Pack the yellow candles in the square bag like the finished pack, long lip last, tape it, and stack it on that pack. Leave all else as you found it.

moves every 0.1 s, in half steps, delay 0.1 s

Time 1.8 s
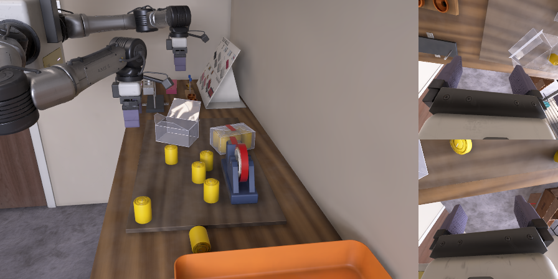C524 R449577470500600500514500401094e406541401 L473564572500600500513500401094e430528641

hold
B504500506
B514500520
B523500533
B526499536
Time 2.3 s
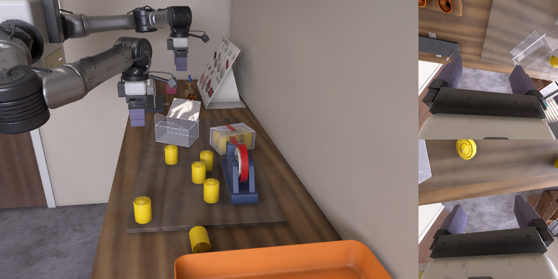C524 R457577476500600500519500402094e418541405 L475564579500600500519500402094e430528647

B520499527
hold
hold
hold
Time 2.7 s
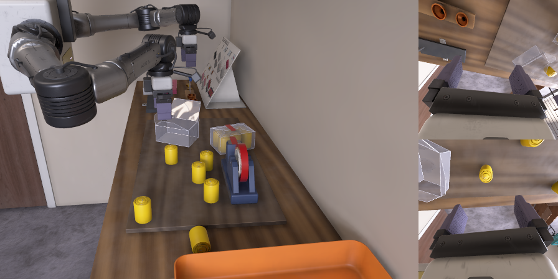C524 R466577482500600500524500403094e430541410 L479564587500600500523500403094e430528651

hold
hold
hold
hold
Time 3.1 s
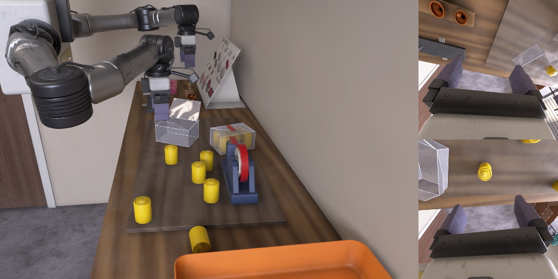C524 R465577482500600500523500403094e430541409 L479564586500600500523500403094e430528651

hold
hold
R504504502500488500500 L491500521
R506510502500474500464 L479500542
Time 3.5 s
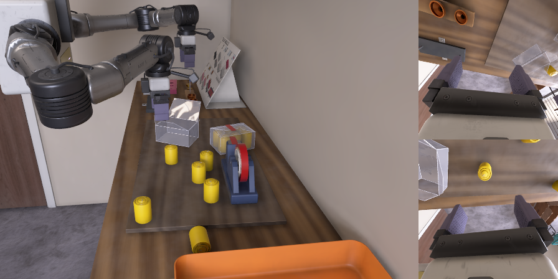C524 R466577482500600500527500404094e430541409 L478564588500600500523500403094e429528652

R508528505500454500500 L467500568
R513542507500438500500 L460500585
R515552507500430500500 L456500593
R516554505500430500500 L454500593
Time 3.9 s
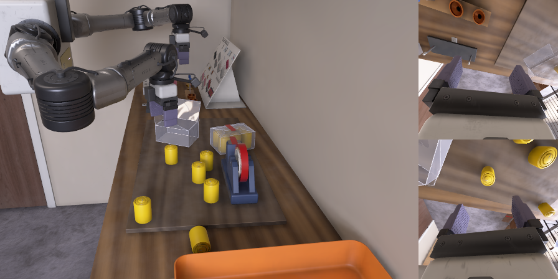C524 R468585483500600500564500423076e431544411 L470564605500600500523500403094e418530666

R516554505500432500500 L456500587e428498565
R514550505500436500500 L461500579
R510538503500452500500 L472500560
R506524502500470498500 L483500537
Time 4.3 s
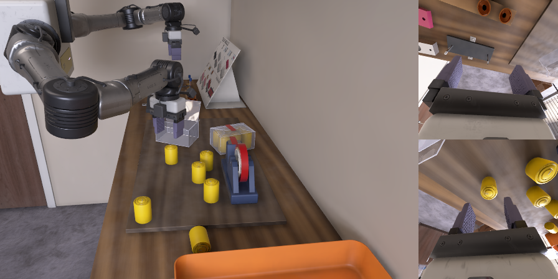C524 R471595484499600500591501459058e432548412 L462564621500600500523500403094e404530678

R504512500500484498500 L491500517
R502502500
hold
hold
R500522500
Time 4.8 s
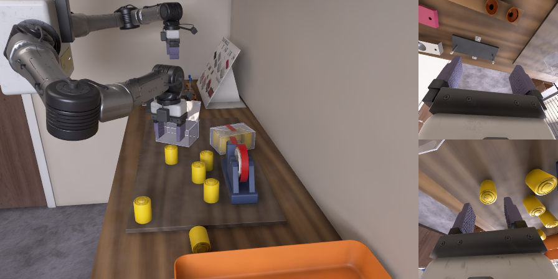C524 R472597485500600500594500465058e433549413 L461564624500600500523500403094e402530679

R500544500500502500491
R498548500 L500500502
R500538500
R500522498
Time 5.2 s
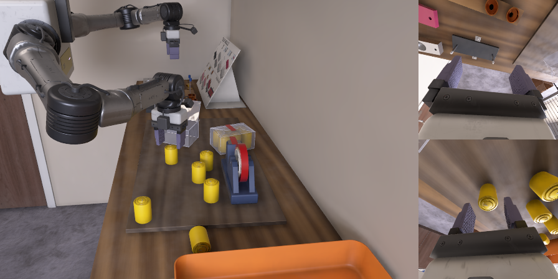C524 R472605484500600500593500464056e432552413 L461564624500600500523500403094e402530679

R500508500
hold
R500500500500500500487
hold
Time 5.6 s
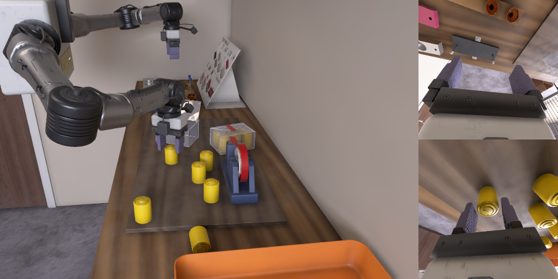C524 R472607484500600500593500464045e432552413 L461564624500600500523500403094e402530679

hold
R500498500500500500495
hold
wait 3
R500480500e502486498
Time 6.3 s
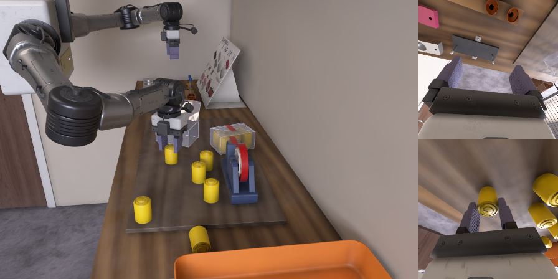C524 R472607484500600500593500464039e432552413 L461564624500600500523500403094e402530679

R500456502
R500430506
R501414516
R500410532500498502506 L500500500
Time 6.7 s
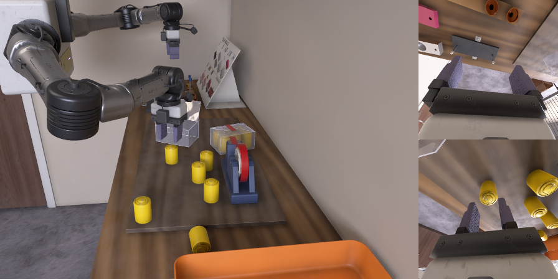C524 R472593486501600500593500464034e434547413 L461564624500600500523500403094e402530679

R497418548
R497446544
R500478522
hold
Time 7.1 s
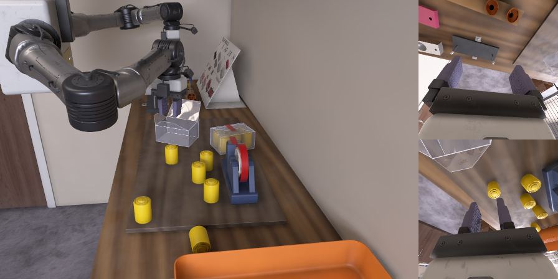C524 R472581494500600500594500465034e441546419 L461564624500600500523500403094e402530679

hold
R500504494500500500524
R501512488
R500532478
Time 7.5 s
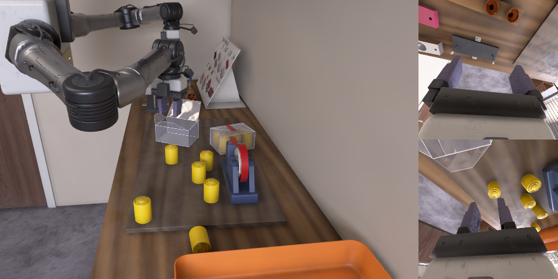C524 R472582493500600500594500465045e440546418 L461564624500600500523500403094e402530679

R500550472
R500558470
R502556472500502498500
R502542478
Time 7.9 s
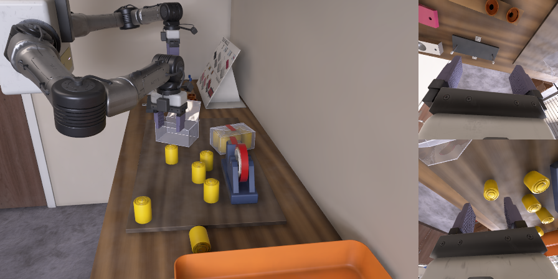C524 R472593486500600500594500465058e434548414 L461564624500600500523500403094e402530679

R501526486
R500512494
hold
hold
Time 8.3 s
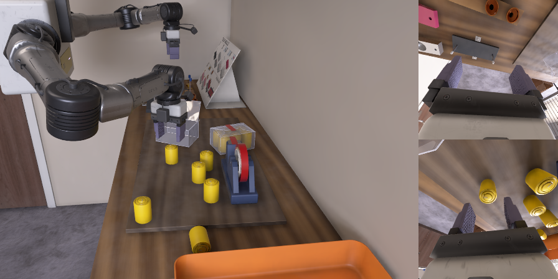C524 R472597485500600500593500464058e433549413 L461564624500600500523500403094e402530679

R500522500
R500544500500500502491
R500548502
R500538502
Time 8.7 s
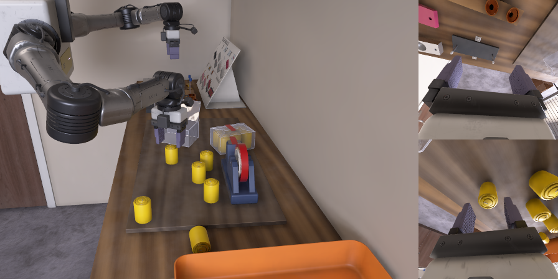C524 R472604485499600500593501464058e433551413 L461564624500600500523500403094e402530679

R500522500
hold
hold
hold
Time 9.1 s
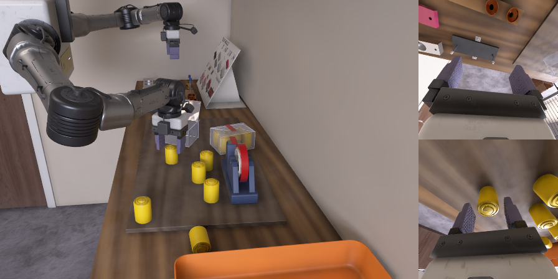C524 R472607485499600500593501464052e432552414 L461564624500600500523500403094e402530679

R500500500500500500484
hold
hold
R500500500500500500495
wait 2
R500480500
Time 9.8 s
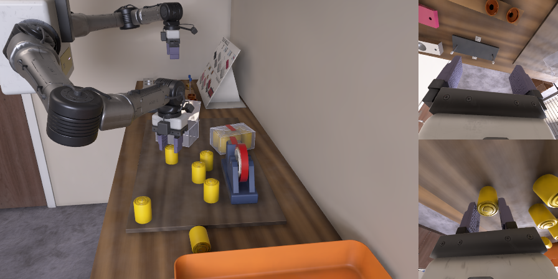C524 R472607485499600500593501464039e432552414 L461564624500600500523500403094e402530679

R500456502500500498500
R500430506
R501414514
R500410530
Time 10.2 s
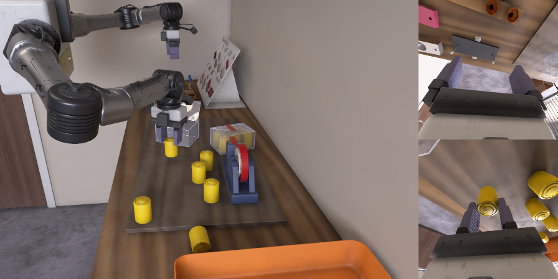C524 R472596485501600500593499464039e434549414 L461564624500600500523500403094e402530679

R497414548e544480533
R497430566
R496448581
R494470593
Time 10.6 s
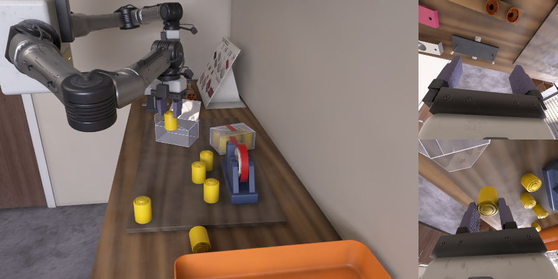C524 R471579497500600500593499464039e445546423 L461564624500600500523500403094e402530679

R495488599
R495506599e560494582
R495520595e552492581
R496530584
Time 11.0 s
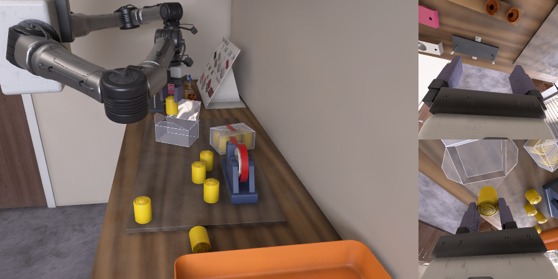C524 R470577518500600500593500464039e458547441 L461564624500600500523500403094e402530679

R495540571
R497538546
R498530522
R501516508
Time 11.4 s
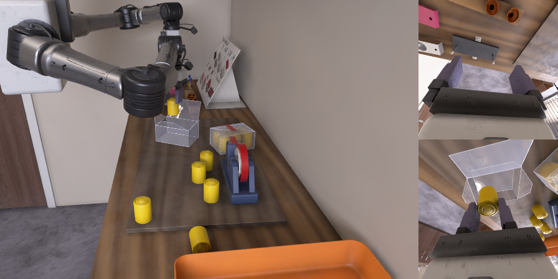C524 R469585531500600500593500464039e462552451 L461564624500600500523500403094e402530679

hold
R500498500500498500500
hold
hold
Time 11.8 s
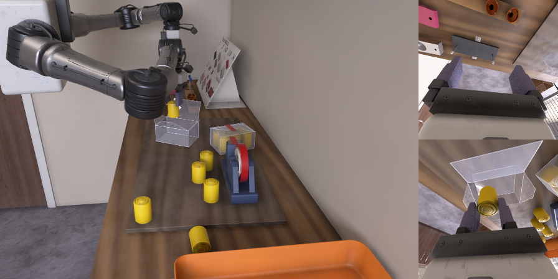C524 R469586532500600500594500465039e462552451 L461564624500600500523500403094e402530679

R500516498
R500534498
R498546500
R496552502
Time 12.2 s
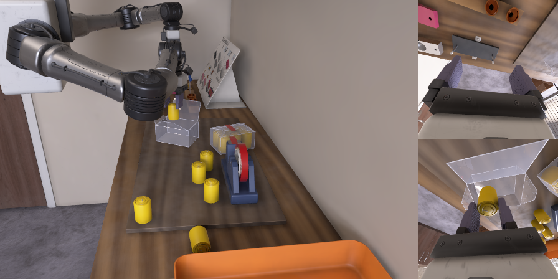C524 R469591532500600500594500465039e461555451 L461564624500600500523500403094e402530679

R495556508
R493558513
R495548510
R496532506500500500510
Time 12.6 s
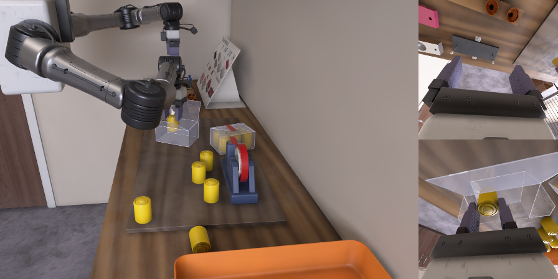C524 R468603533500600500594500465039e460561452 L461564624500600500523500403094e402530679

R498516500500500500505
hold
hold
R500500500
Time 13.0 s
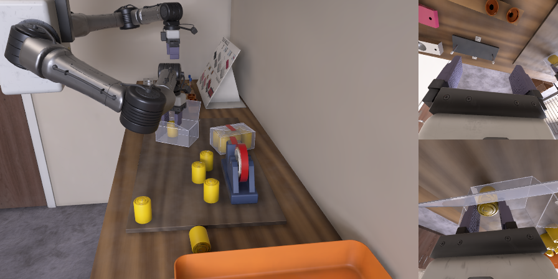C524 R468606534500600500594500465044e459562452 L461564624500600500523500403094e402530679

hold
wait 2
R500476500
R504454496500500500514
R516440477500498500500
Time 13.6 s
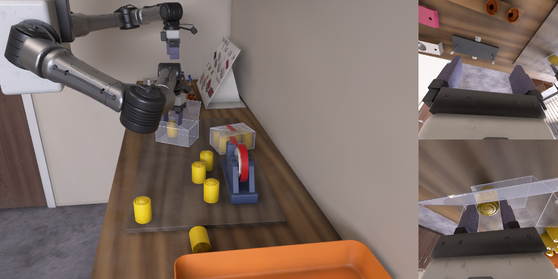C524 R467603534500600500594500465044e460560452 L461564624500600500523500403094e402530679

R527438452500496500500
R539450427500494500500
R546466413500492500500
R550480406500490502500e465466428
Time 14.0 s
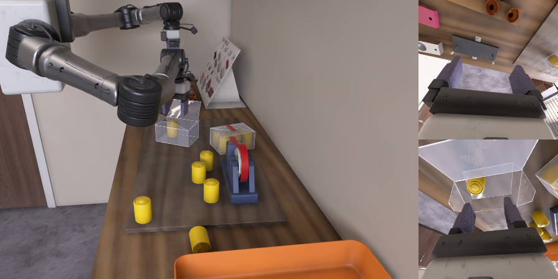C524 R474592522500600500595500468058e456553440 L461564624500600500523500403094e402530679

R552490406500490500500
R553496404500492500500
R553502404500492500500
R552508406500490500500
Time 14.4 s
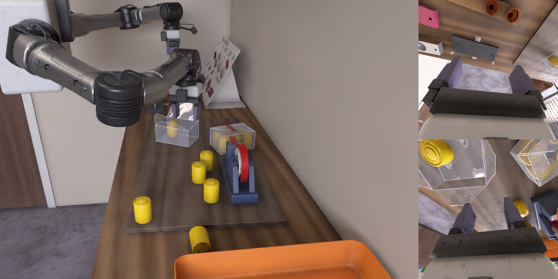C524 R486589501500600500597500475058e448548427 L461564624500600500523500403094e402530679

R550514408500490500500
R548520410498492500500
R543524421498492498500
R530526446500494498500
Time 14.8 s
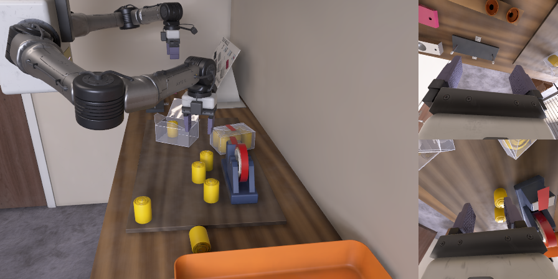C524 R496593482499600500598501482058e442547420 L461564624500600500523500403094e402530679

R516524471
R507516487
hold
hold
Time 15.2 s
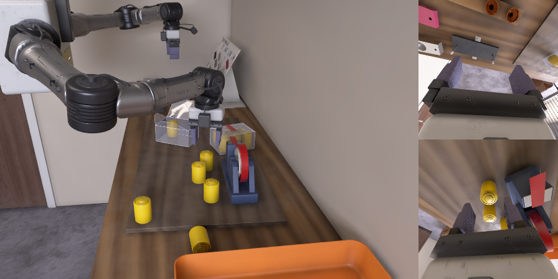C524 R500597475500600500599500484058e440547419 L461564624500600500523500403094e402530679

hold
R500522502
R500544502500498500491
R498550502
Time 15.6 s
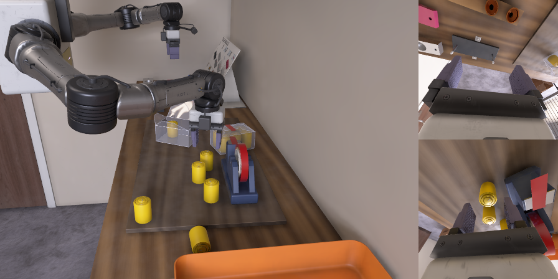C524 R500602476500600500599500484058e441549419 L461564624500600500523500403094e402530679

R498538500500500500500
R500522500e502500502
hold
hold
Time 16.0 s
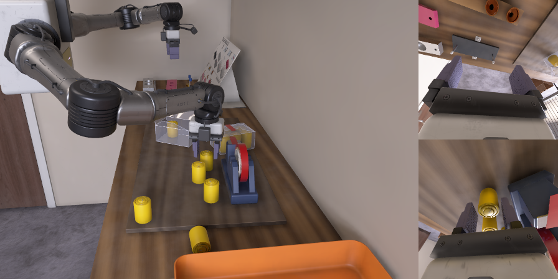C524 R500607476500600500599500484049e441550420 L461564624500600500523500403094e402530679

R500500500500500500487
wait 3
R500500500500500500494
hold
hold
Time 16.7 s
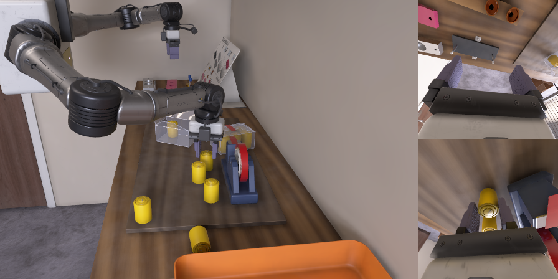C524 R500607476500600500599500484039e441550420 L461564624500600500523500403094e402530679

R498480502
R495458508
R482440527500504500500
R467434550500508500500
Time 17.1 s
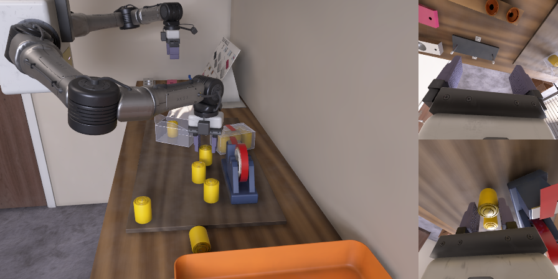C524 R498599478500600500599500483039e441548420 L461564624500600500523500403094e402530679

R459434567500508500500
R455438573500508500500
R451442576500508500500
R449448578500508502500
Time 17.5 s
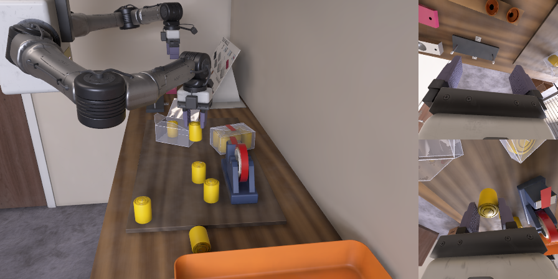C524 R488586494501600500597499477039e446546424 L461564624500600500523500403094e402530679

R447456580500510502500e537490540
R446462584500510502500
R444472586500510500500
R444488586500510500500
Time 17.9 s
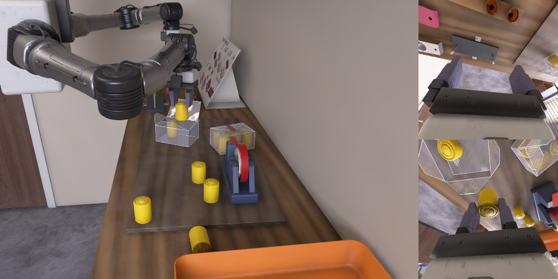C524 R476577512500600500595500470039e454545434 L461564624500600500523500403094e402530679

R453518573500508500500
R464542557500506502500
R478548532502504502500
R491538513
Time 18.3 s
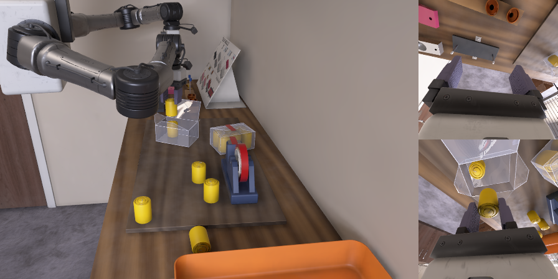C524 R468584524500600500594500465039e459550444 L461564624500600500523500403094e402530679

R498520502
R502506500
hold
hold
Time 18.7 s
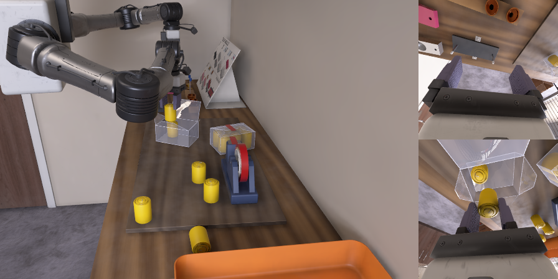C524 R468587524500600500594500465039e459551444 L461564624500600500523500403094e402530679

R500516498
R500532498498502500500
R498546500
R494552502
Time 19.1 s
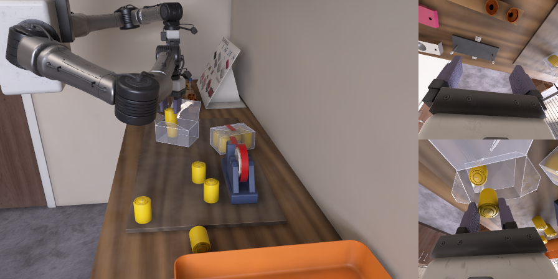C524 R468593524500600499593500464039e458554444 L461564624500600500523500403094e402530679

R486558503
R482556503
R484546503e494516498
R492532501502500500510
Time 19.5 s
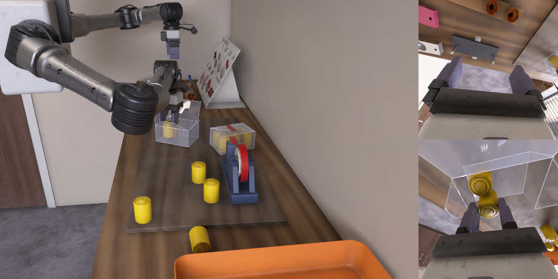C524 R465605525500600499593500464039e456560444 L461564624500600500523500403094e402530679

R498516500500500500505
hold
hold
R500500500
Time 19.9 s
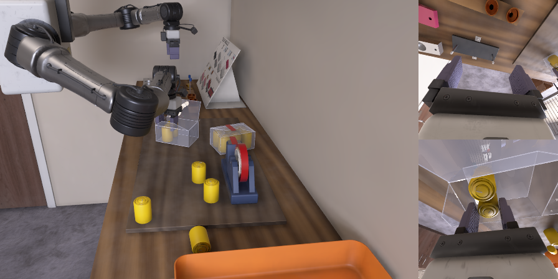C524 R464607525500600499593500464047e456560444 L461564624500600500523500403094e402530679

hold
hold
hold
R500478500
R502456496502500498500
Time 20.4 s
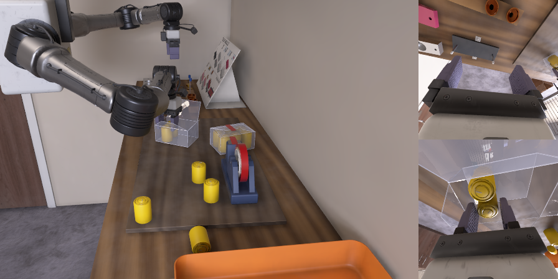C524 R464606525500600499593500464044e456560444 L461564624500600500523500403094e402530679

R509434481
R517426463500500500514
R528438438
R535460419
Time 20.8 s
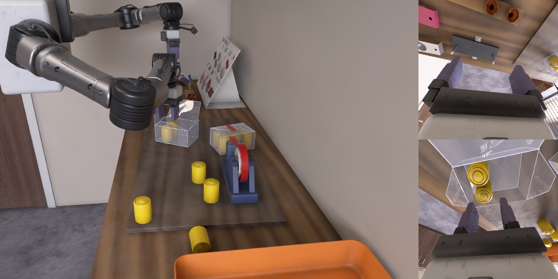C524 R467592519501600500593499464044e454552437 L461564624500600500523500403094e402530679

R540480407
R542492405
R542502405
R542508405
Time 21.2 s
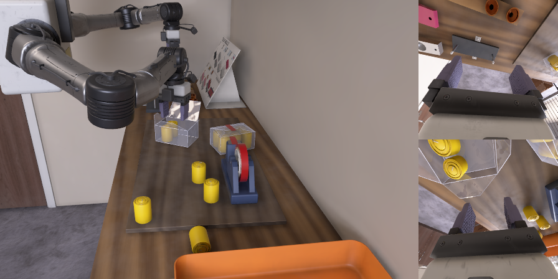C524 R476588499500600500593500464058e444547422 L461564624500600500523500403094e402530679

R542514405
R542516407
R542520407
R540522409
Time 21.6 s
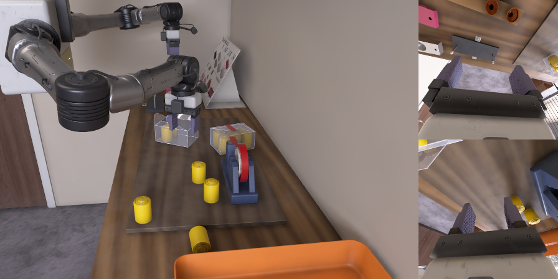C524 R485591479500600500593500464058e434544413 L461564624500600500523500403094e402530679

R538522413e472486478
R535522421
R526516442
R516512465
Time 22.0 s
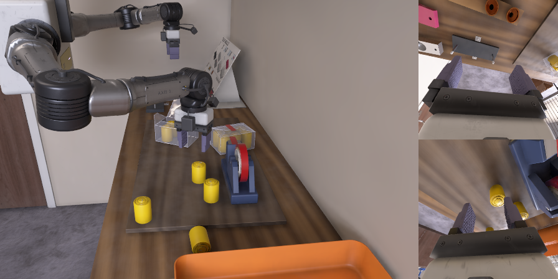C524 R493596461500600500593500464058e429543409 L461564624500600500523500403094e402530679

R507506483
hold
hold
hold
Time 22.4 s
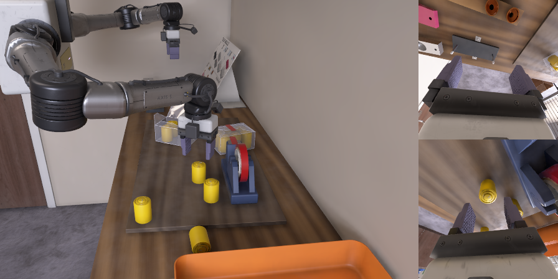C524 R494597457500600500593500464058e429543409 L461564624500600500523500403094e402530679

R500522502
R500544502500498500491
R500550502
R500540500500500500500
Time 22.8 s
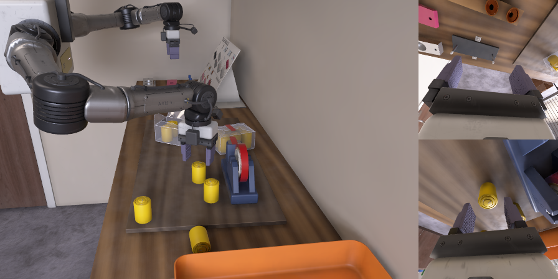C524 R494604458500600500594500465057e429545410 L461564624500600500523500403094e402530679

R500520498
R500506498
R500500500
R500500500500500500487
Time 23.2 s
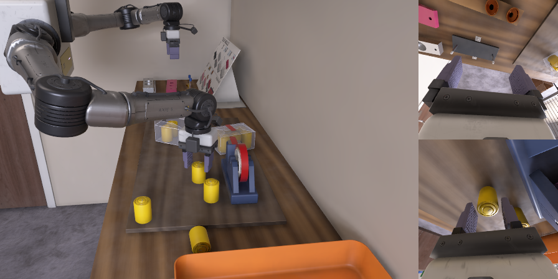C524 R494607458500600500594500465049e429546410 L461564624500600500523500403094e402530679

hold
hold
R500500500500500500495
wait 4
R500482502
R499464510
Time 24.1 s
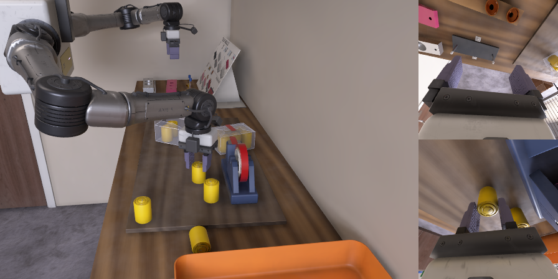C524 R494607458500600500594500465039e429545410 L461564624500600500523500403094e402530679

R494452532
R488448559
R483450579
R480454590500502502500
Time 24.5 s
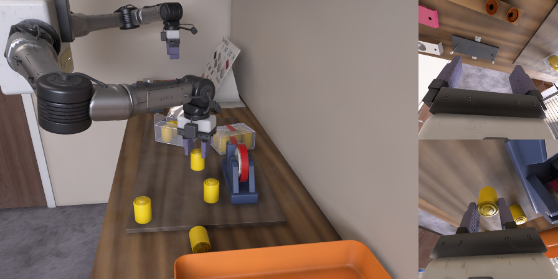C524 R492596467501600500594499465039e433544412 L461564624500600500523500403094e402530679

R480458592e545498535
R480462594e547498539
R478466594e547502543
R479468598e552504553
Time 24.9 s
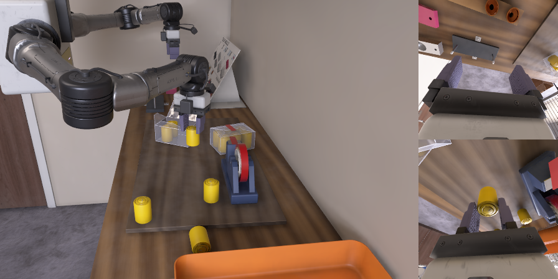C524 R488588487500600500593500464039e443545421 L461564624500600500523500403094e402530679

R479472598
R479476598
R479482600500502500500
R479490600
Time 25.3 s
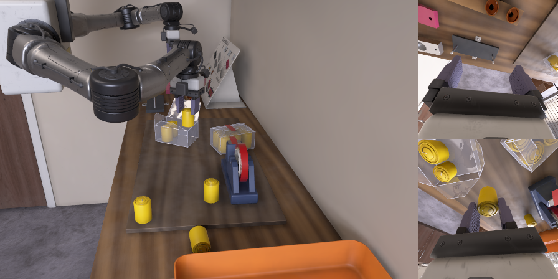C524 R483582508500600500593500464039e454546435 L461564624500600500523500403094e402530679

R480504592
R483516579
R488526551
R494528523
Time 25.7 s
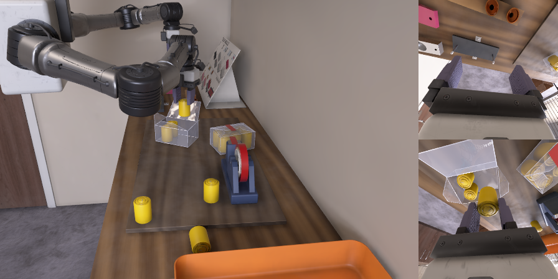C524 R479583527500600499593500463039e462550448 L461564624500600500523500403094e402530679

R498518504
R500506500
hold
hold
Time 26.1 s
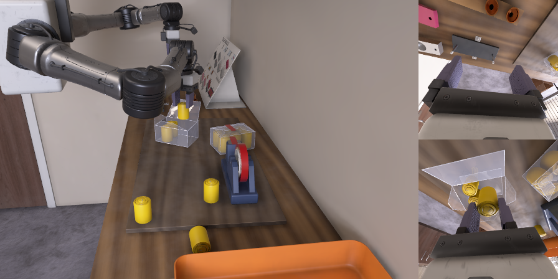C524 R478587528500600500593500463039e461551449 L461564624500600500523500403094e402530679

R500516500
R500532500e496510494
R500546500e496512496
R504552500e494520498
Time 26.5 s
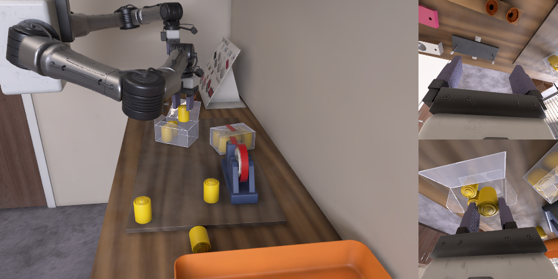C524 R479591528500600500593500463039e461553449 L461564624500600500523500403094e402530679

R510558501
R512558503
R508546503
R504532502502500498521
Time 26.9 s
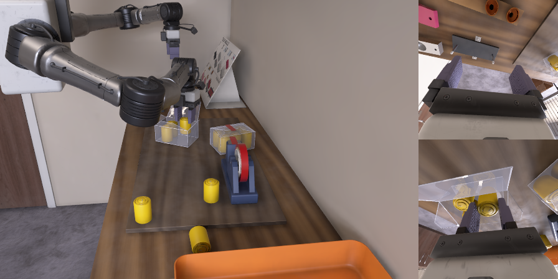C524 R480604529500600500593500463039e460558450 L461564624500600500523500403094e402530679

R502516500
R502504500
hold
R500500500
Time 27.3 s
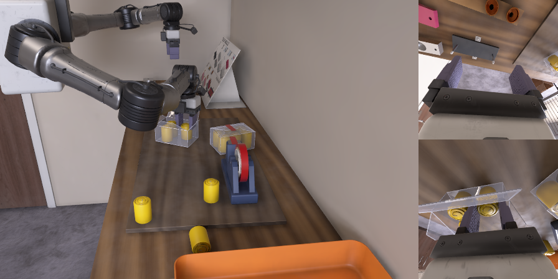C524 R481607529500600500593500463047e459559450 L461564624500600500523500403094e402530679

hold
hold
hold
R498492502
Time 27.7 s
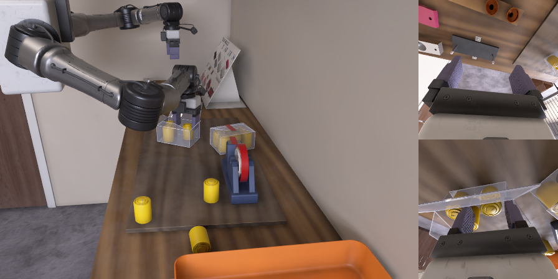C524 R481607529500600500593500463060e459559450 L461564624500600500523500403094e402530679

R494482502
R496478502
R500476500498502500500
R502464496
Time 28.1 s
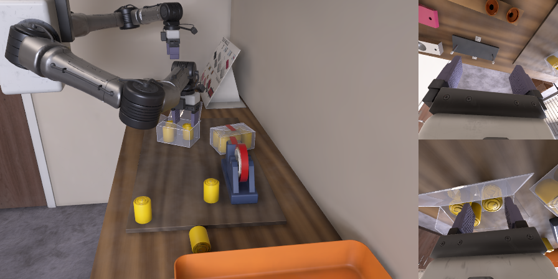C524 R480602529500600500593500463060e460558450 L461564624500600500523500403094e402530679

R503452486500502502500
R511446457500510500500
R519446427500516500500
R524458406500520500500
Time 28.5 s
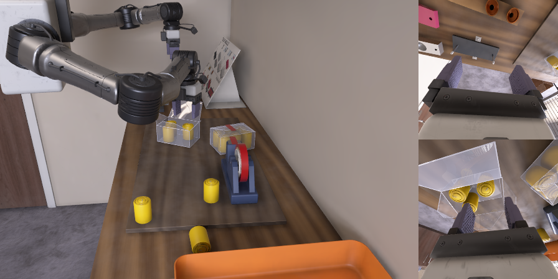C524 R482591520500600500590500456060e458552442 L461564624500600500523500403094e402530679

R525476398500522500500
R525490394500522500500e453476425
R527496394500522500500e451478431
R527502394500524500500e450482437
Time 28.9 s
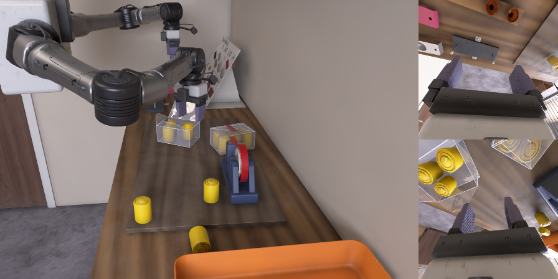C524 R488588498500600500582500442060e448547426 L461564624500600500523500403094e402530679

R525506394500524500500
R527510394500522500500
R527512394498522500500
R527516394498522500500
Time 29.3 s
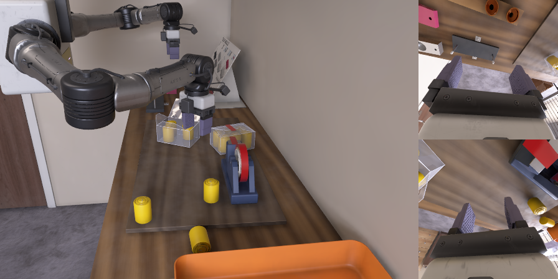C524 R494590474500600500570500429060e437544415 L461564624500600500523500403094e402530679

R525516396500522500500
R525518396500524500500
R525518396500524500500
R525520402500522500500
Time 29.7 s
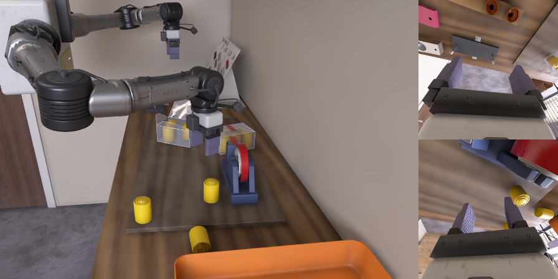C524 R499593452500600500557501418060e430543409 L461564624500600500523500403094e402530679

R522520410498518500500
R517514433498514498500
R511510455500510498500
R505506480
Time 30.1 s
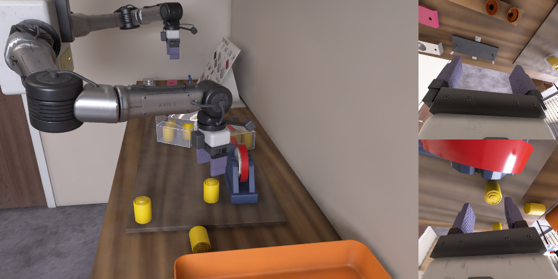C524 R503597436500600500547500412060e427543408 L461564624500600500523500403094e402530679

R502502494
hold
hold
R500522502e506502504
R502544502498500500489e506508506
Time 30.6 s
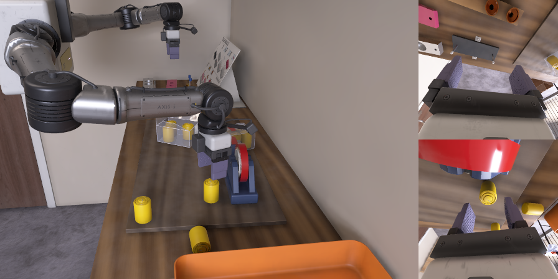C524 R503599436500600500547500412060e427543408 L461564624500600500523500403094e402530679

R500548502e506510506
R500538500
R500522500
hold
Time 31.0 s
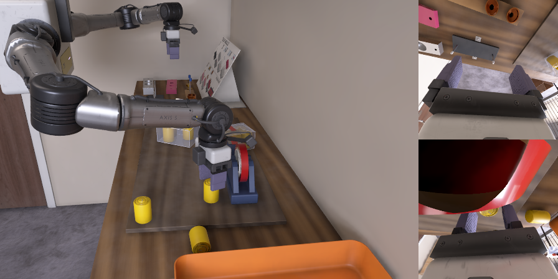C524 R503607436500600499547499412049e428545409 L461564624500600500523500403094e402530679

hold
R500498500500500500487
hold
hold
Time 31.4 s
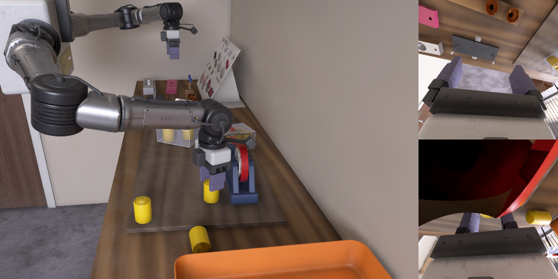C524 R503607436500600499547499412039e428545409 L461564624500600500523500403094e402530679

hold
R500500500500500500494
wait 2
R500486502
R499472508502498500500
R490462533502492500500
R480458560500486500500
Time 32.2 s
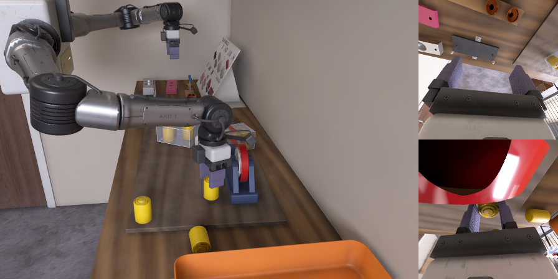C524 R503603437500600500548500412039e428543408 L461564624500600500523500403094e402530679

R474456582500480500500
R470454592500478500500
R469454598500476502500
R469454600500476502500
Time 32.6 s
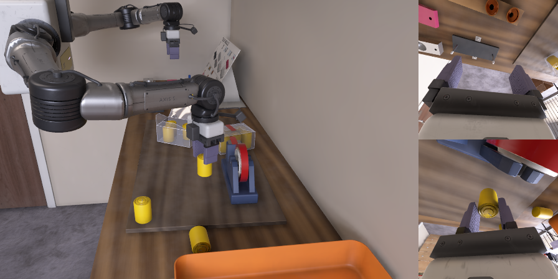C524 R497593455500600500560499420039e430543410 L461564624500600500523500403094e402530679

R469458602500476500500e534498524
R467460603502476500500e538494527
R467462603502476502500
R467466603500476502500
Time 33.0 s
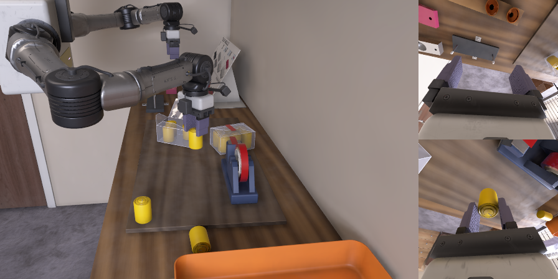C524 R490584477500600500574500433039e438542416 L461564624500600500523500403094e402530679

R467470605500476500500
R467474607500474500500
R465482607500474500500
R465492605502476500500
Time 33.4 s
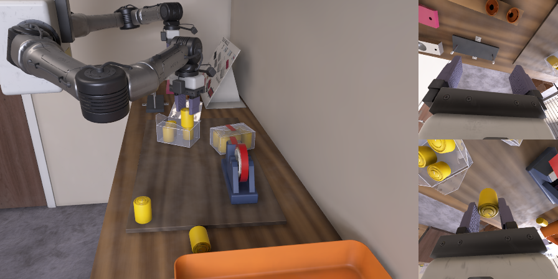C524 R483578500500600499585500448039e450544429 L461564624500600500523500403094e402530679

R469514596502478500500
R474536582500480502500e536520562
R484542551500486502500
R494536523
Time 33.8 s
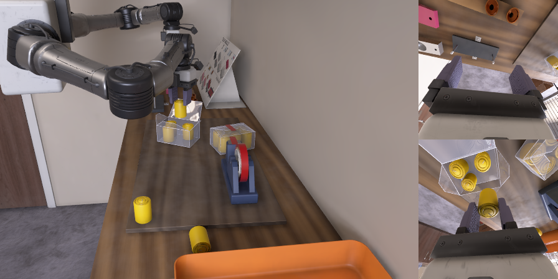C524 R476582519500600500593500462039e458548441 L461564624500600500523500403094e402530679

R498524504
hold
hold
hold
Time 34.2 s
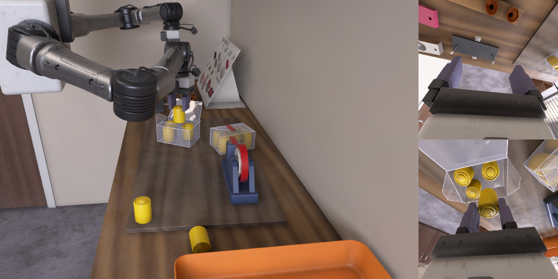C524 R476587521500600500593500463039e458550442 L461564624500600500523500403094e402530679

hold
hold
R500514500
R500532500
R500548498
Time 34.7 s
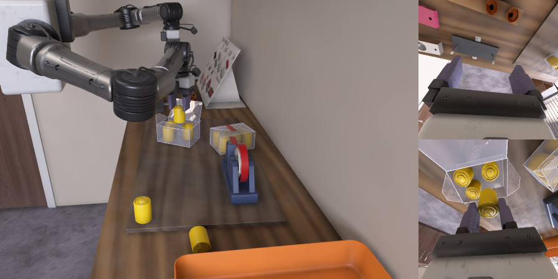C524 R476589521500600500593500463039e457551441 L461564624500600500523500403094e402530679

R504554496
R510556493500500498500
R515556491
R514546493
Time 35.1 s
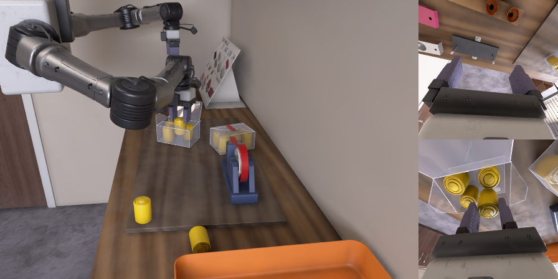C524 R477600520500600500593500463039e456557441 L461564624500600500523500403094e402530679

R508534495500500500521
R502518500
hold
hold
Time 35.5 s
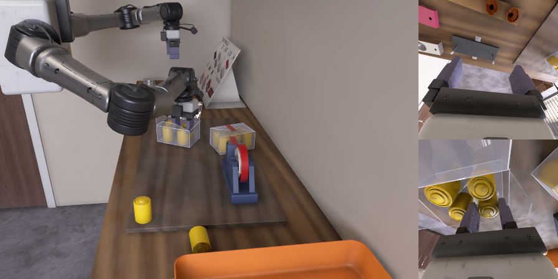C524 R479607519500600500593500463039e455559441 L461564624500600500523500403094e402530679

hold
hold
hold
hold
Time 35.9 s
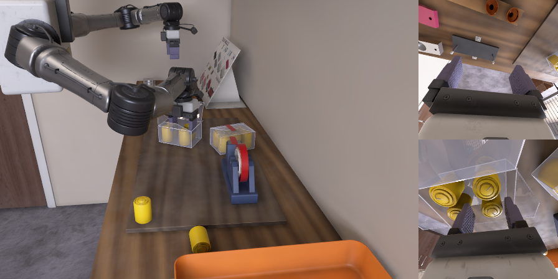C524 R479606519500600500593500463060e455559441 L461564624500600500523500403094e402530679

hold
hold
R498490500
R494482500
R496478500
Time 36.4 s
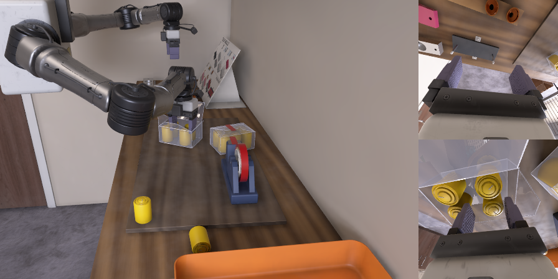C524 R478604519500600500593500463060e455558441 L461564624500600500523500403094e402530679

R498482502500500500460
R495488510500500500460
R487496519500500500460
R486500523
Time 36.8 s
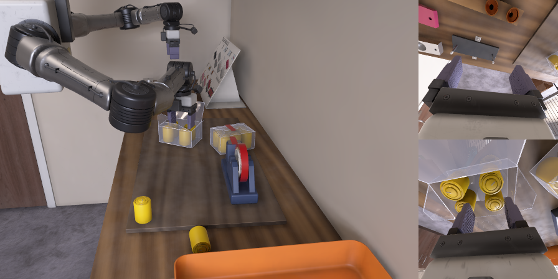C524 R477602521501600500593500463055e456557442 L461564624500600500523500403094e402530679

R486500523500500502460
R485500521500500502460
R487500519500500500463e509498515
R493500511
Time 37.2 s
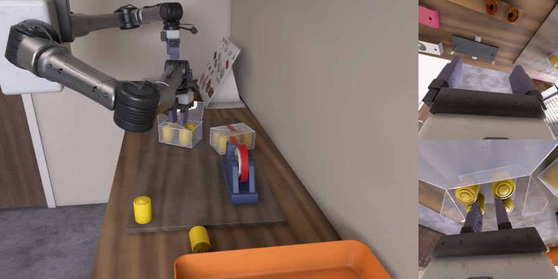C524 R474602526500600500593500463020e458558446 L461564624500600500523500403094e402530679

R498500504
R500510500
R500522500
R500524500
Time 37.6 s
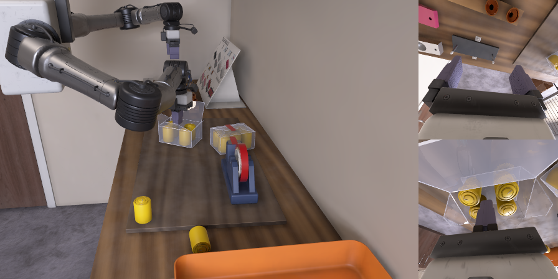C524 R474604526500600500593500463000e458559446 L461564624500600500523500403094e402530679

R502518500
R506514498
R506516496500500500524
R502514498
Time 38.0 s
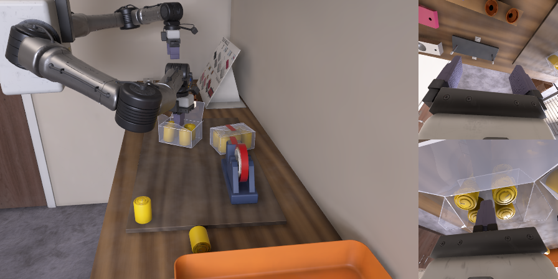C524 R475605526500600500593500463000e458559446 L461564624500600500523500403094e402530679

R498514498
hold
hold
hold
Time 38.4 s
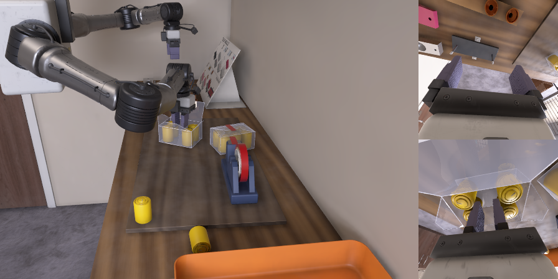C524 R476605525500600500593500463023e458559446 L461564623500600500523500403094e402530679

hold
hold
R494494502
R494468498
R496440476
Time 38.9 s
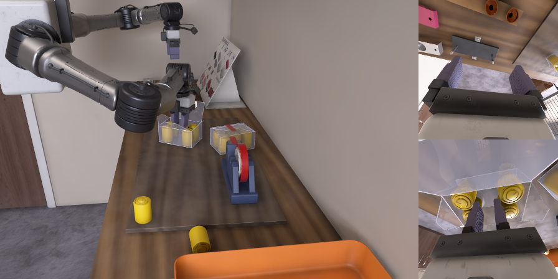C524 R475603526500600500593500463024e458558446 L461564624500600500523500403094e402530679

R498430448500500500534
R493444422
R488462407
R487478397500502500500
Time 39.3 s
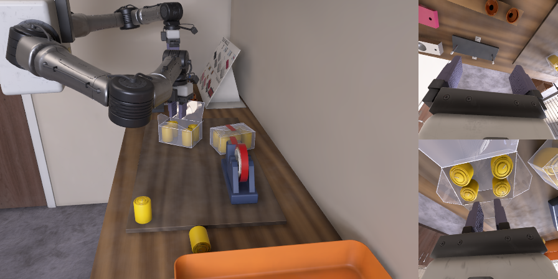C524 R474591513500600500593500463024e451550432 L461563624500600500523500403094e402530679

R489488395
R487494393
R487498395
R489502395
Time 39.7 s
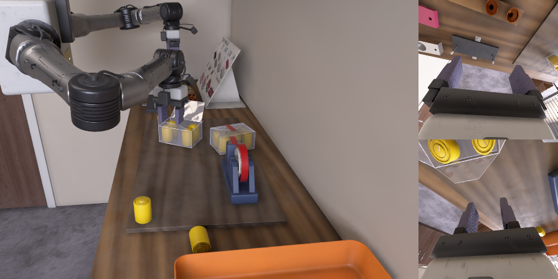C524 R471588490500600500593500462053e435545414 L461564624500600500523500403094e402530679

R489506395
R487506395
R487508395
R489510395
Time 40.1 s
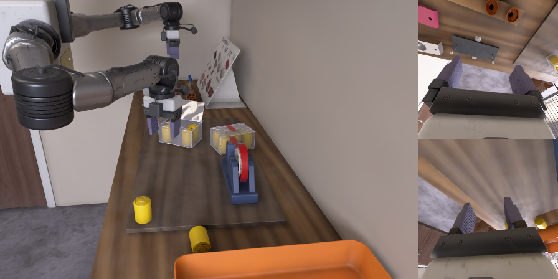C524 R468589467500600500593500462058e416537401 L461564624500600500523500403094e402530679

R489514395
R489514395
R487514395
R487516395
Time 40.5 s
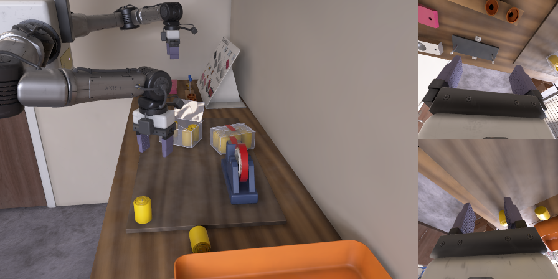C524 R466592444500600500593500462058e400529396 L461564624500600500523500403094e402530679

R489516397e443478488
R489516403
R490516410
R491514432
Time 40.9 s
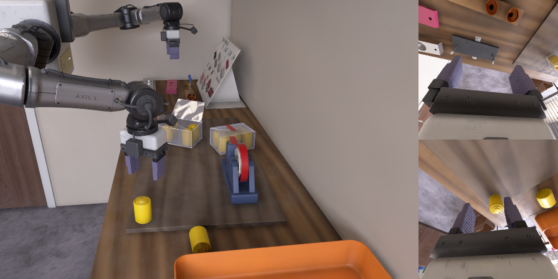C524 R463595422500600500593500462058e389525394 L461564624500600500523500403094e402530679

R495508456
R499504480
hold
hold
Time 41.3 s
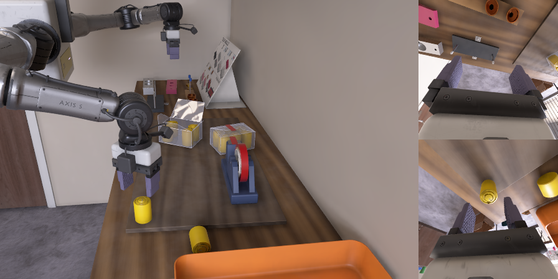C524 R462597414500600500593500462058e388524394 L461564624500600500523500403094e402530679

R500520500
R500542500500502500491
R500546500
R502536502
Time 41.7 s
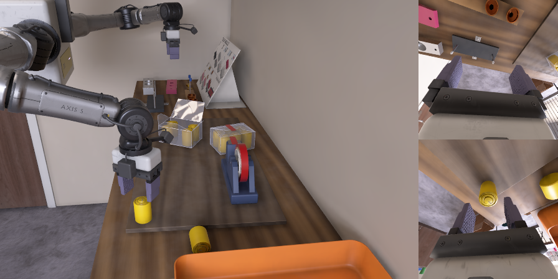C524 R462603414500600500592500461058e390525394 L461564624500600500523500403094e402530679

R500520500
R500508500
hold
R500500500500500500487
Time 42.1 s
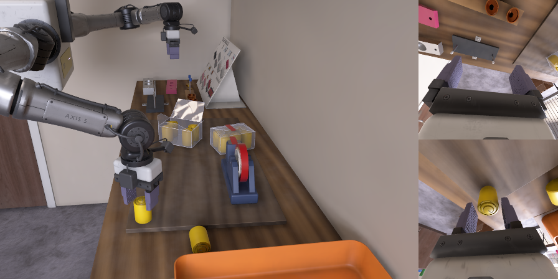C524 R462607414500600500592500461049e391525394 L461564624500600500523500403094e402530679

hold
hold
R500498500500500500495
hold
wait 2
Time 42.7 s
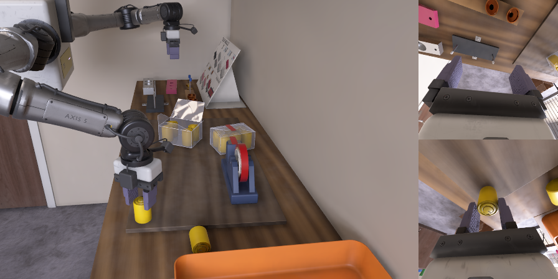C524 R462606414500600500592500461039e391525394 L461564624500600500523500403094e402530679

hold
R502486502
R503474508498498500500
R504468532
R506466562500500500500
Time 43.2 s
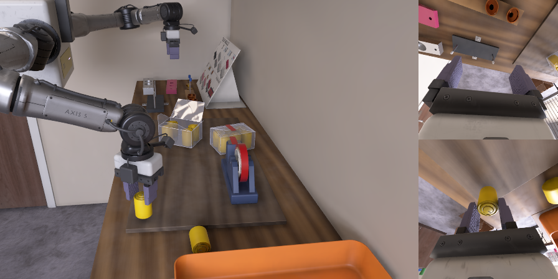C524 R463602417500600499593500462039e391525394 L461564624500600500523500403094e402530679

R510464588
R513462601
R515462605
R515464605
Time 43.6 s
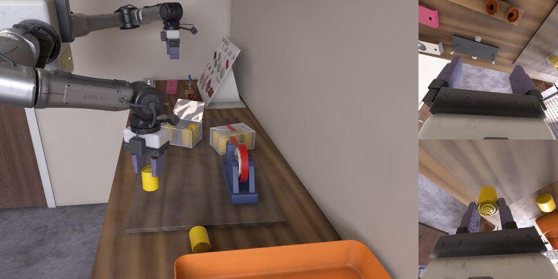C524 R465594438500600499592499462039e398528395 L461564624500600500523500403094e402530679

R513466607
R513466607
R513468607
R514470609e589530540
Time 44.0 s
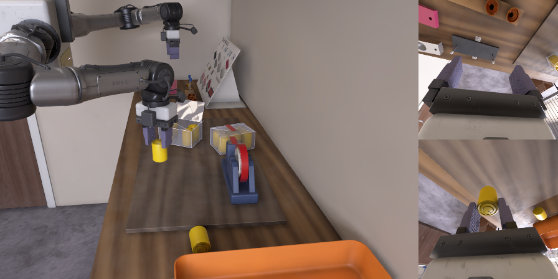C524 R468586461500600499592500462039e414536400 L461564624500600500523500403094e402530679

R516470609e591524546
R516472609
R514476609
R514478611
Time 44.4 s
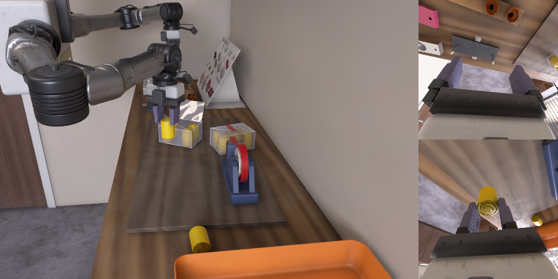C524 R471580485500600499592500462039e434541412 L461564624500600500523500403094e402530679

R514482611
R514484611
R514492611
R514502609e567510594
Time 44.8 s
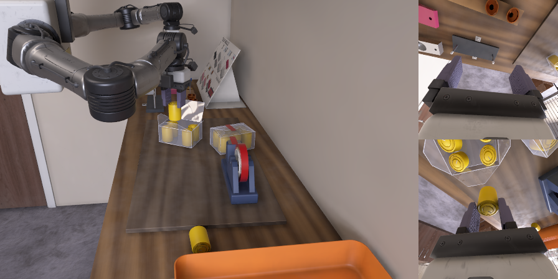C524 R474577509500600499592500462039e452545432 L461564624500600500523500403094e402530679

R513520601e554512588
R512534585
R506542554
R502538524
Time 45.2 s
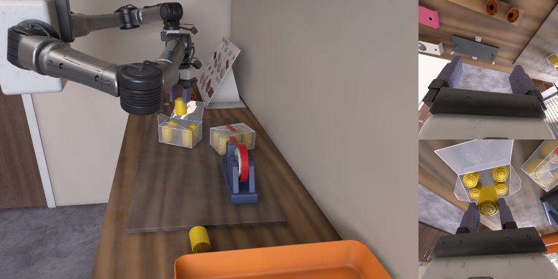C524 R477583527500600499592500462039e461549448 L461564624500600500523500403094e402530679

R500522504
hold
hold
R500500500
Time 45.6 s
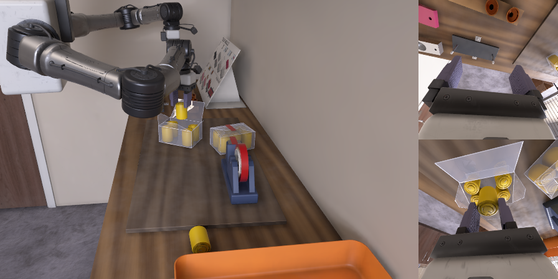C524 R477586528500600500592500462039e461550448 L461564624500600500523500403094e402530679

R500502500
R500514498
R500530498
R500542500
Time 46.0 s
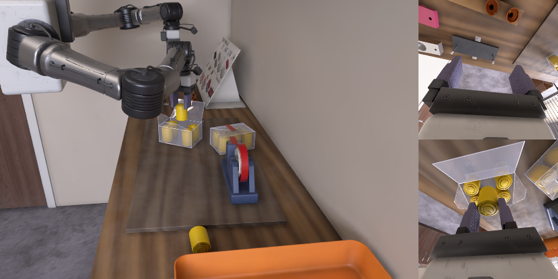C524 R477589528500600500592500462039e461552448 L461564624500600500523500403094e402530679

R500548502
R503552508
R505550514
R505542512
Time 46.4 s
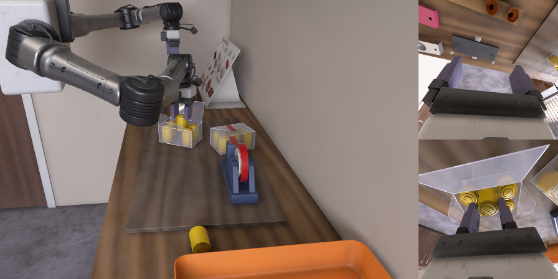C524 R477600529500600499592500462039e460557449 L461564624500600500523500403094e402530679

R502528506500500500510
R500514500500500500507
hold
R502500500
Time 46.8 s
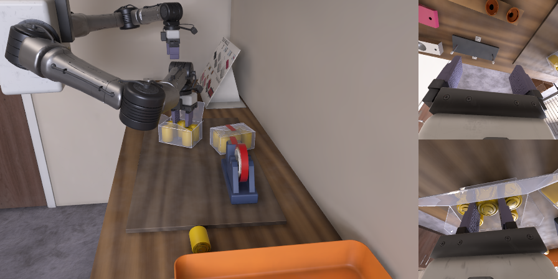C524 R477604530500600500592500462044e460559450 L461564624500600500523500403094e402530679

hold
hold
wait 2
R500478500
R502456496
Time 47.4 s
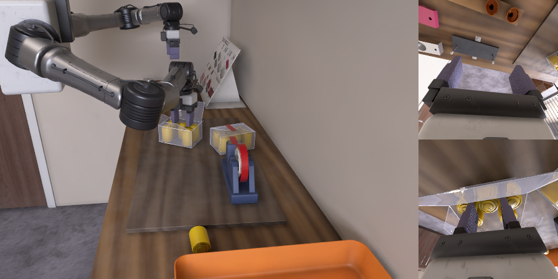C524 R478604530500600499592500462046e460558450 L461564624500600500523500403094e402530679

R504440474502496500500
R508438445502494500512
R510452419500490500500
R513472403498488502500
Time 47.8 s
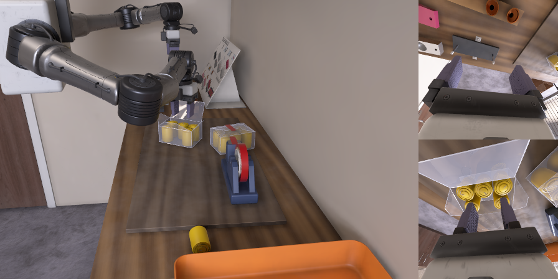C524 R479591522500600501594500465046e457552441 L461564624500600500523500403094e402530679

R513486395500488502500e450472417
R515494393500488500500e444472418
R515500393500486500500
R515504393500486500500
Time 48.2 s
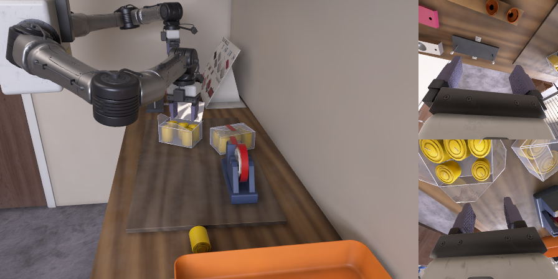C524 R482589499500600500597500474058e445546423 L461564624500600500523500403094e402530679

R515508393500488500500
R515510393498488500500
R515512393498488500500
R515514395500488500500
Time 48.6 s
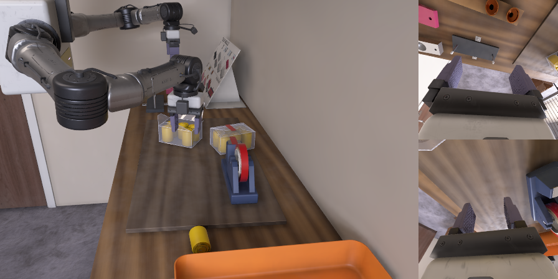C524 R485590476499600500599501484058e432543411 L461564624500600500523500403094e402530679

R515516395500486500500
R515516395500486500500
R515516395500488498500
R515518395500488498500
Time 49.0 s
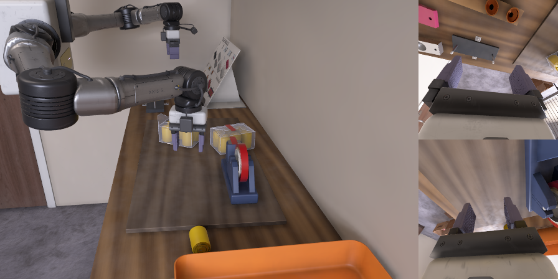C524 R488594453499600501600501494058e421540404 L461564624500600500523500403094e402530679

R513518395498486500500
R513520395498486500500
R515520395500488500500
R515522395500488500500
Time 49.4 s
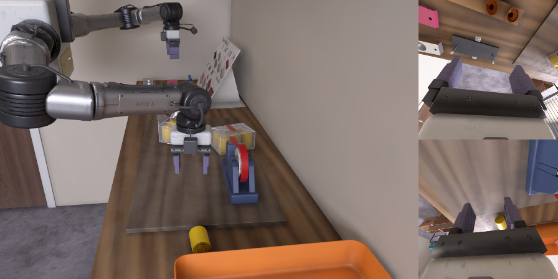C524 R491598430500600500600500503058e416538401 L461564624500600500523500403094e402530679

R515522395500488500500
R515522397498488498500
R513520403498488498500
R512520411500488500500
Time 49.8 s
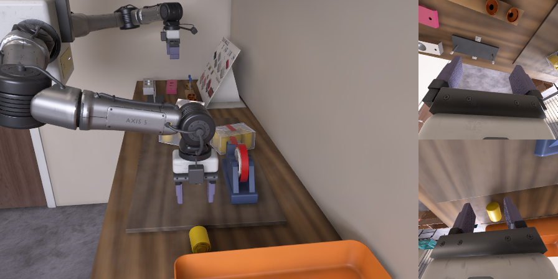C524 R494603407500600500599500512058e415539401 L461564624500600500523500403094e402530679

R509516433500492500500
R507510459500494500500e512500505
R505506482
hold
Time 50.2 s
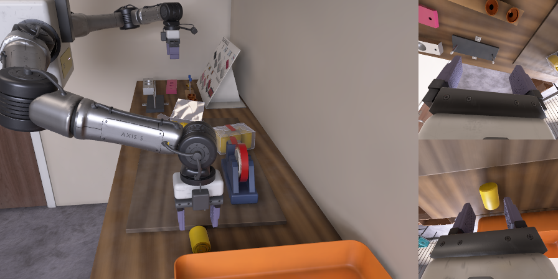C524 R496606394499600501598500518058e418539402 L461564624500600500523500403094e402530679

hold
hold
R502516498
R506534498498498498500
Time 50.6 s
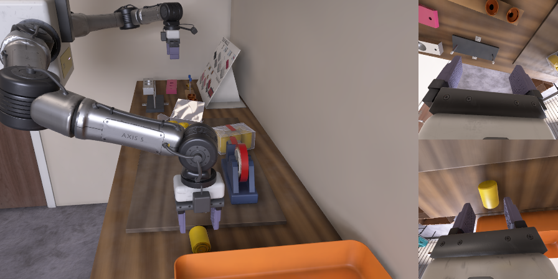C524 R496606394500600500598500518058e418540403 L461564624500600500523500403094e402530679

R504544500
R502544500500500500500
R500538500
R500530498
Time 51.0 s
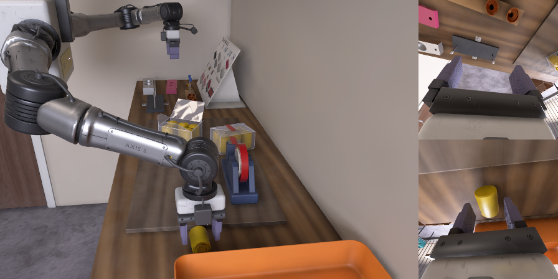C524 R497615394500600500598500519058e420543404 L461564624500600500523500403094e402530679

R500516500
hold
hold
R500500500500500500478
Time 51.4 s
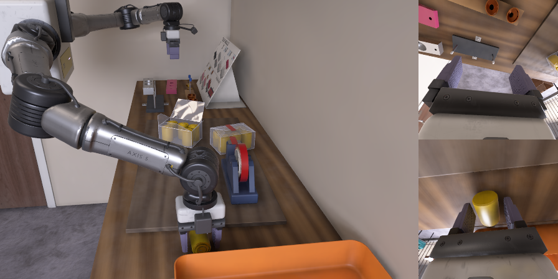C524 R497618394500600500598500519058e421544405 L461564624500600500523500403094e402530679

R500500500
hold
hold
hold
hold
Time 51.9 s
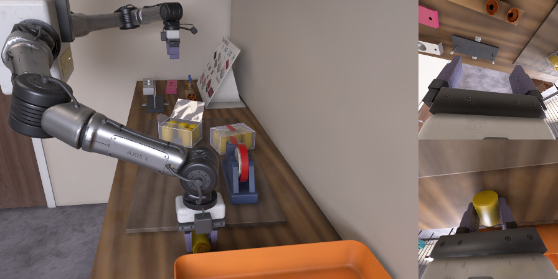C524 R497618394500600500598500519039e421544405 L461564624500600500523500403094e402530679

hold
R500500500500500500495
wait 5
R500480500
R500462500
R498460506
R493468519
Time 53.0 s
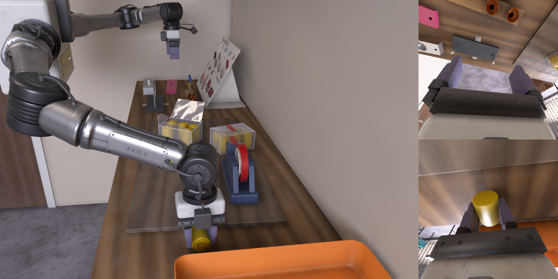C524 R497613394500600500598500519039e419542403 L461564624500600500523500403094e402530679

R483478547500502500500
R473488574500504500500
R466496589500504500500
R466502591502504500500
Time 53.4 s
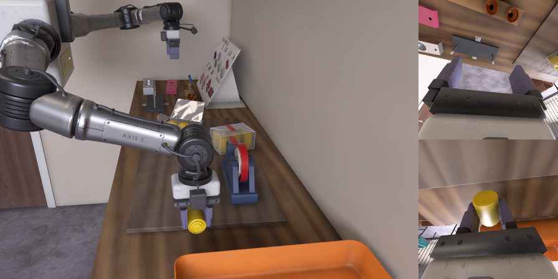C524 R493609405500600499599500517039e414538401 L461564624500600500523500403094e402530679

R471510576
R480520556500502502500
R490526529
R497526508500500500511
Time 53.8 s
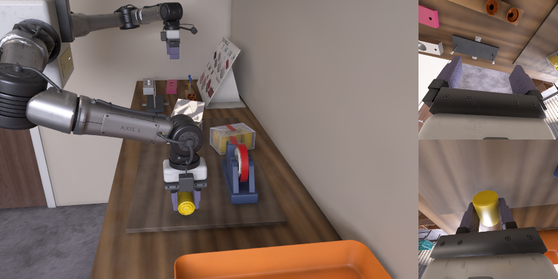C524 R487612420500600499599500515039e413539400 L461564624500600500523500403094e402530679

R500516500
hold
hold
hold
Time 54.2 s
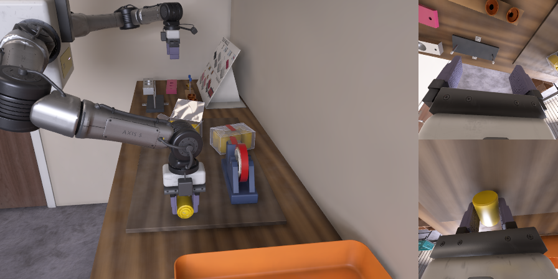C524 R487615420500600499599500515043e413539400 L461564624500600500523500403094e402530679

hold
hold
hold
R502500500512500501500
R502500498528500504500
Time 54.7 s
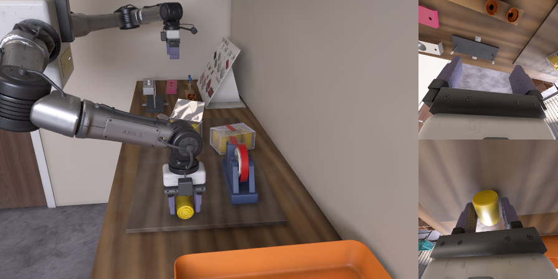C524 R487615420500600500599500515050e413539400 L461564624500600500523500403094e402530679

R500498496543500507500
R500498498553500508500
R500500498555500508500
R500500498551500509500
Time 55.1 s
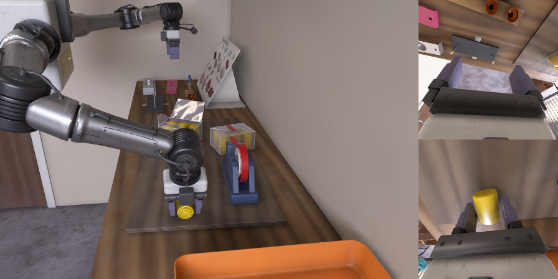C524 R487615420495594533599500515050e414541401 L461564624500600500523500403094e402530679

R500498500538500505500
R502498500524500502486
R500500500512502501500
hold
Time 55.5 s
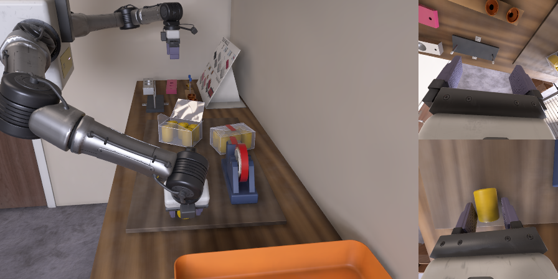C524 R487614419492583556599500515050e417544402 L461564624500600500523500403094e402530679

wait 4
R500500500500500500495
hold
hold
R500492500484498499500
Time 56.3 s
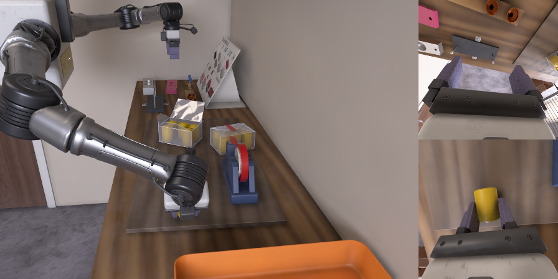C524 R487614420492582556599500514039e416544402 L461564624500600500523500403094e402530679

R500484500466498496500
R500480500447500492500
R498476500435500490500
R500478500431500489500
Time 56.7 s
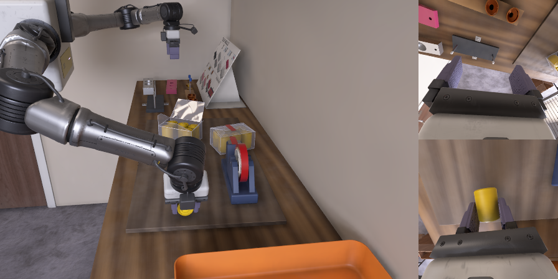C524 R487611420495595529599500515039e412538400 L461564624500600500523500403094e402530679

R502482500429500489500
R502486498427500489500
R502492498427500489500
R502498498427500489500e533520516
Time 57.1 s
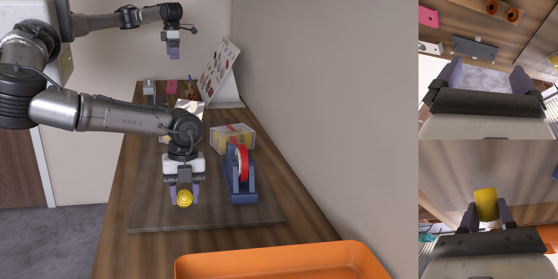C524 R487608420503597477599500515039e414539401 L461564624500600500523500403094e402530679

R502504500429500489500
R502506502431500489500
R500510502435500490500
R500510504451500491500e538526525
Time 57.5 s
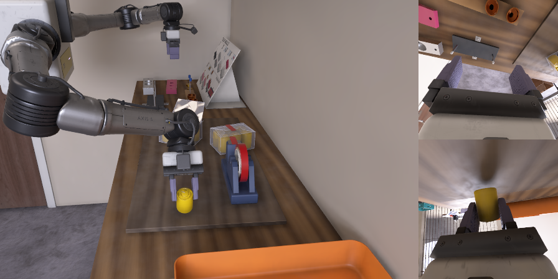C524 R487609420510572432599500515039e423546406 L461564624500600500523500403094e402530679

R500510502470500494519e525516518
R500504498484500499500
hold
hold
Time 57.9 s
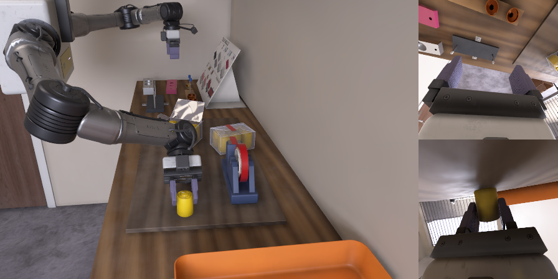C524 R487610420512556418599500515039e427549409 L461564624500600500523500403094e402530679

hold
hold
hold
hold
R500498502514500501500
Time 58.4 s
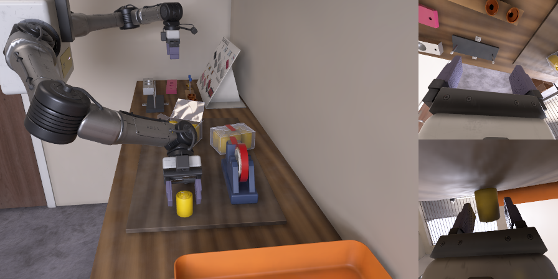C524 R487610420512556418599500515058e427549409 L461564624500600500523500403094e402530679

R500496502532500504500
R502492498549500507500
R500492498561500510500
R498492502569500511500
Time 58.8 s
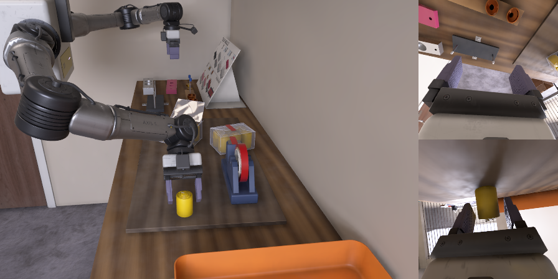C524 R487609420509577436599500515058e420543404 L461564624500600500523500403094e402530679

R498492504571500511491
R500490504567500509500
R500492506559500508500
R500494504544500505500
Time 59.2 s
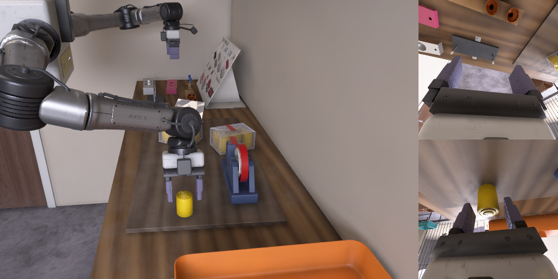C524 R487607421503598481599500515058e413537400 L461564624500600500523500403094e402530679

R498496504528500504479
R498498502514500503500
hold
hold
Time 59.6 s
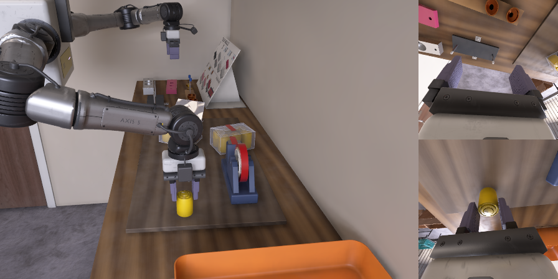C524 R487606422500600500599500515039e412537400 L461564624500600500523500403094e402530679

R500502500500500500500
R500502500500500500495
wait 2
R500488502
R499474508500502500500
R496466532500506500500
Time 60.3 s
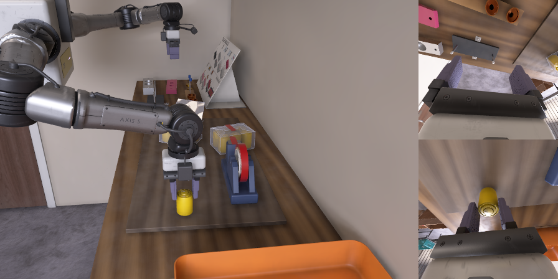C524 R487604422500600500599500515039e411536399 L461564624500600500523500403094e402530679

R492462561500510500500
R490460585500512500500
R489458597500514500500
R487458601500516500500
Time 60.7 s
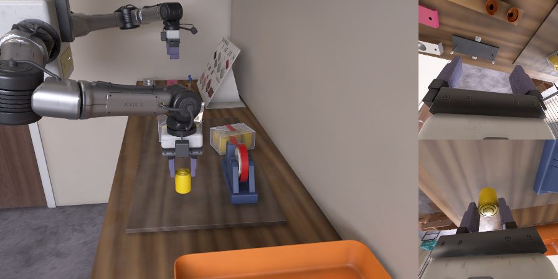C524 R485595439501600499600499506039e414536400 L461564624500600500523500403094e402530679

R485458603502516502500
R487460605502516502500
R487464605500516500500e552506526
R487466607500516500500e559508534
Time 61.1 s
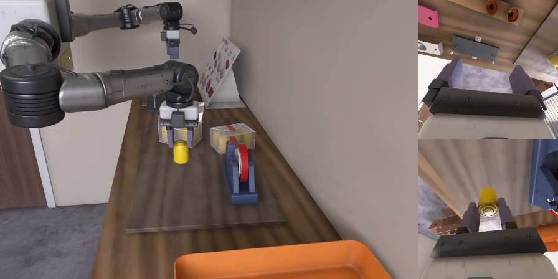C524 R482587462500600500600500494039e423539405 L461564624500600500523500403094e402530679

R487466607500516500500e563514540
R485472607502518502500e565514546
R485472607502518500500
R487474607500516500500
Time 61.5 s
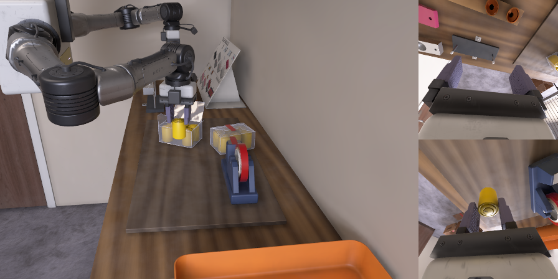C524 R478580485500600500598500481039e437541415 L461564624500600500523500403094e402530679

R488480609500516500500
R486488611500518500500
R486498609500518500500
R487518599502516500500e556514580
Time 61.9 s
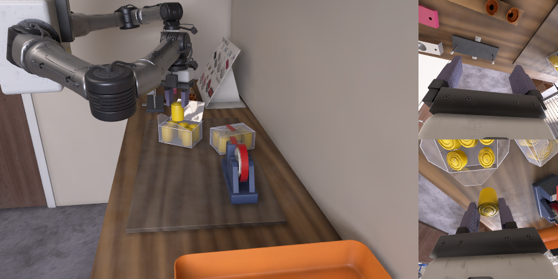C524 R475577509500600499595500468039e452545432 L461564624500600500523500403094e402530679

R490536585502514500500
R492540553
R496536522
R500522504500502500500
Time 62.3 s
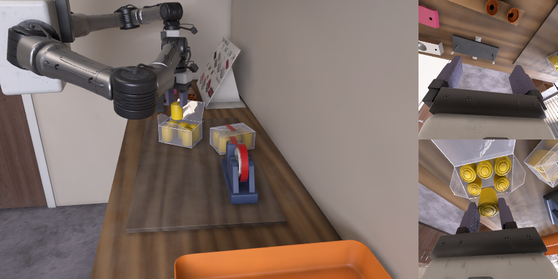C524 R474585521500600500593500463039e458549441 L461563624500600500523500403094e402530679

hold
R500500500
hold
R500502500
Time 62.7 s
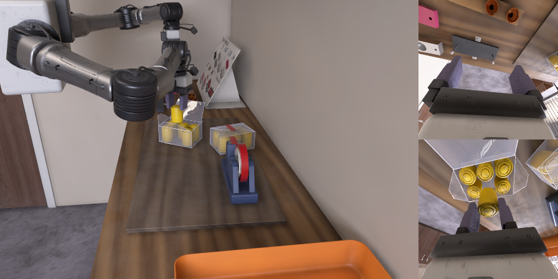C524 R474586521500600500592500462039e458550442 L461564624500600500523500403094e402530679

R500514500
R500528500
R500540500
R500548498
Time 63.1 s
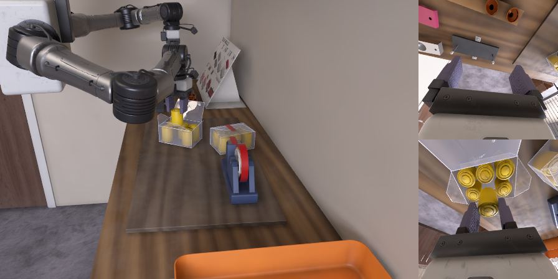C524 R474592521500600500592500462039e457552441 L461564624500600500523500403094e402530679

R500552498
R500554500
R500544500
R500530500500498500510
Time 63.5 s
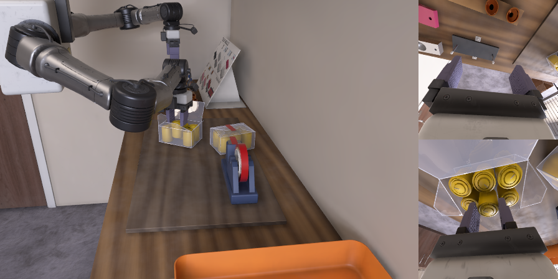C524 R474603521500600500592500462039e456558441 L461564624500600500523500403094e402530679

R500514500500498500507
R500504500
hold
hold
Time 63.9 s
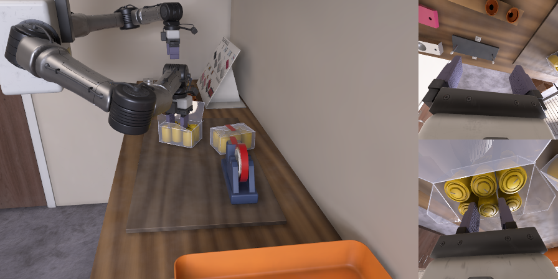C524 R474604521500600500593500463044e455558441 L461564624500600500523500403094e402530679

hold
hold
hold
R500488500
R500472500500502500500
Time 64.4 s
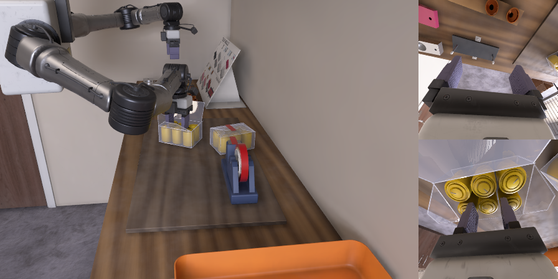C524 R474603521500600500593500463046e456558441 L461564624500600500523500403094e402530679

R500458500
R500454500
R500462500
R500476500
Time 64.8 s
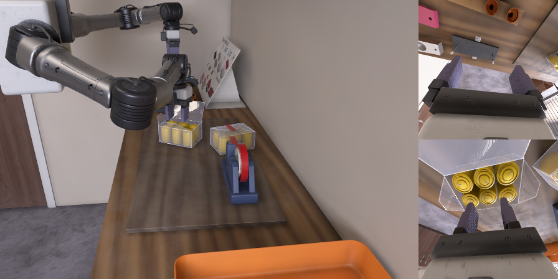C524 R474594521500600500592500462046e457554441 L461564624500600500523500403094e402530679

R500488500
R500496500
hold
hold
R492492505
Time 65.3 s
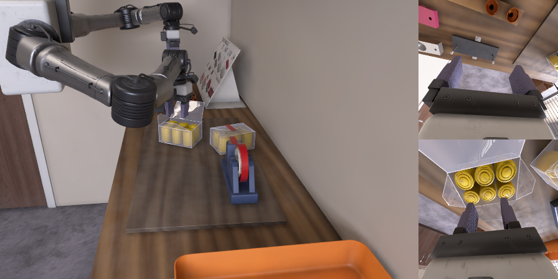C524 R474593521500600500592500462046e457554441 L461564624500600500523500403094e402530679

R483486513500500502486
R464492529
R447502540
R439514544e515512537
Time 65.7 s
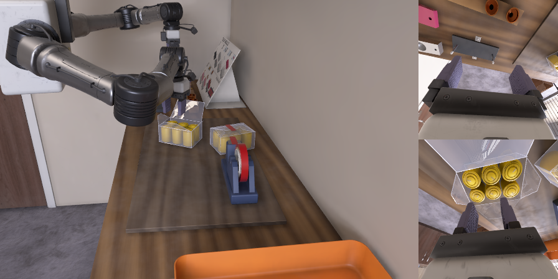C524 R468591525499600500592500462046e459555446 L461564624500600500523500403094e402530679

R445526542
R466536526
R485542511
R502526500
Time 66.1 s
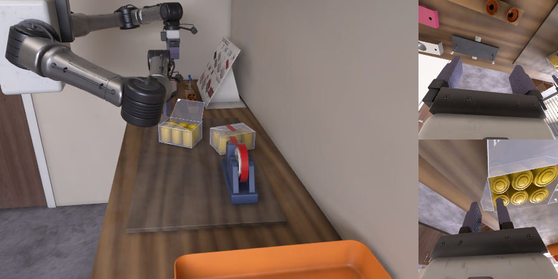C524 R459597532499600500592500462032e460559451 L461564624500600500523500403094e402530679

R514508495
R521492490
R525486488
R529490488
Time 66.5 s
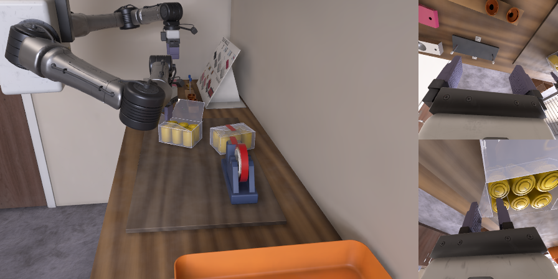C524 R462599531499600500592501462032e460558449 L461564624500600500523500403094e402530679

R531498488
R527508490
R523518490
R516524493
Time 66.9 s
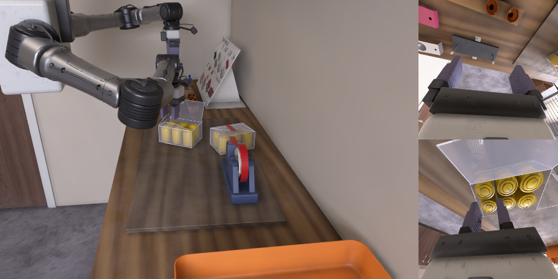C524 R468599529499600500592501462032e459558447 L461564624500600500523500403094e402530679

R512520493
R514494495
R521466490
R547458483
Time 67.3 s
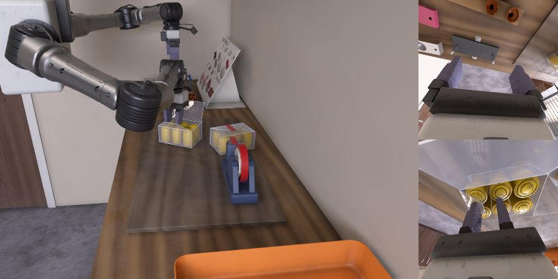C524 R471600527499600500592501462032e459557446 L461564624500600500523500403094e402530679

R568466473
R580480466
R580494466
R560514474
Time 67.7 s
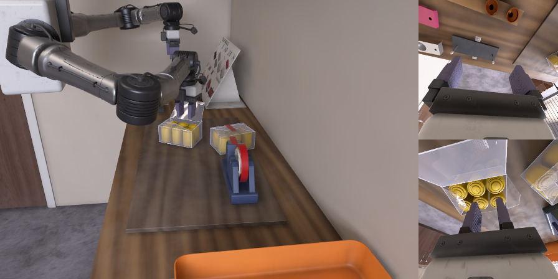C524 R486594521499600500592501462032e459553444 L461564624500600500523500403094e402530679

R539528483
R516532495
R496526502
R482506507
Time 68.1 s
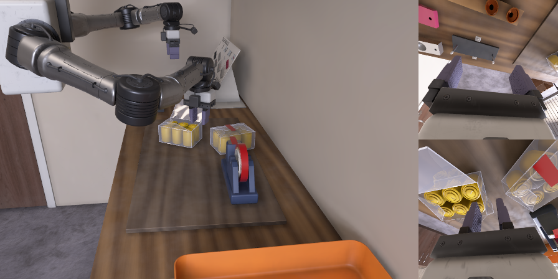C524 R493599518499600500592501462032e458555444 L461564624500600500523500403094e402530679

R477488510
R473486512
R469494512e502494500
R469506512
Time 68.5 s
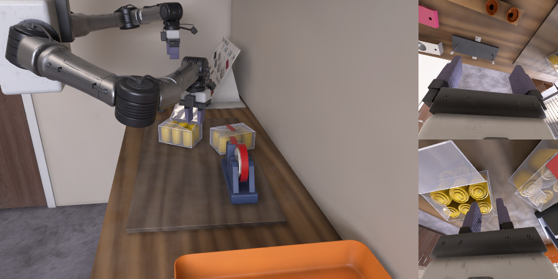C524 R487598521499600500592500462032e458554444 L461564624500600500523500403094e402530679

R473516512
R479524510
R486520505
R490494495
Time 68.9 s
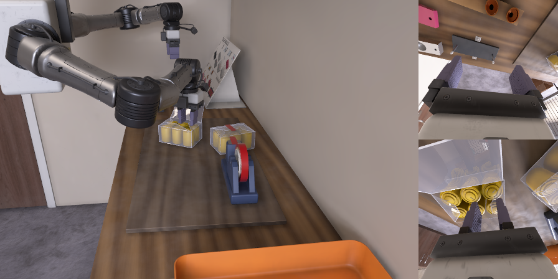C524 R482601523499600500592501462032e458556445 L461564624500600500523500403094e402530679

R489466485
R476450466
R462452448
R452464437
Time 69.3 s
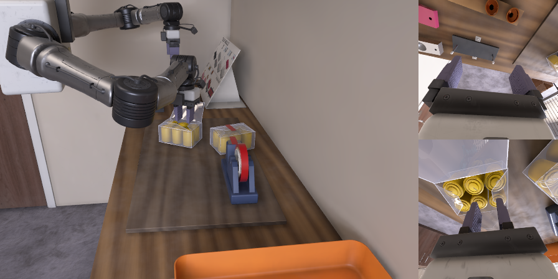C524 R478594518500600500592500462032e455552437 L461563624500600500523500403094e402530679

R449480433
R456506445
R467530458
R482544477
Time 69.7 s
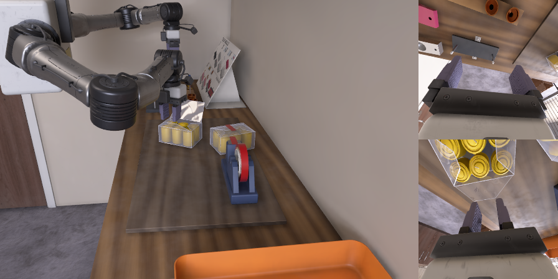C524 R468592505500600500592500462032e446550425 L461564624500600500523500403094e402530679

R494544494
R505520514
R512492525
R514480531
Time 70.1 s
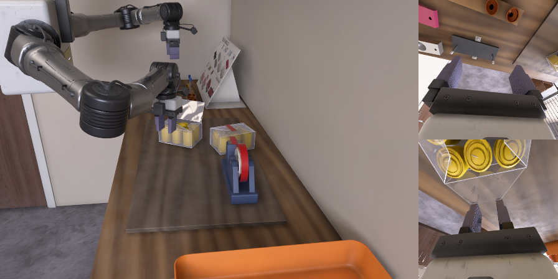C524 R467599505499600500592501462032e447553427 L461564624500600500523500403094e402530679

R514484533
R514496535
R514506535e522504531
R512516533e518508527
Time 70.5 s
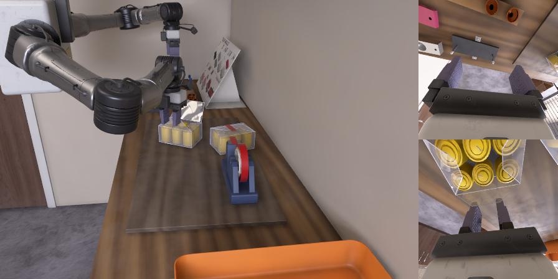C524 R470596512499600500592501462032e452554434 L461564624500600500523500403094e402530679

R510522527e514510525
R507528518
R505524512
R505498510
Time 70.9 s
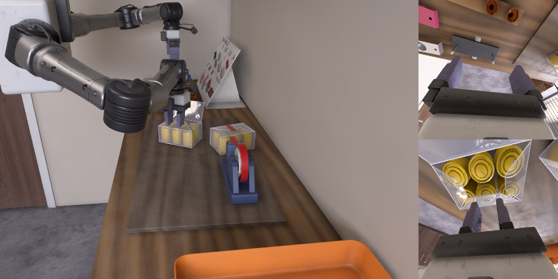C524 R472601517499600500592501462032e454556438 L461564624500600500523500403094e402530679

R505468514
R512444525
R514436535
R514448531
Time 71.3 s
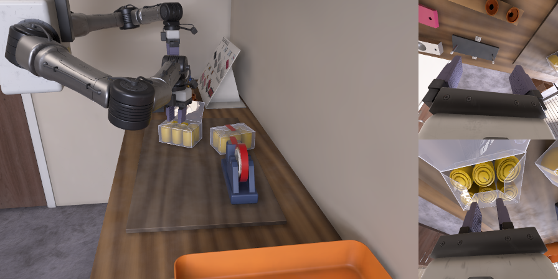C524 R474593521499600500592501462032e458553443 L461564624500600500523500403094e402530679

R509466519
R503484510
hold
R500500500
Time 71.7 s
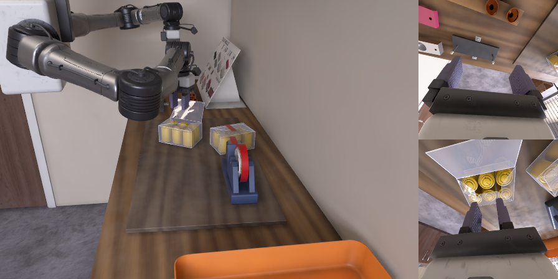C524 R476587525499600500592501462032e460551446 L461564624500600500523500403094e402530679

hold
R500498500
R503492508
R509484519500498498500
R519484545
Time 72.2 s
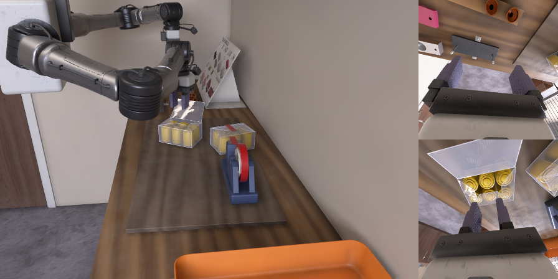C524 R476586526499600500592500462032e461550448 L461564624500600500523500403094e402530679

R527490566
R531496578
R532500580
R531508574
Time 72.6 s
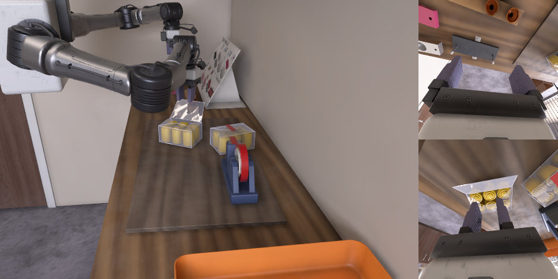C524 R482584541500600500593500463032e467550464 L461564624500600500523500403094e402530679

R527516564
R517530543
R507542520e499516514
R500546502e496518498
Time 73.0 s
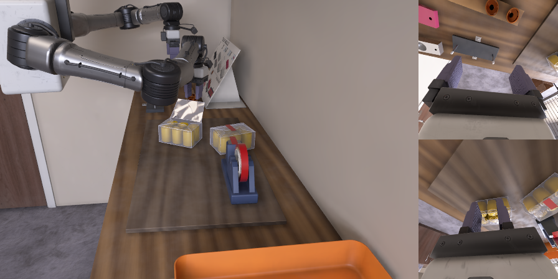C524 R487589553500600500593500463032e468552474 L461564624500600500523500403094e402530679

R498538494e495516492
R495512482
R488484469
R483470455
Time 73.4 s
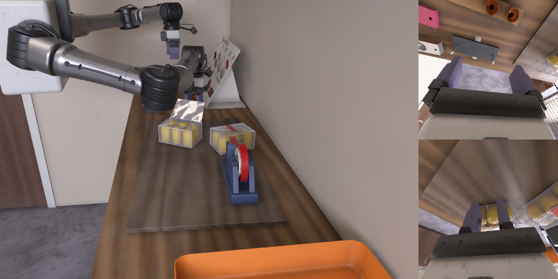C524 R486594550500600500593500463032e467554470 L461564624500600500523500403094e402530679

R480474449
R478486447
R476500448
R478514447
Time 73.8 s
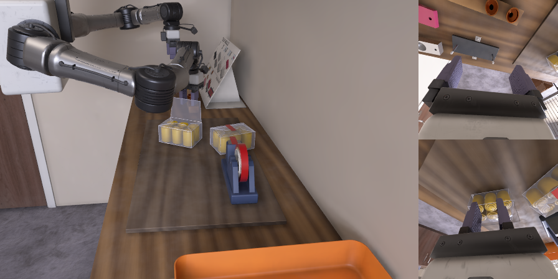C524 R482590539500600500593500463032e465553458 L461564624500600500523500403094e402530679

R480526449
R483538459
R486546469
R493544480
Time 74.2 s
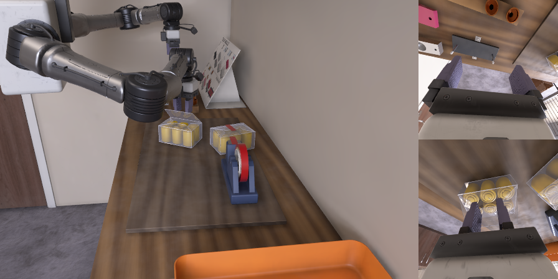C524 R477596529500600500593500463032e460556449 L461564624500600500523500403094e402530679

R495534490
R500518498
R500506500
hold
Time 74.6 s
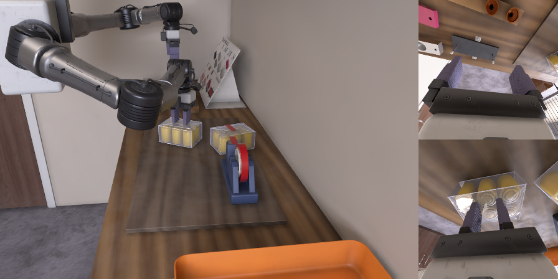C524 R477602528500600500593500463032e459558448 L461564624500600500523500403094e402530679

hold
R504490496
R511480489500498500504
R530476470500492500500
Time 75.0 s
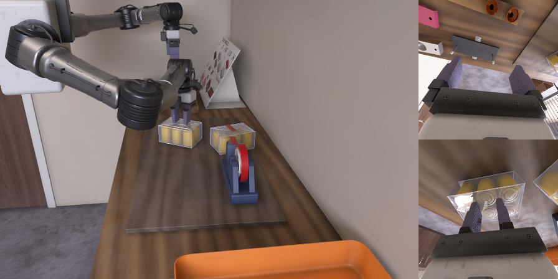C524 R478600527500600500593500463032e459557447 L461564624500600500523500403094e402530679

R550478446500484500500
R565478429500478500500e485468457
R573478423500476500500e485468461
R577480420500476500500e486474467
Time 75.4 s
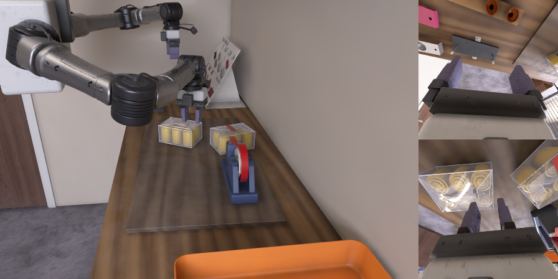C524 R491595513500600500597500477036e456551439 L461564624500600500523500403094e402530679

R577482420500476500500e486478471
R577482420500474500500
R577482422500474500500
R573484425500476498500
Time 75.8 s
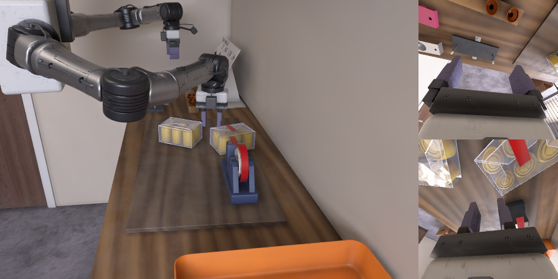C524 R507591495499600500600501496036e454547434 L461564624500600500523500403094e402530679

R565486431500478498500
R550488446500482500500
R534492466500488500500
R517498485
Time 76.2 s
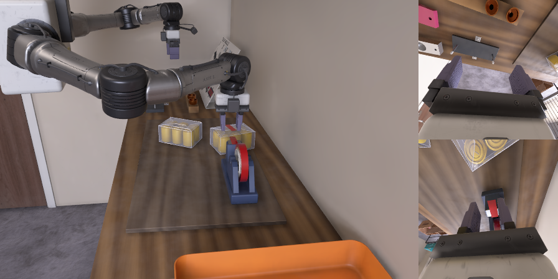C524 R519589483499600501600501509036e454545434 L461564624500600500523500403094e402530679

hold
hold
hold
hold
R498516502
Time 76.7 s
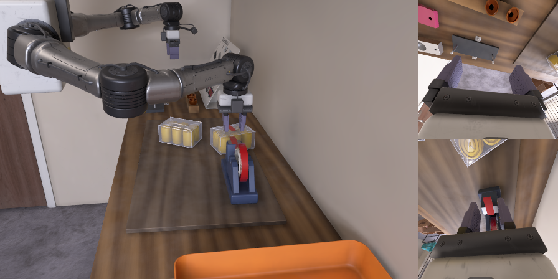C524 R519589483500600501600500509036e454545434 L461564624500600500523500403094e402530679

R496534504
R496538504
R498528500498498498500
R500516498
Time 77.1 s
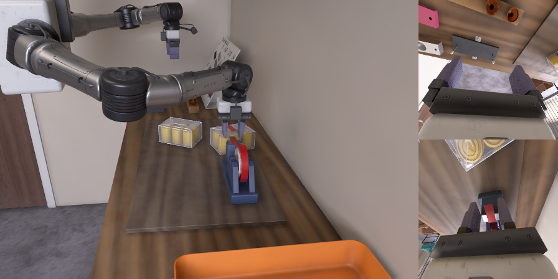C524 R519595484500600500599500510036e454548434 L461564624500600500523500403094e402530679

R500504500500500500500
R500500500
R500500500500500500479
R500500500
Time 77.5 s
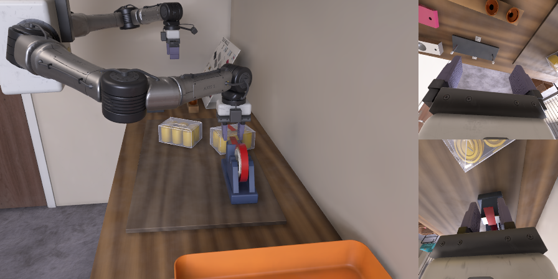C524 R519596484500600500599500510036e454548434 L461564624500600500523500403094e402530679

hold
hold
hold
hold
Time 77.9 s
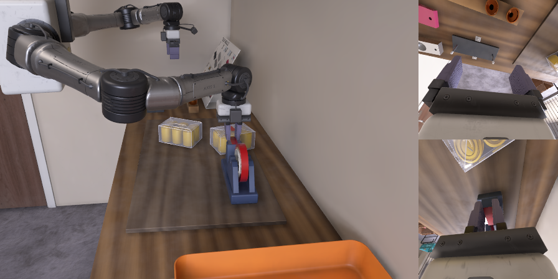C524 R519596484500600500599500510018e454548434 L461564624500600500523500403094e402530679

hold
R500500500500500500495
hold
hold
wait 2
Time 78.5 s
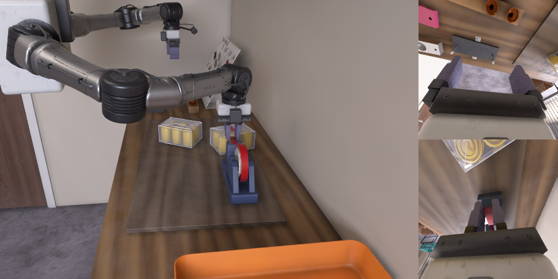C524 R519596484500600500599500510018e454548434 L461564624500600500523500403094e402530679

R496484504500502500500
R489470513500504500500
R468470534500512500500e500488496
R444482558500518500500e500494498
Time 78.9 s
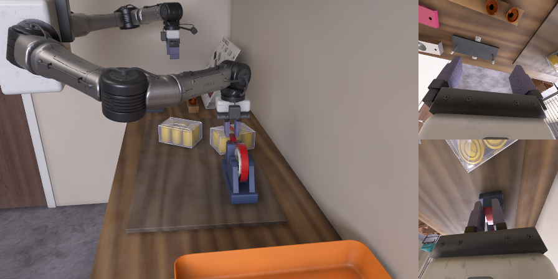C524 R517592486500600500600500507018e454546434 L461564624500600500523500403094e402530679

R429494571500522500500e500500500
R425502575502524502500
R425506577502526502500
R425508579500526502500
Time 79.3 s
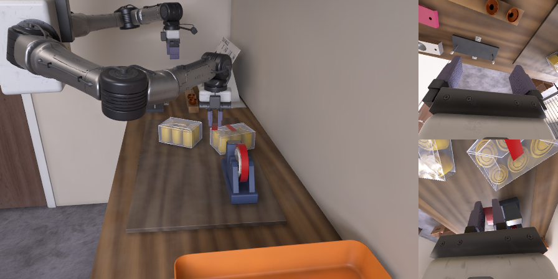C524 R502591501500600500600500490018e454548435 L461564624500600500523500403094e402530679

R425512579500524500500
R427514577500524500500
R429514573500522502500
R436514567500520502500e517518537
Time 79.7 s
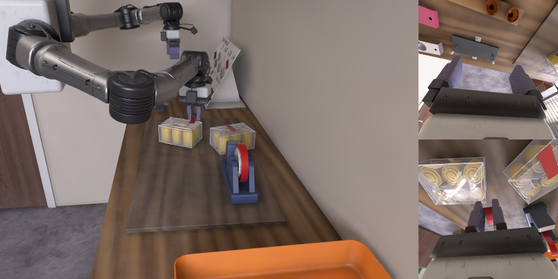C524 R486593518501600500596499472018e458552442 L461564624500600500523500403094e402530679

R453510549500516500500e514510531
R470506532500512500500
R485502513
hold
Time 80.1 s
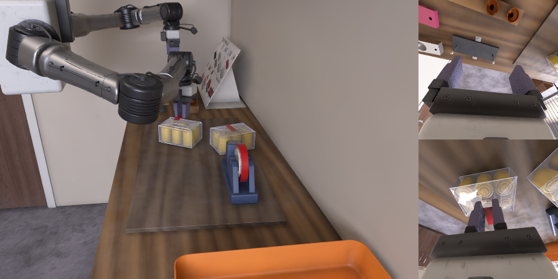C524 R477595527500600500593500462018e460554448 L461564624500600500523500403094e402530679

R500500500
hold
R500504500
R500518500
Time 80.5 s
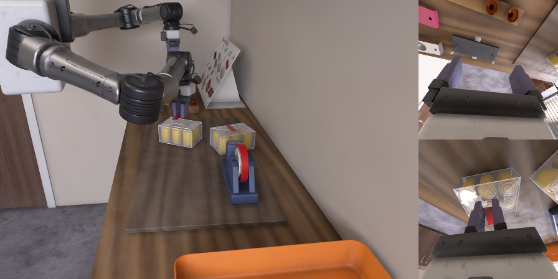C524 R476596527500600500593500462018e460554448 L461564624500600500523500403094e402530679

R500530498502500500500
R500532498
R500526500500500500510
R502514500500500500506
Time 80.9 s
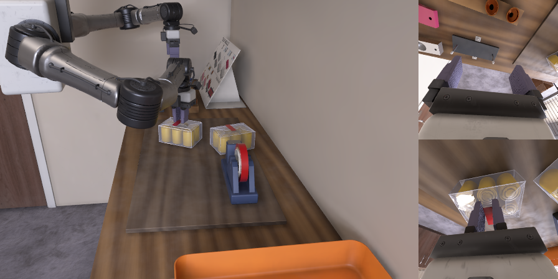C524 R476602527500600500593500462018e459557447 L461564624500600500523500403094e402530679

hold
hold
hold
hold
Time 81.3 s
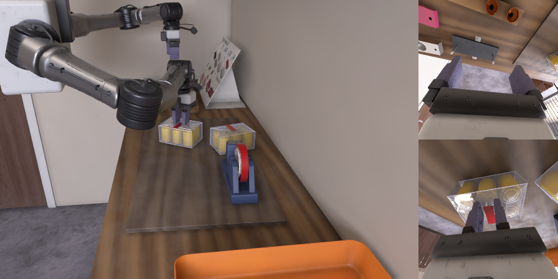C524 R477602527500600501593500462024e459557447 L461564624500600500523500403094e402530679

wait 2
R498490496
R495480488498500500476
R491484481
R488494473
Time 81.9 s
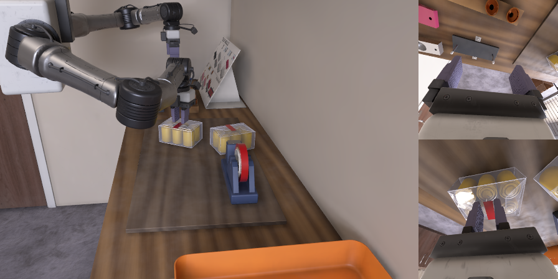C524 R476599525500600500593500462024e458556445 L461564624500600500523500403094e402530679

R488500473
R490500477
R495500486
hold
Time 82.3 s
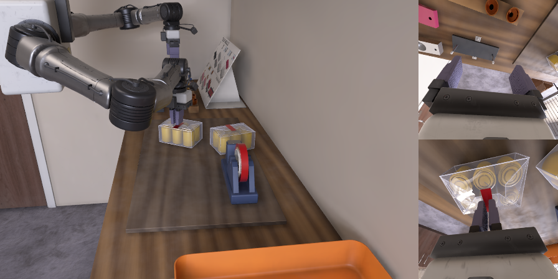C524 R473599520500600500593500462000e456555440 L461564624500600500523500403094e402530679

R500506500
R500514500
R500516500
R500514500
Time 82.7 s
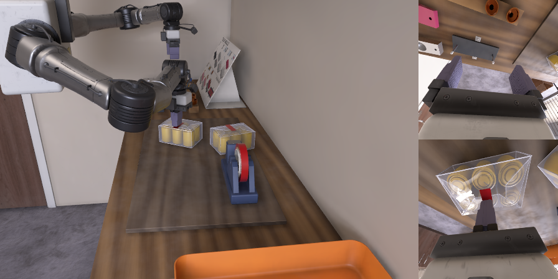C524 R473602520500600500593500462000e455557440 L461564624500600500523500403094e402530679

hold
hold
hold
R500496500500506500500
R498488502500514500540
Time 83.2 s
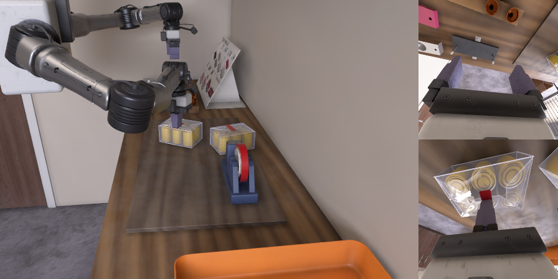C524 R473602520500600500592500462000e455557440 L461564624500600500523500403094e402530679

R496484506500532500540
R495484510500548500540
R495488512500558500540
R493490513500564500540e505502508
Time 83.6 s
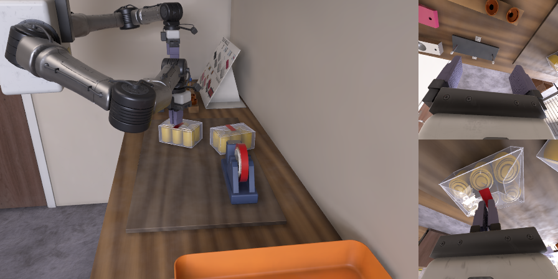C524 R473599521500600500579500438014e456557442 L461564624500600500523500403094e402530679

R493492513500568500540e505502510
R493492513500568500540e505506512
R493494513500568500540e503510510
R493494513500568500540e503510512
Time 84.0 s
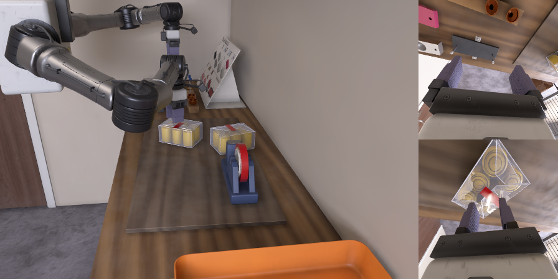C524 R471597524500600500539500408050e457558444 L461564624500600500523500403094e402530679

R493494513500568500540e503508512
R495494512500568500500
R495494512500564500500
R495496510500558500500
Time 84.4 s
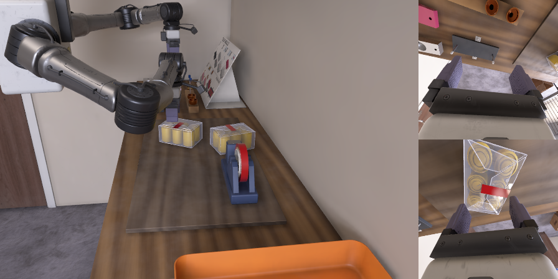C524 R470596527500600500489500401086e458560447 L461564624500600500523500403094e402530679

R495498508500542500500
R496498506500528500500
hold
R500500500500504500500
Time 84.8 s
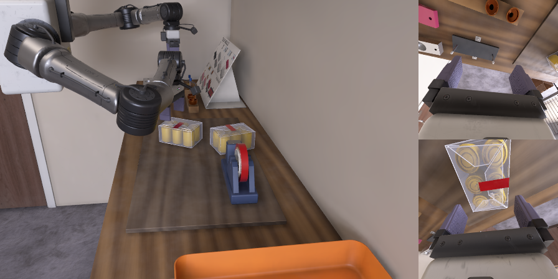C524 R469595528500600500461500408094e458562449 L461564624500600500523500403094e402530679

hold
hold
R500516500
R500532500
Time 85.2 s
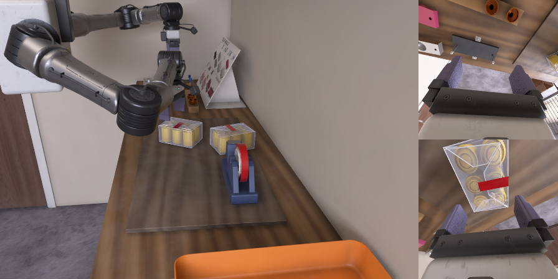C524 R469596528500600500461500408094e458562448 L461564624500600500523500403094e402530679

R500544500
R500548500
R498550500
R498550500
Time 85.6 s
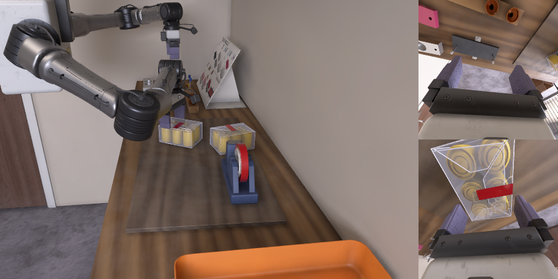C524 R469605528500600500461500408094e455567448 L461564624500600500523500403094e402530679

R500540500
R500530500
R500516500
hold
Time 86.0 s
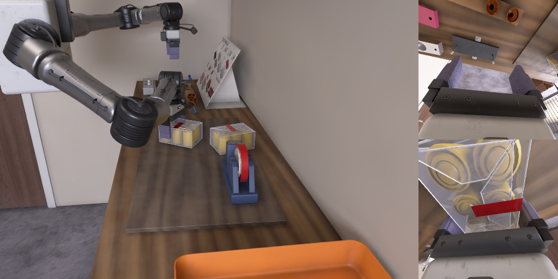C524 R469613528500600500461500408094e454570448 L461564624500600500523500403094e402530679

hold
R500500500502500500486
hold
hold
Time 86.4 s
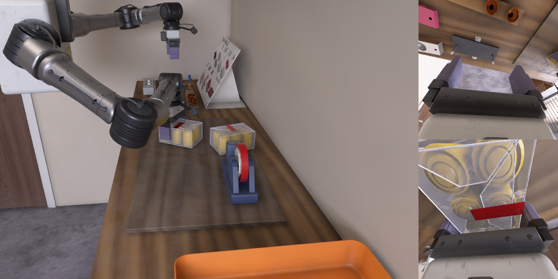C524 R469613528500600501461501408089e454570448 L461564624500600500523500403094e402530679

hold
hold
hold
R502476500500500500492e510482503
R502450500
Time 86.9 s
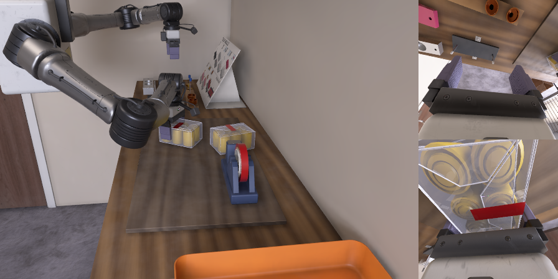C524 R469613528500600500461500408085e454569448 L461564624500600500523500403094e402530679

R506424498498498500500
R512408495498494500500
R524404492500488498500
R539410487500480498500
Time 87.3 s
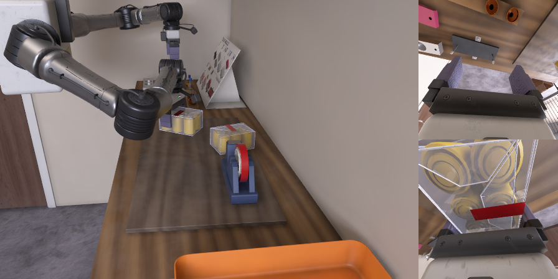C524 R470597528500600500464500407085e458561448 L461564624500600500523500403094e402530679

R557426478500472500500
R572444473500466500500
R582466468500460498500
R588484466500456498500
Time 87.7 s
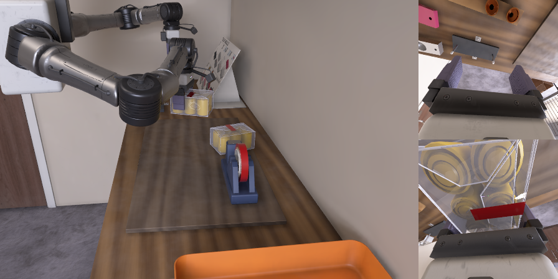C524 R483582523499600500486500401085e460552446 L461564624500600500523500403094e402530679

R590500466500454498500
R590512466500456498500
R588520466500458498500
R580524470500460498500
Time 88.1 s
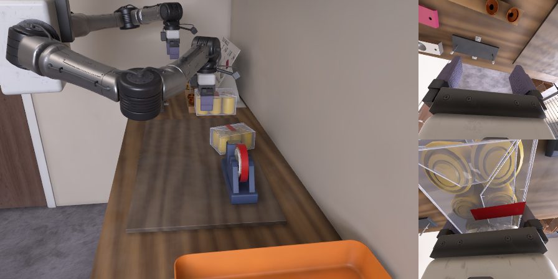C524 R502583515499600500519501402085e461551447 L461564624500600500523500403094e402530679

R561522478500470498500
R539516485500480498500e505496508
R518506493e502494502
R506500500e500498500
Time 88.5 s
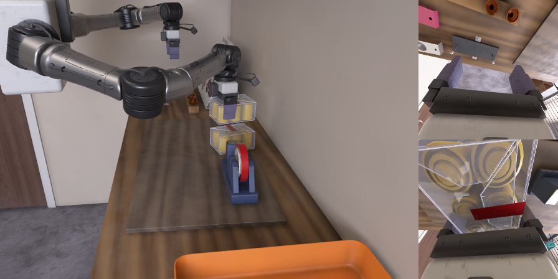C524 R514588511499600500538501408085e462550449 L461564624500600500523500403094e402530679

R502500502500500498500e500498500
hold
hold
R500512498500500498500
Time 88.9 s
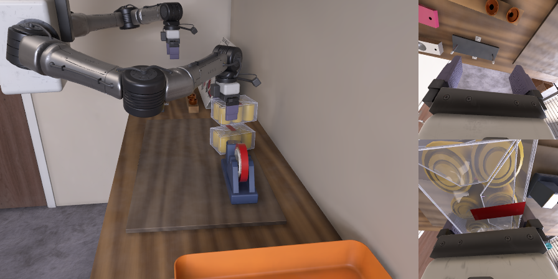C524 R514588511499600500539500408085e462550449 L461564624500600500523500403094e402530679

R500528498500498498500
R500536500
R500532500
R502524500
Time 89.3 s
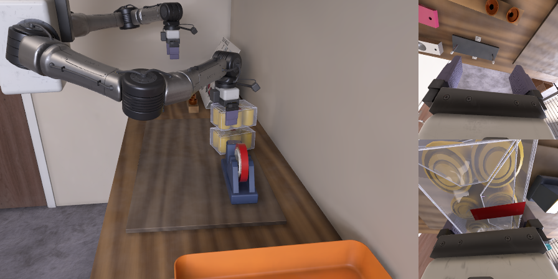C524 R514594511500600500540500408085e461553449 L461564624500600500523500403094e402530679

R502516500500500500510
R500508500
hold
hold
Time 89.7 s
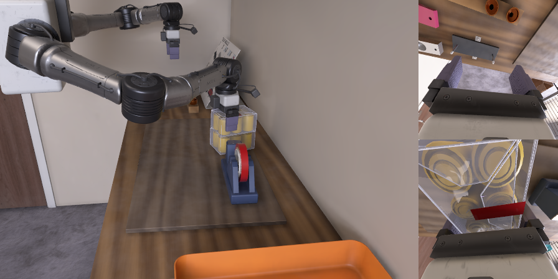C524 R514597511500600500540500408094e461554449 L461564624500600500523500403094e402530679

hold
hold
R500482500
R500464500
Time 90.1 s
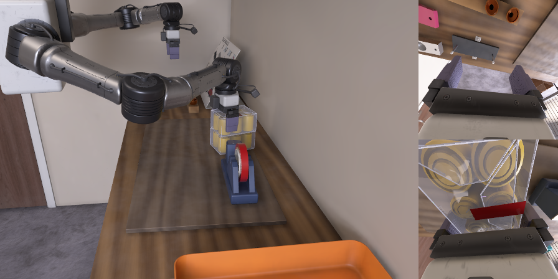C524 R514596511500600500540500408094e461554449 L461564624500600500523500403094e402530679

R502452500
R502446500
R500436500
R500428500
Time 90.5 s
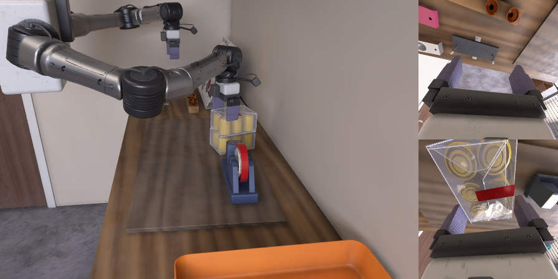C524 R514584511500600500540500408094e462549449 L461564624500600500523500403094e402530679

R500424500
R500428500e508462503
R500444502e506468504
R500464500e504474502
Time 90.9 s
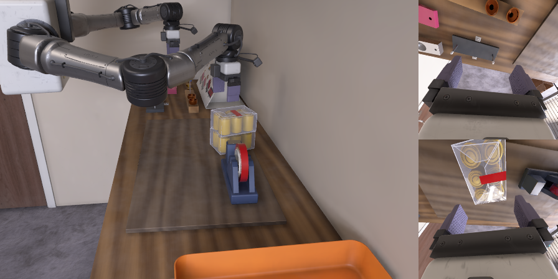C524 R514569511500600500539500408094e463542449 L461564624500600500523500403094e402530679

R498484500e500480496
R500496500
R500500500
hold
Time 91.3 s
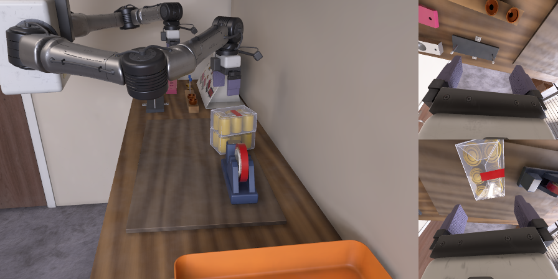C524 R514567511500600500540500408094e463539449 L461564624500600500523500403094e402530679

hold
hold
hold
hold
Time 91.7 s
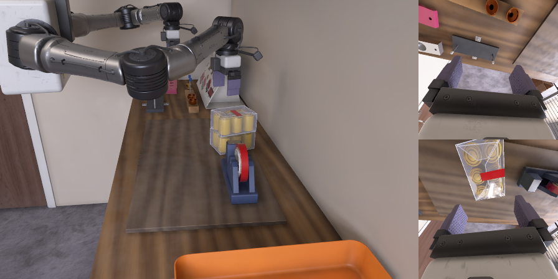C524 R514567511500600500540500408094e463539449 L461564624500600500523500403094e402530679

hold
hold
hold
hold
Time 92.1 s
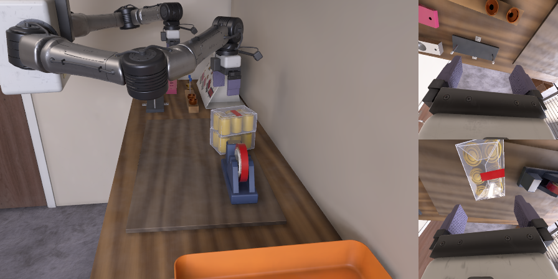C524 R514567511500600500540500408094e463539449 L461564624500600500523500403094e402530679

done
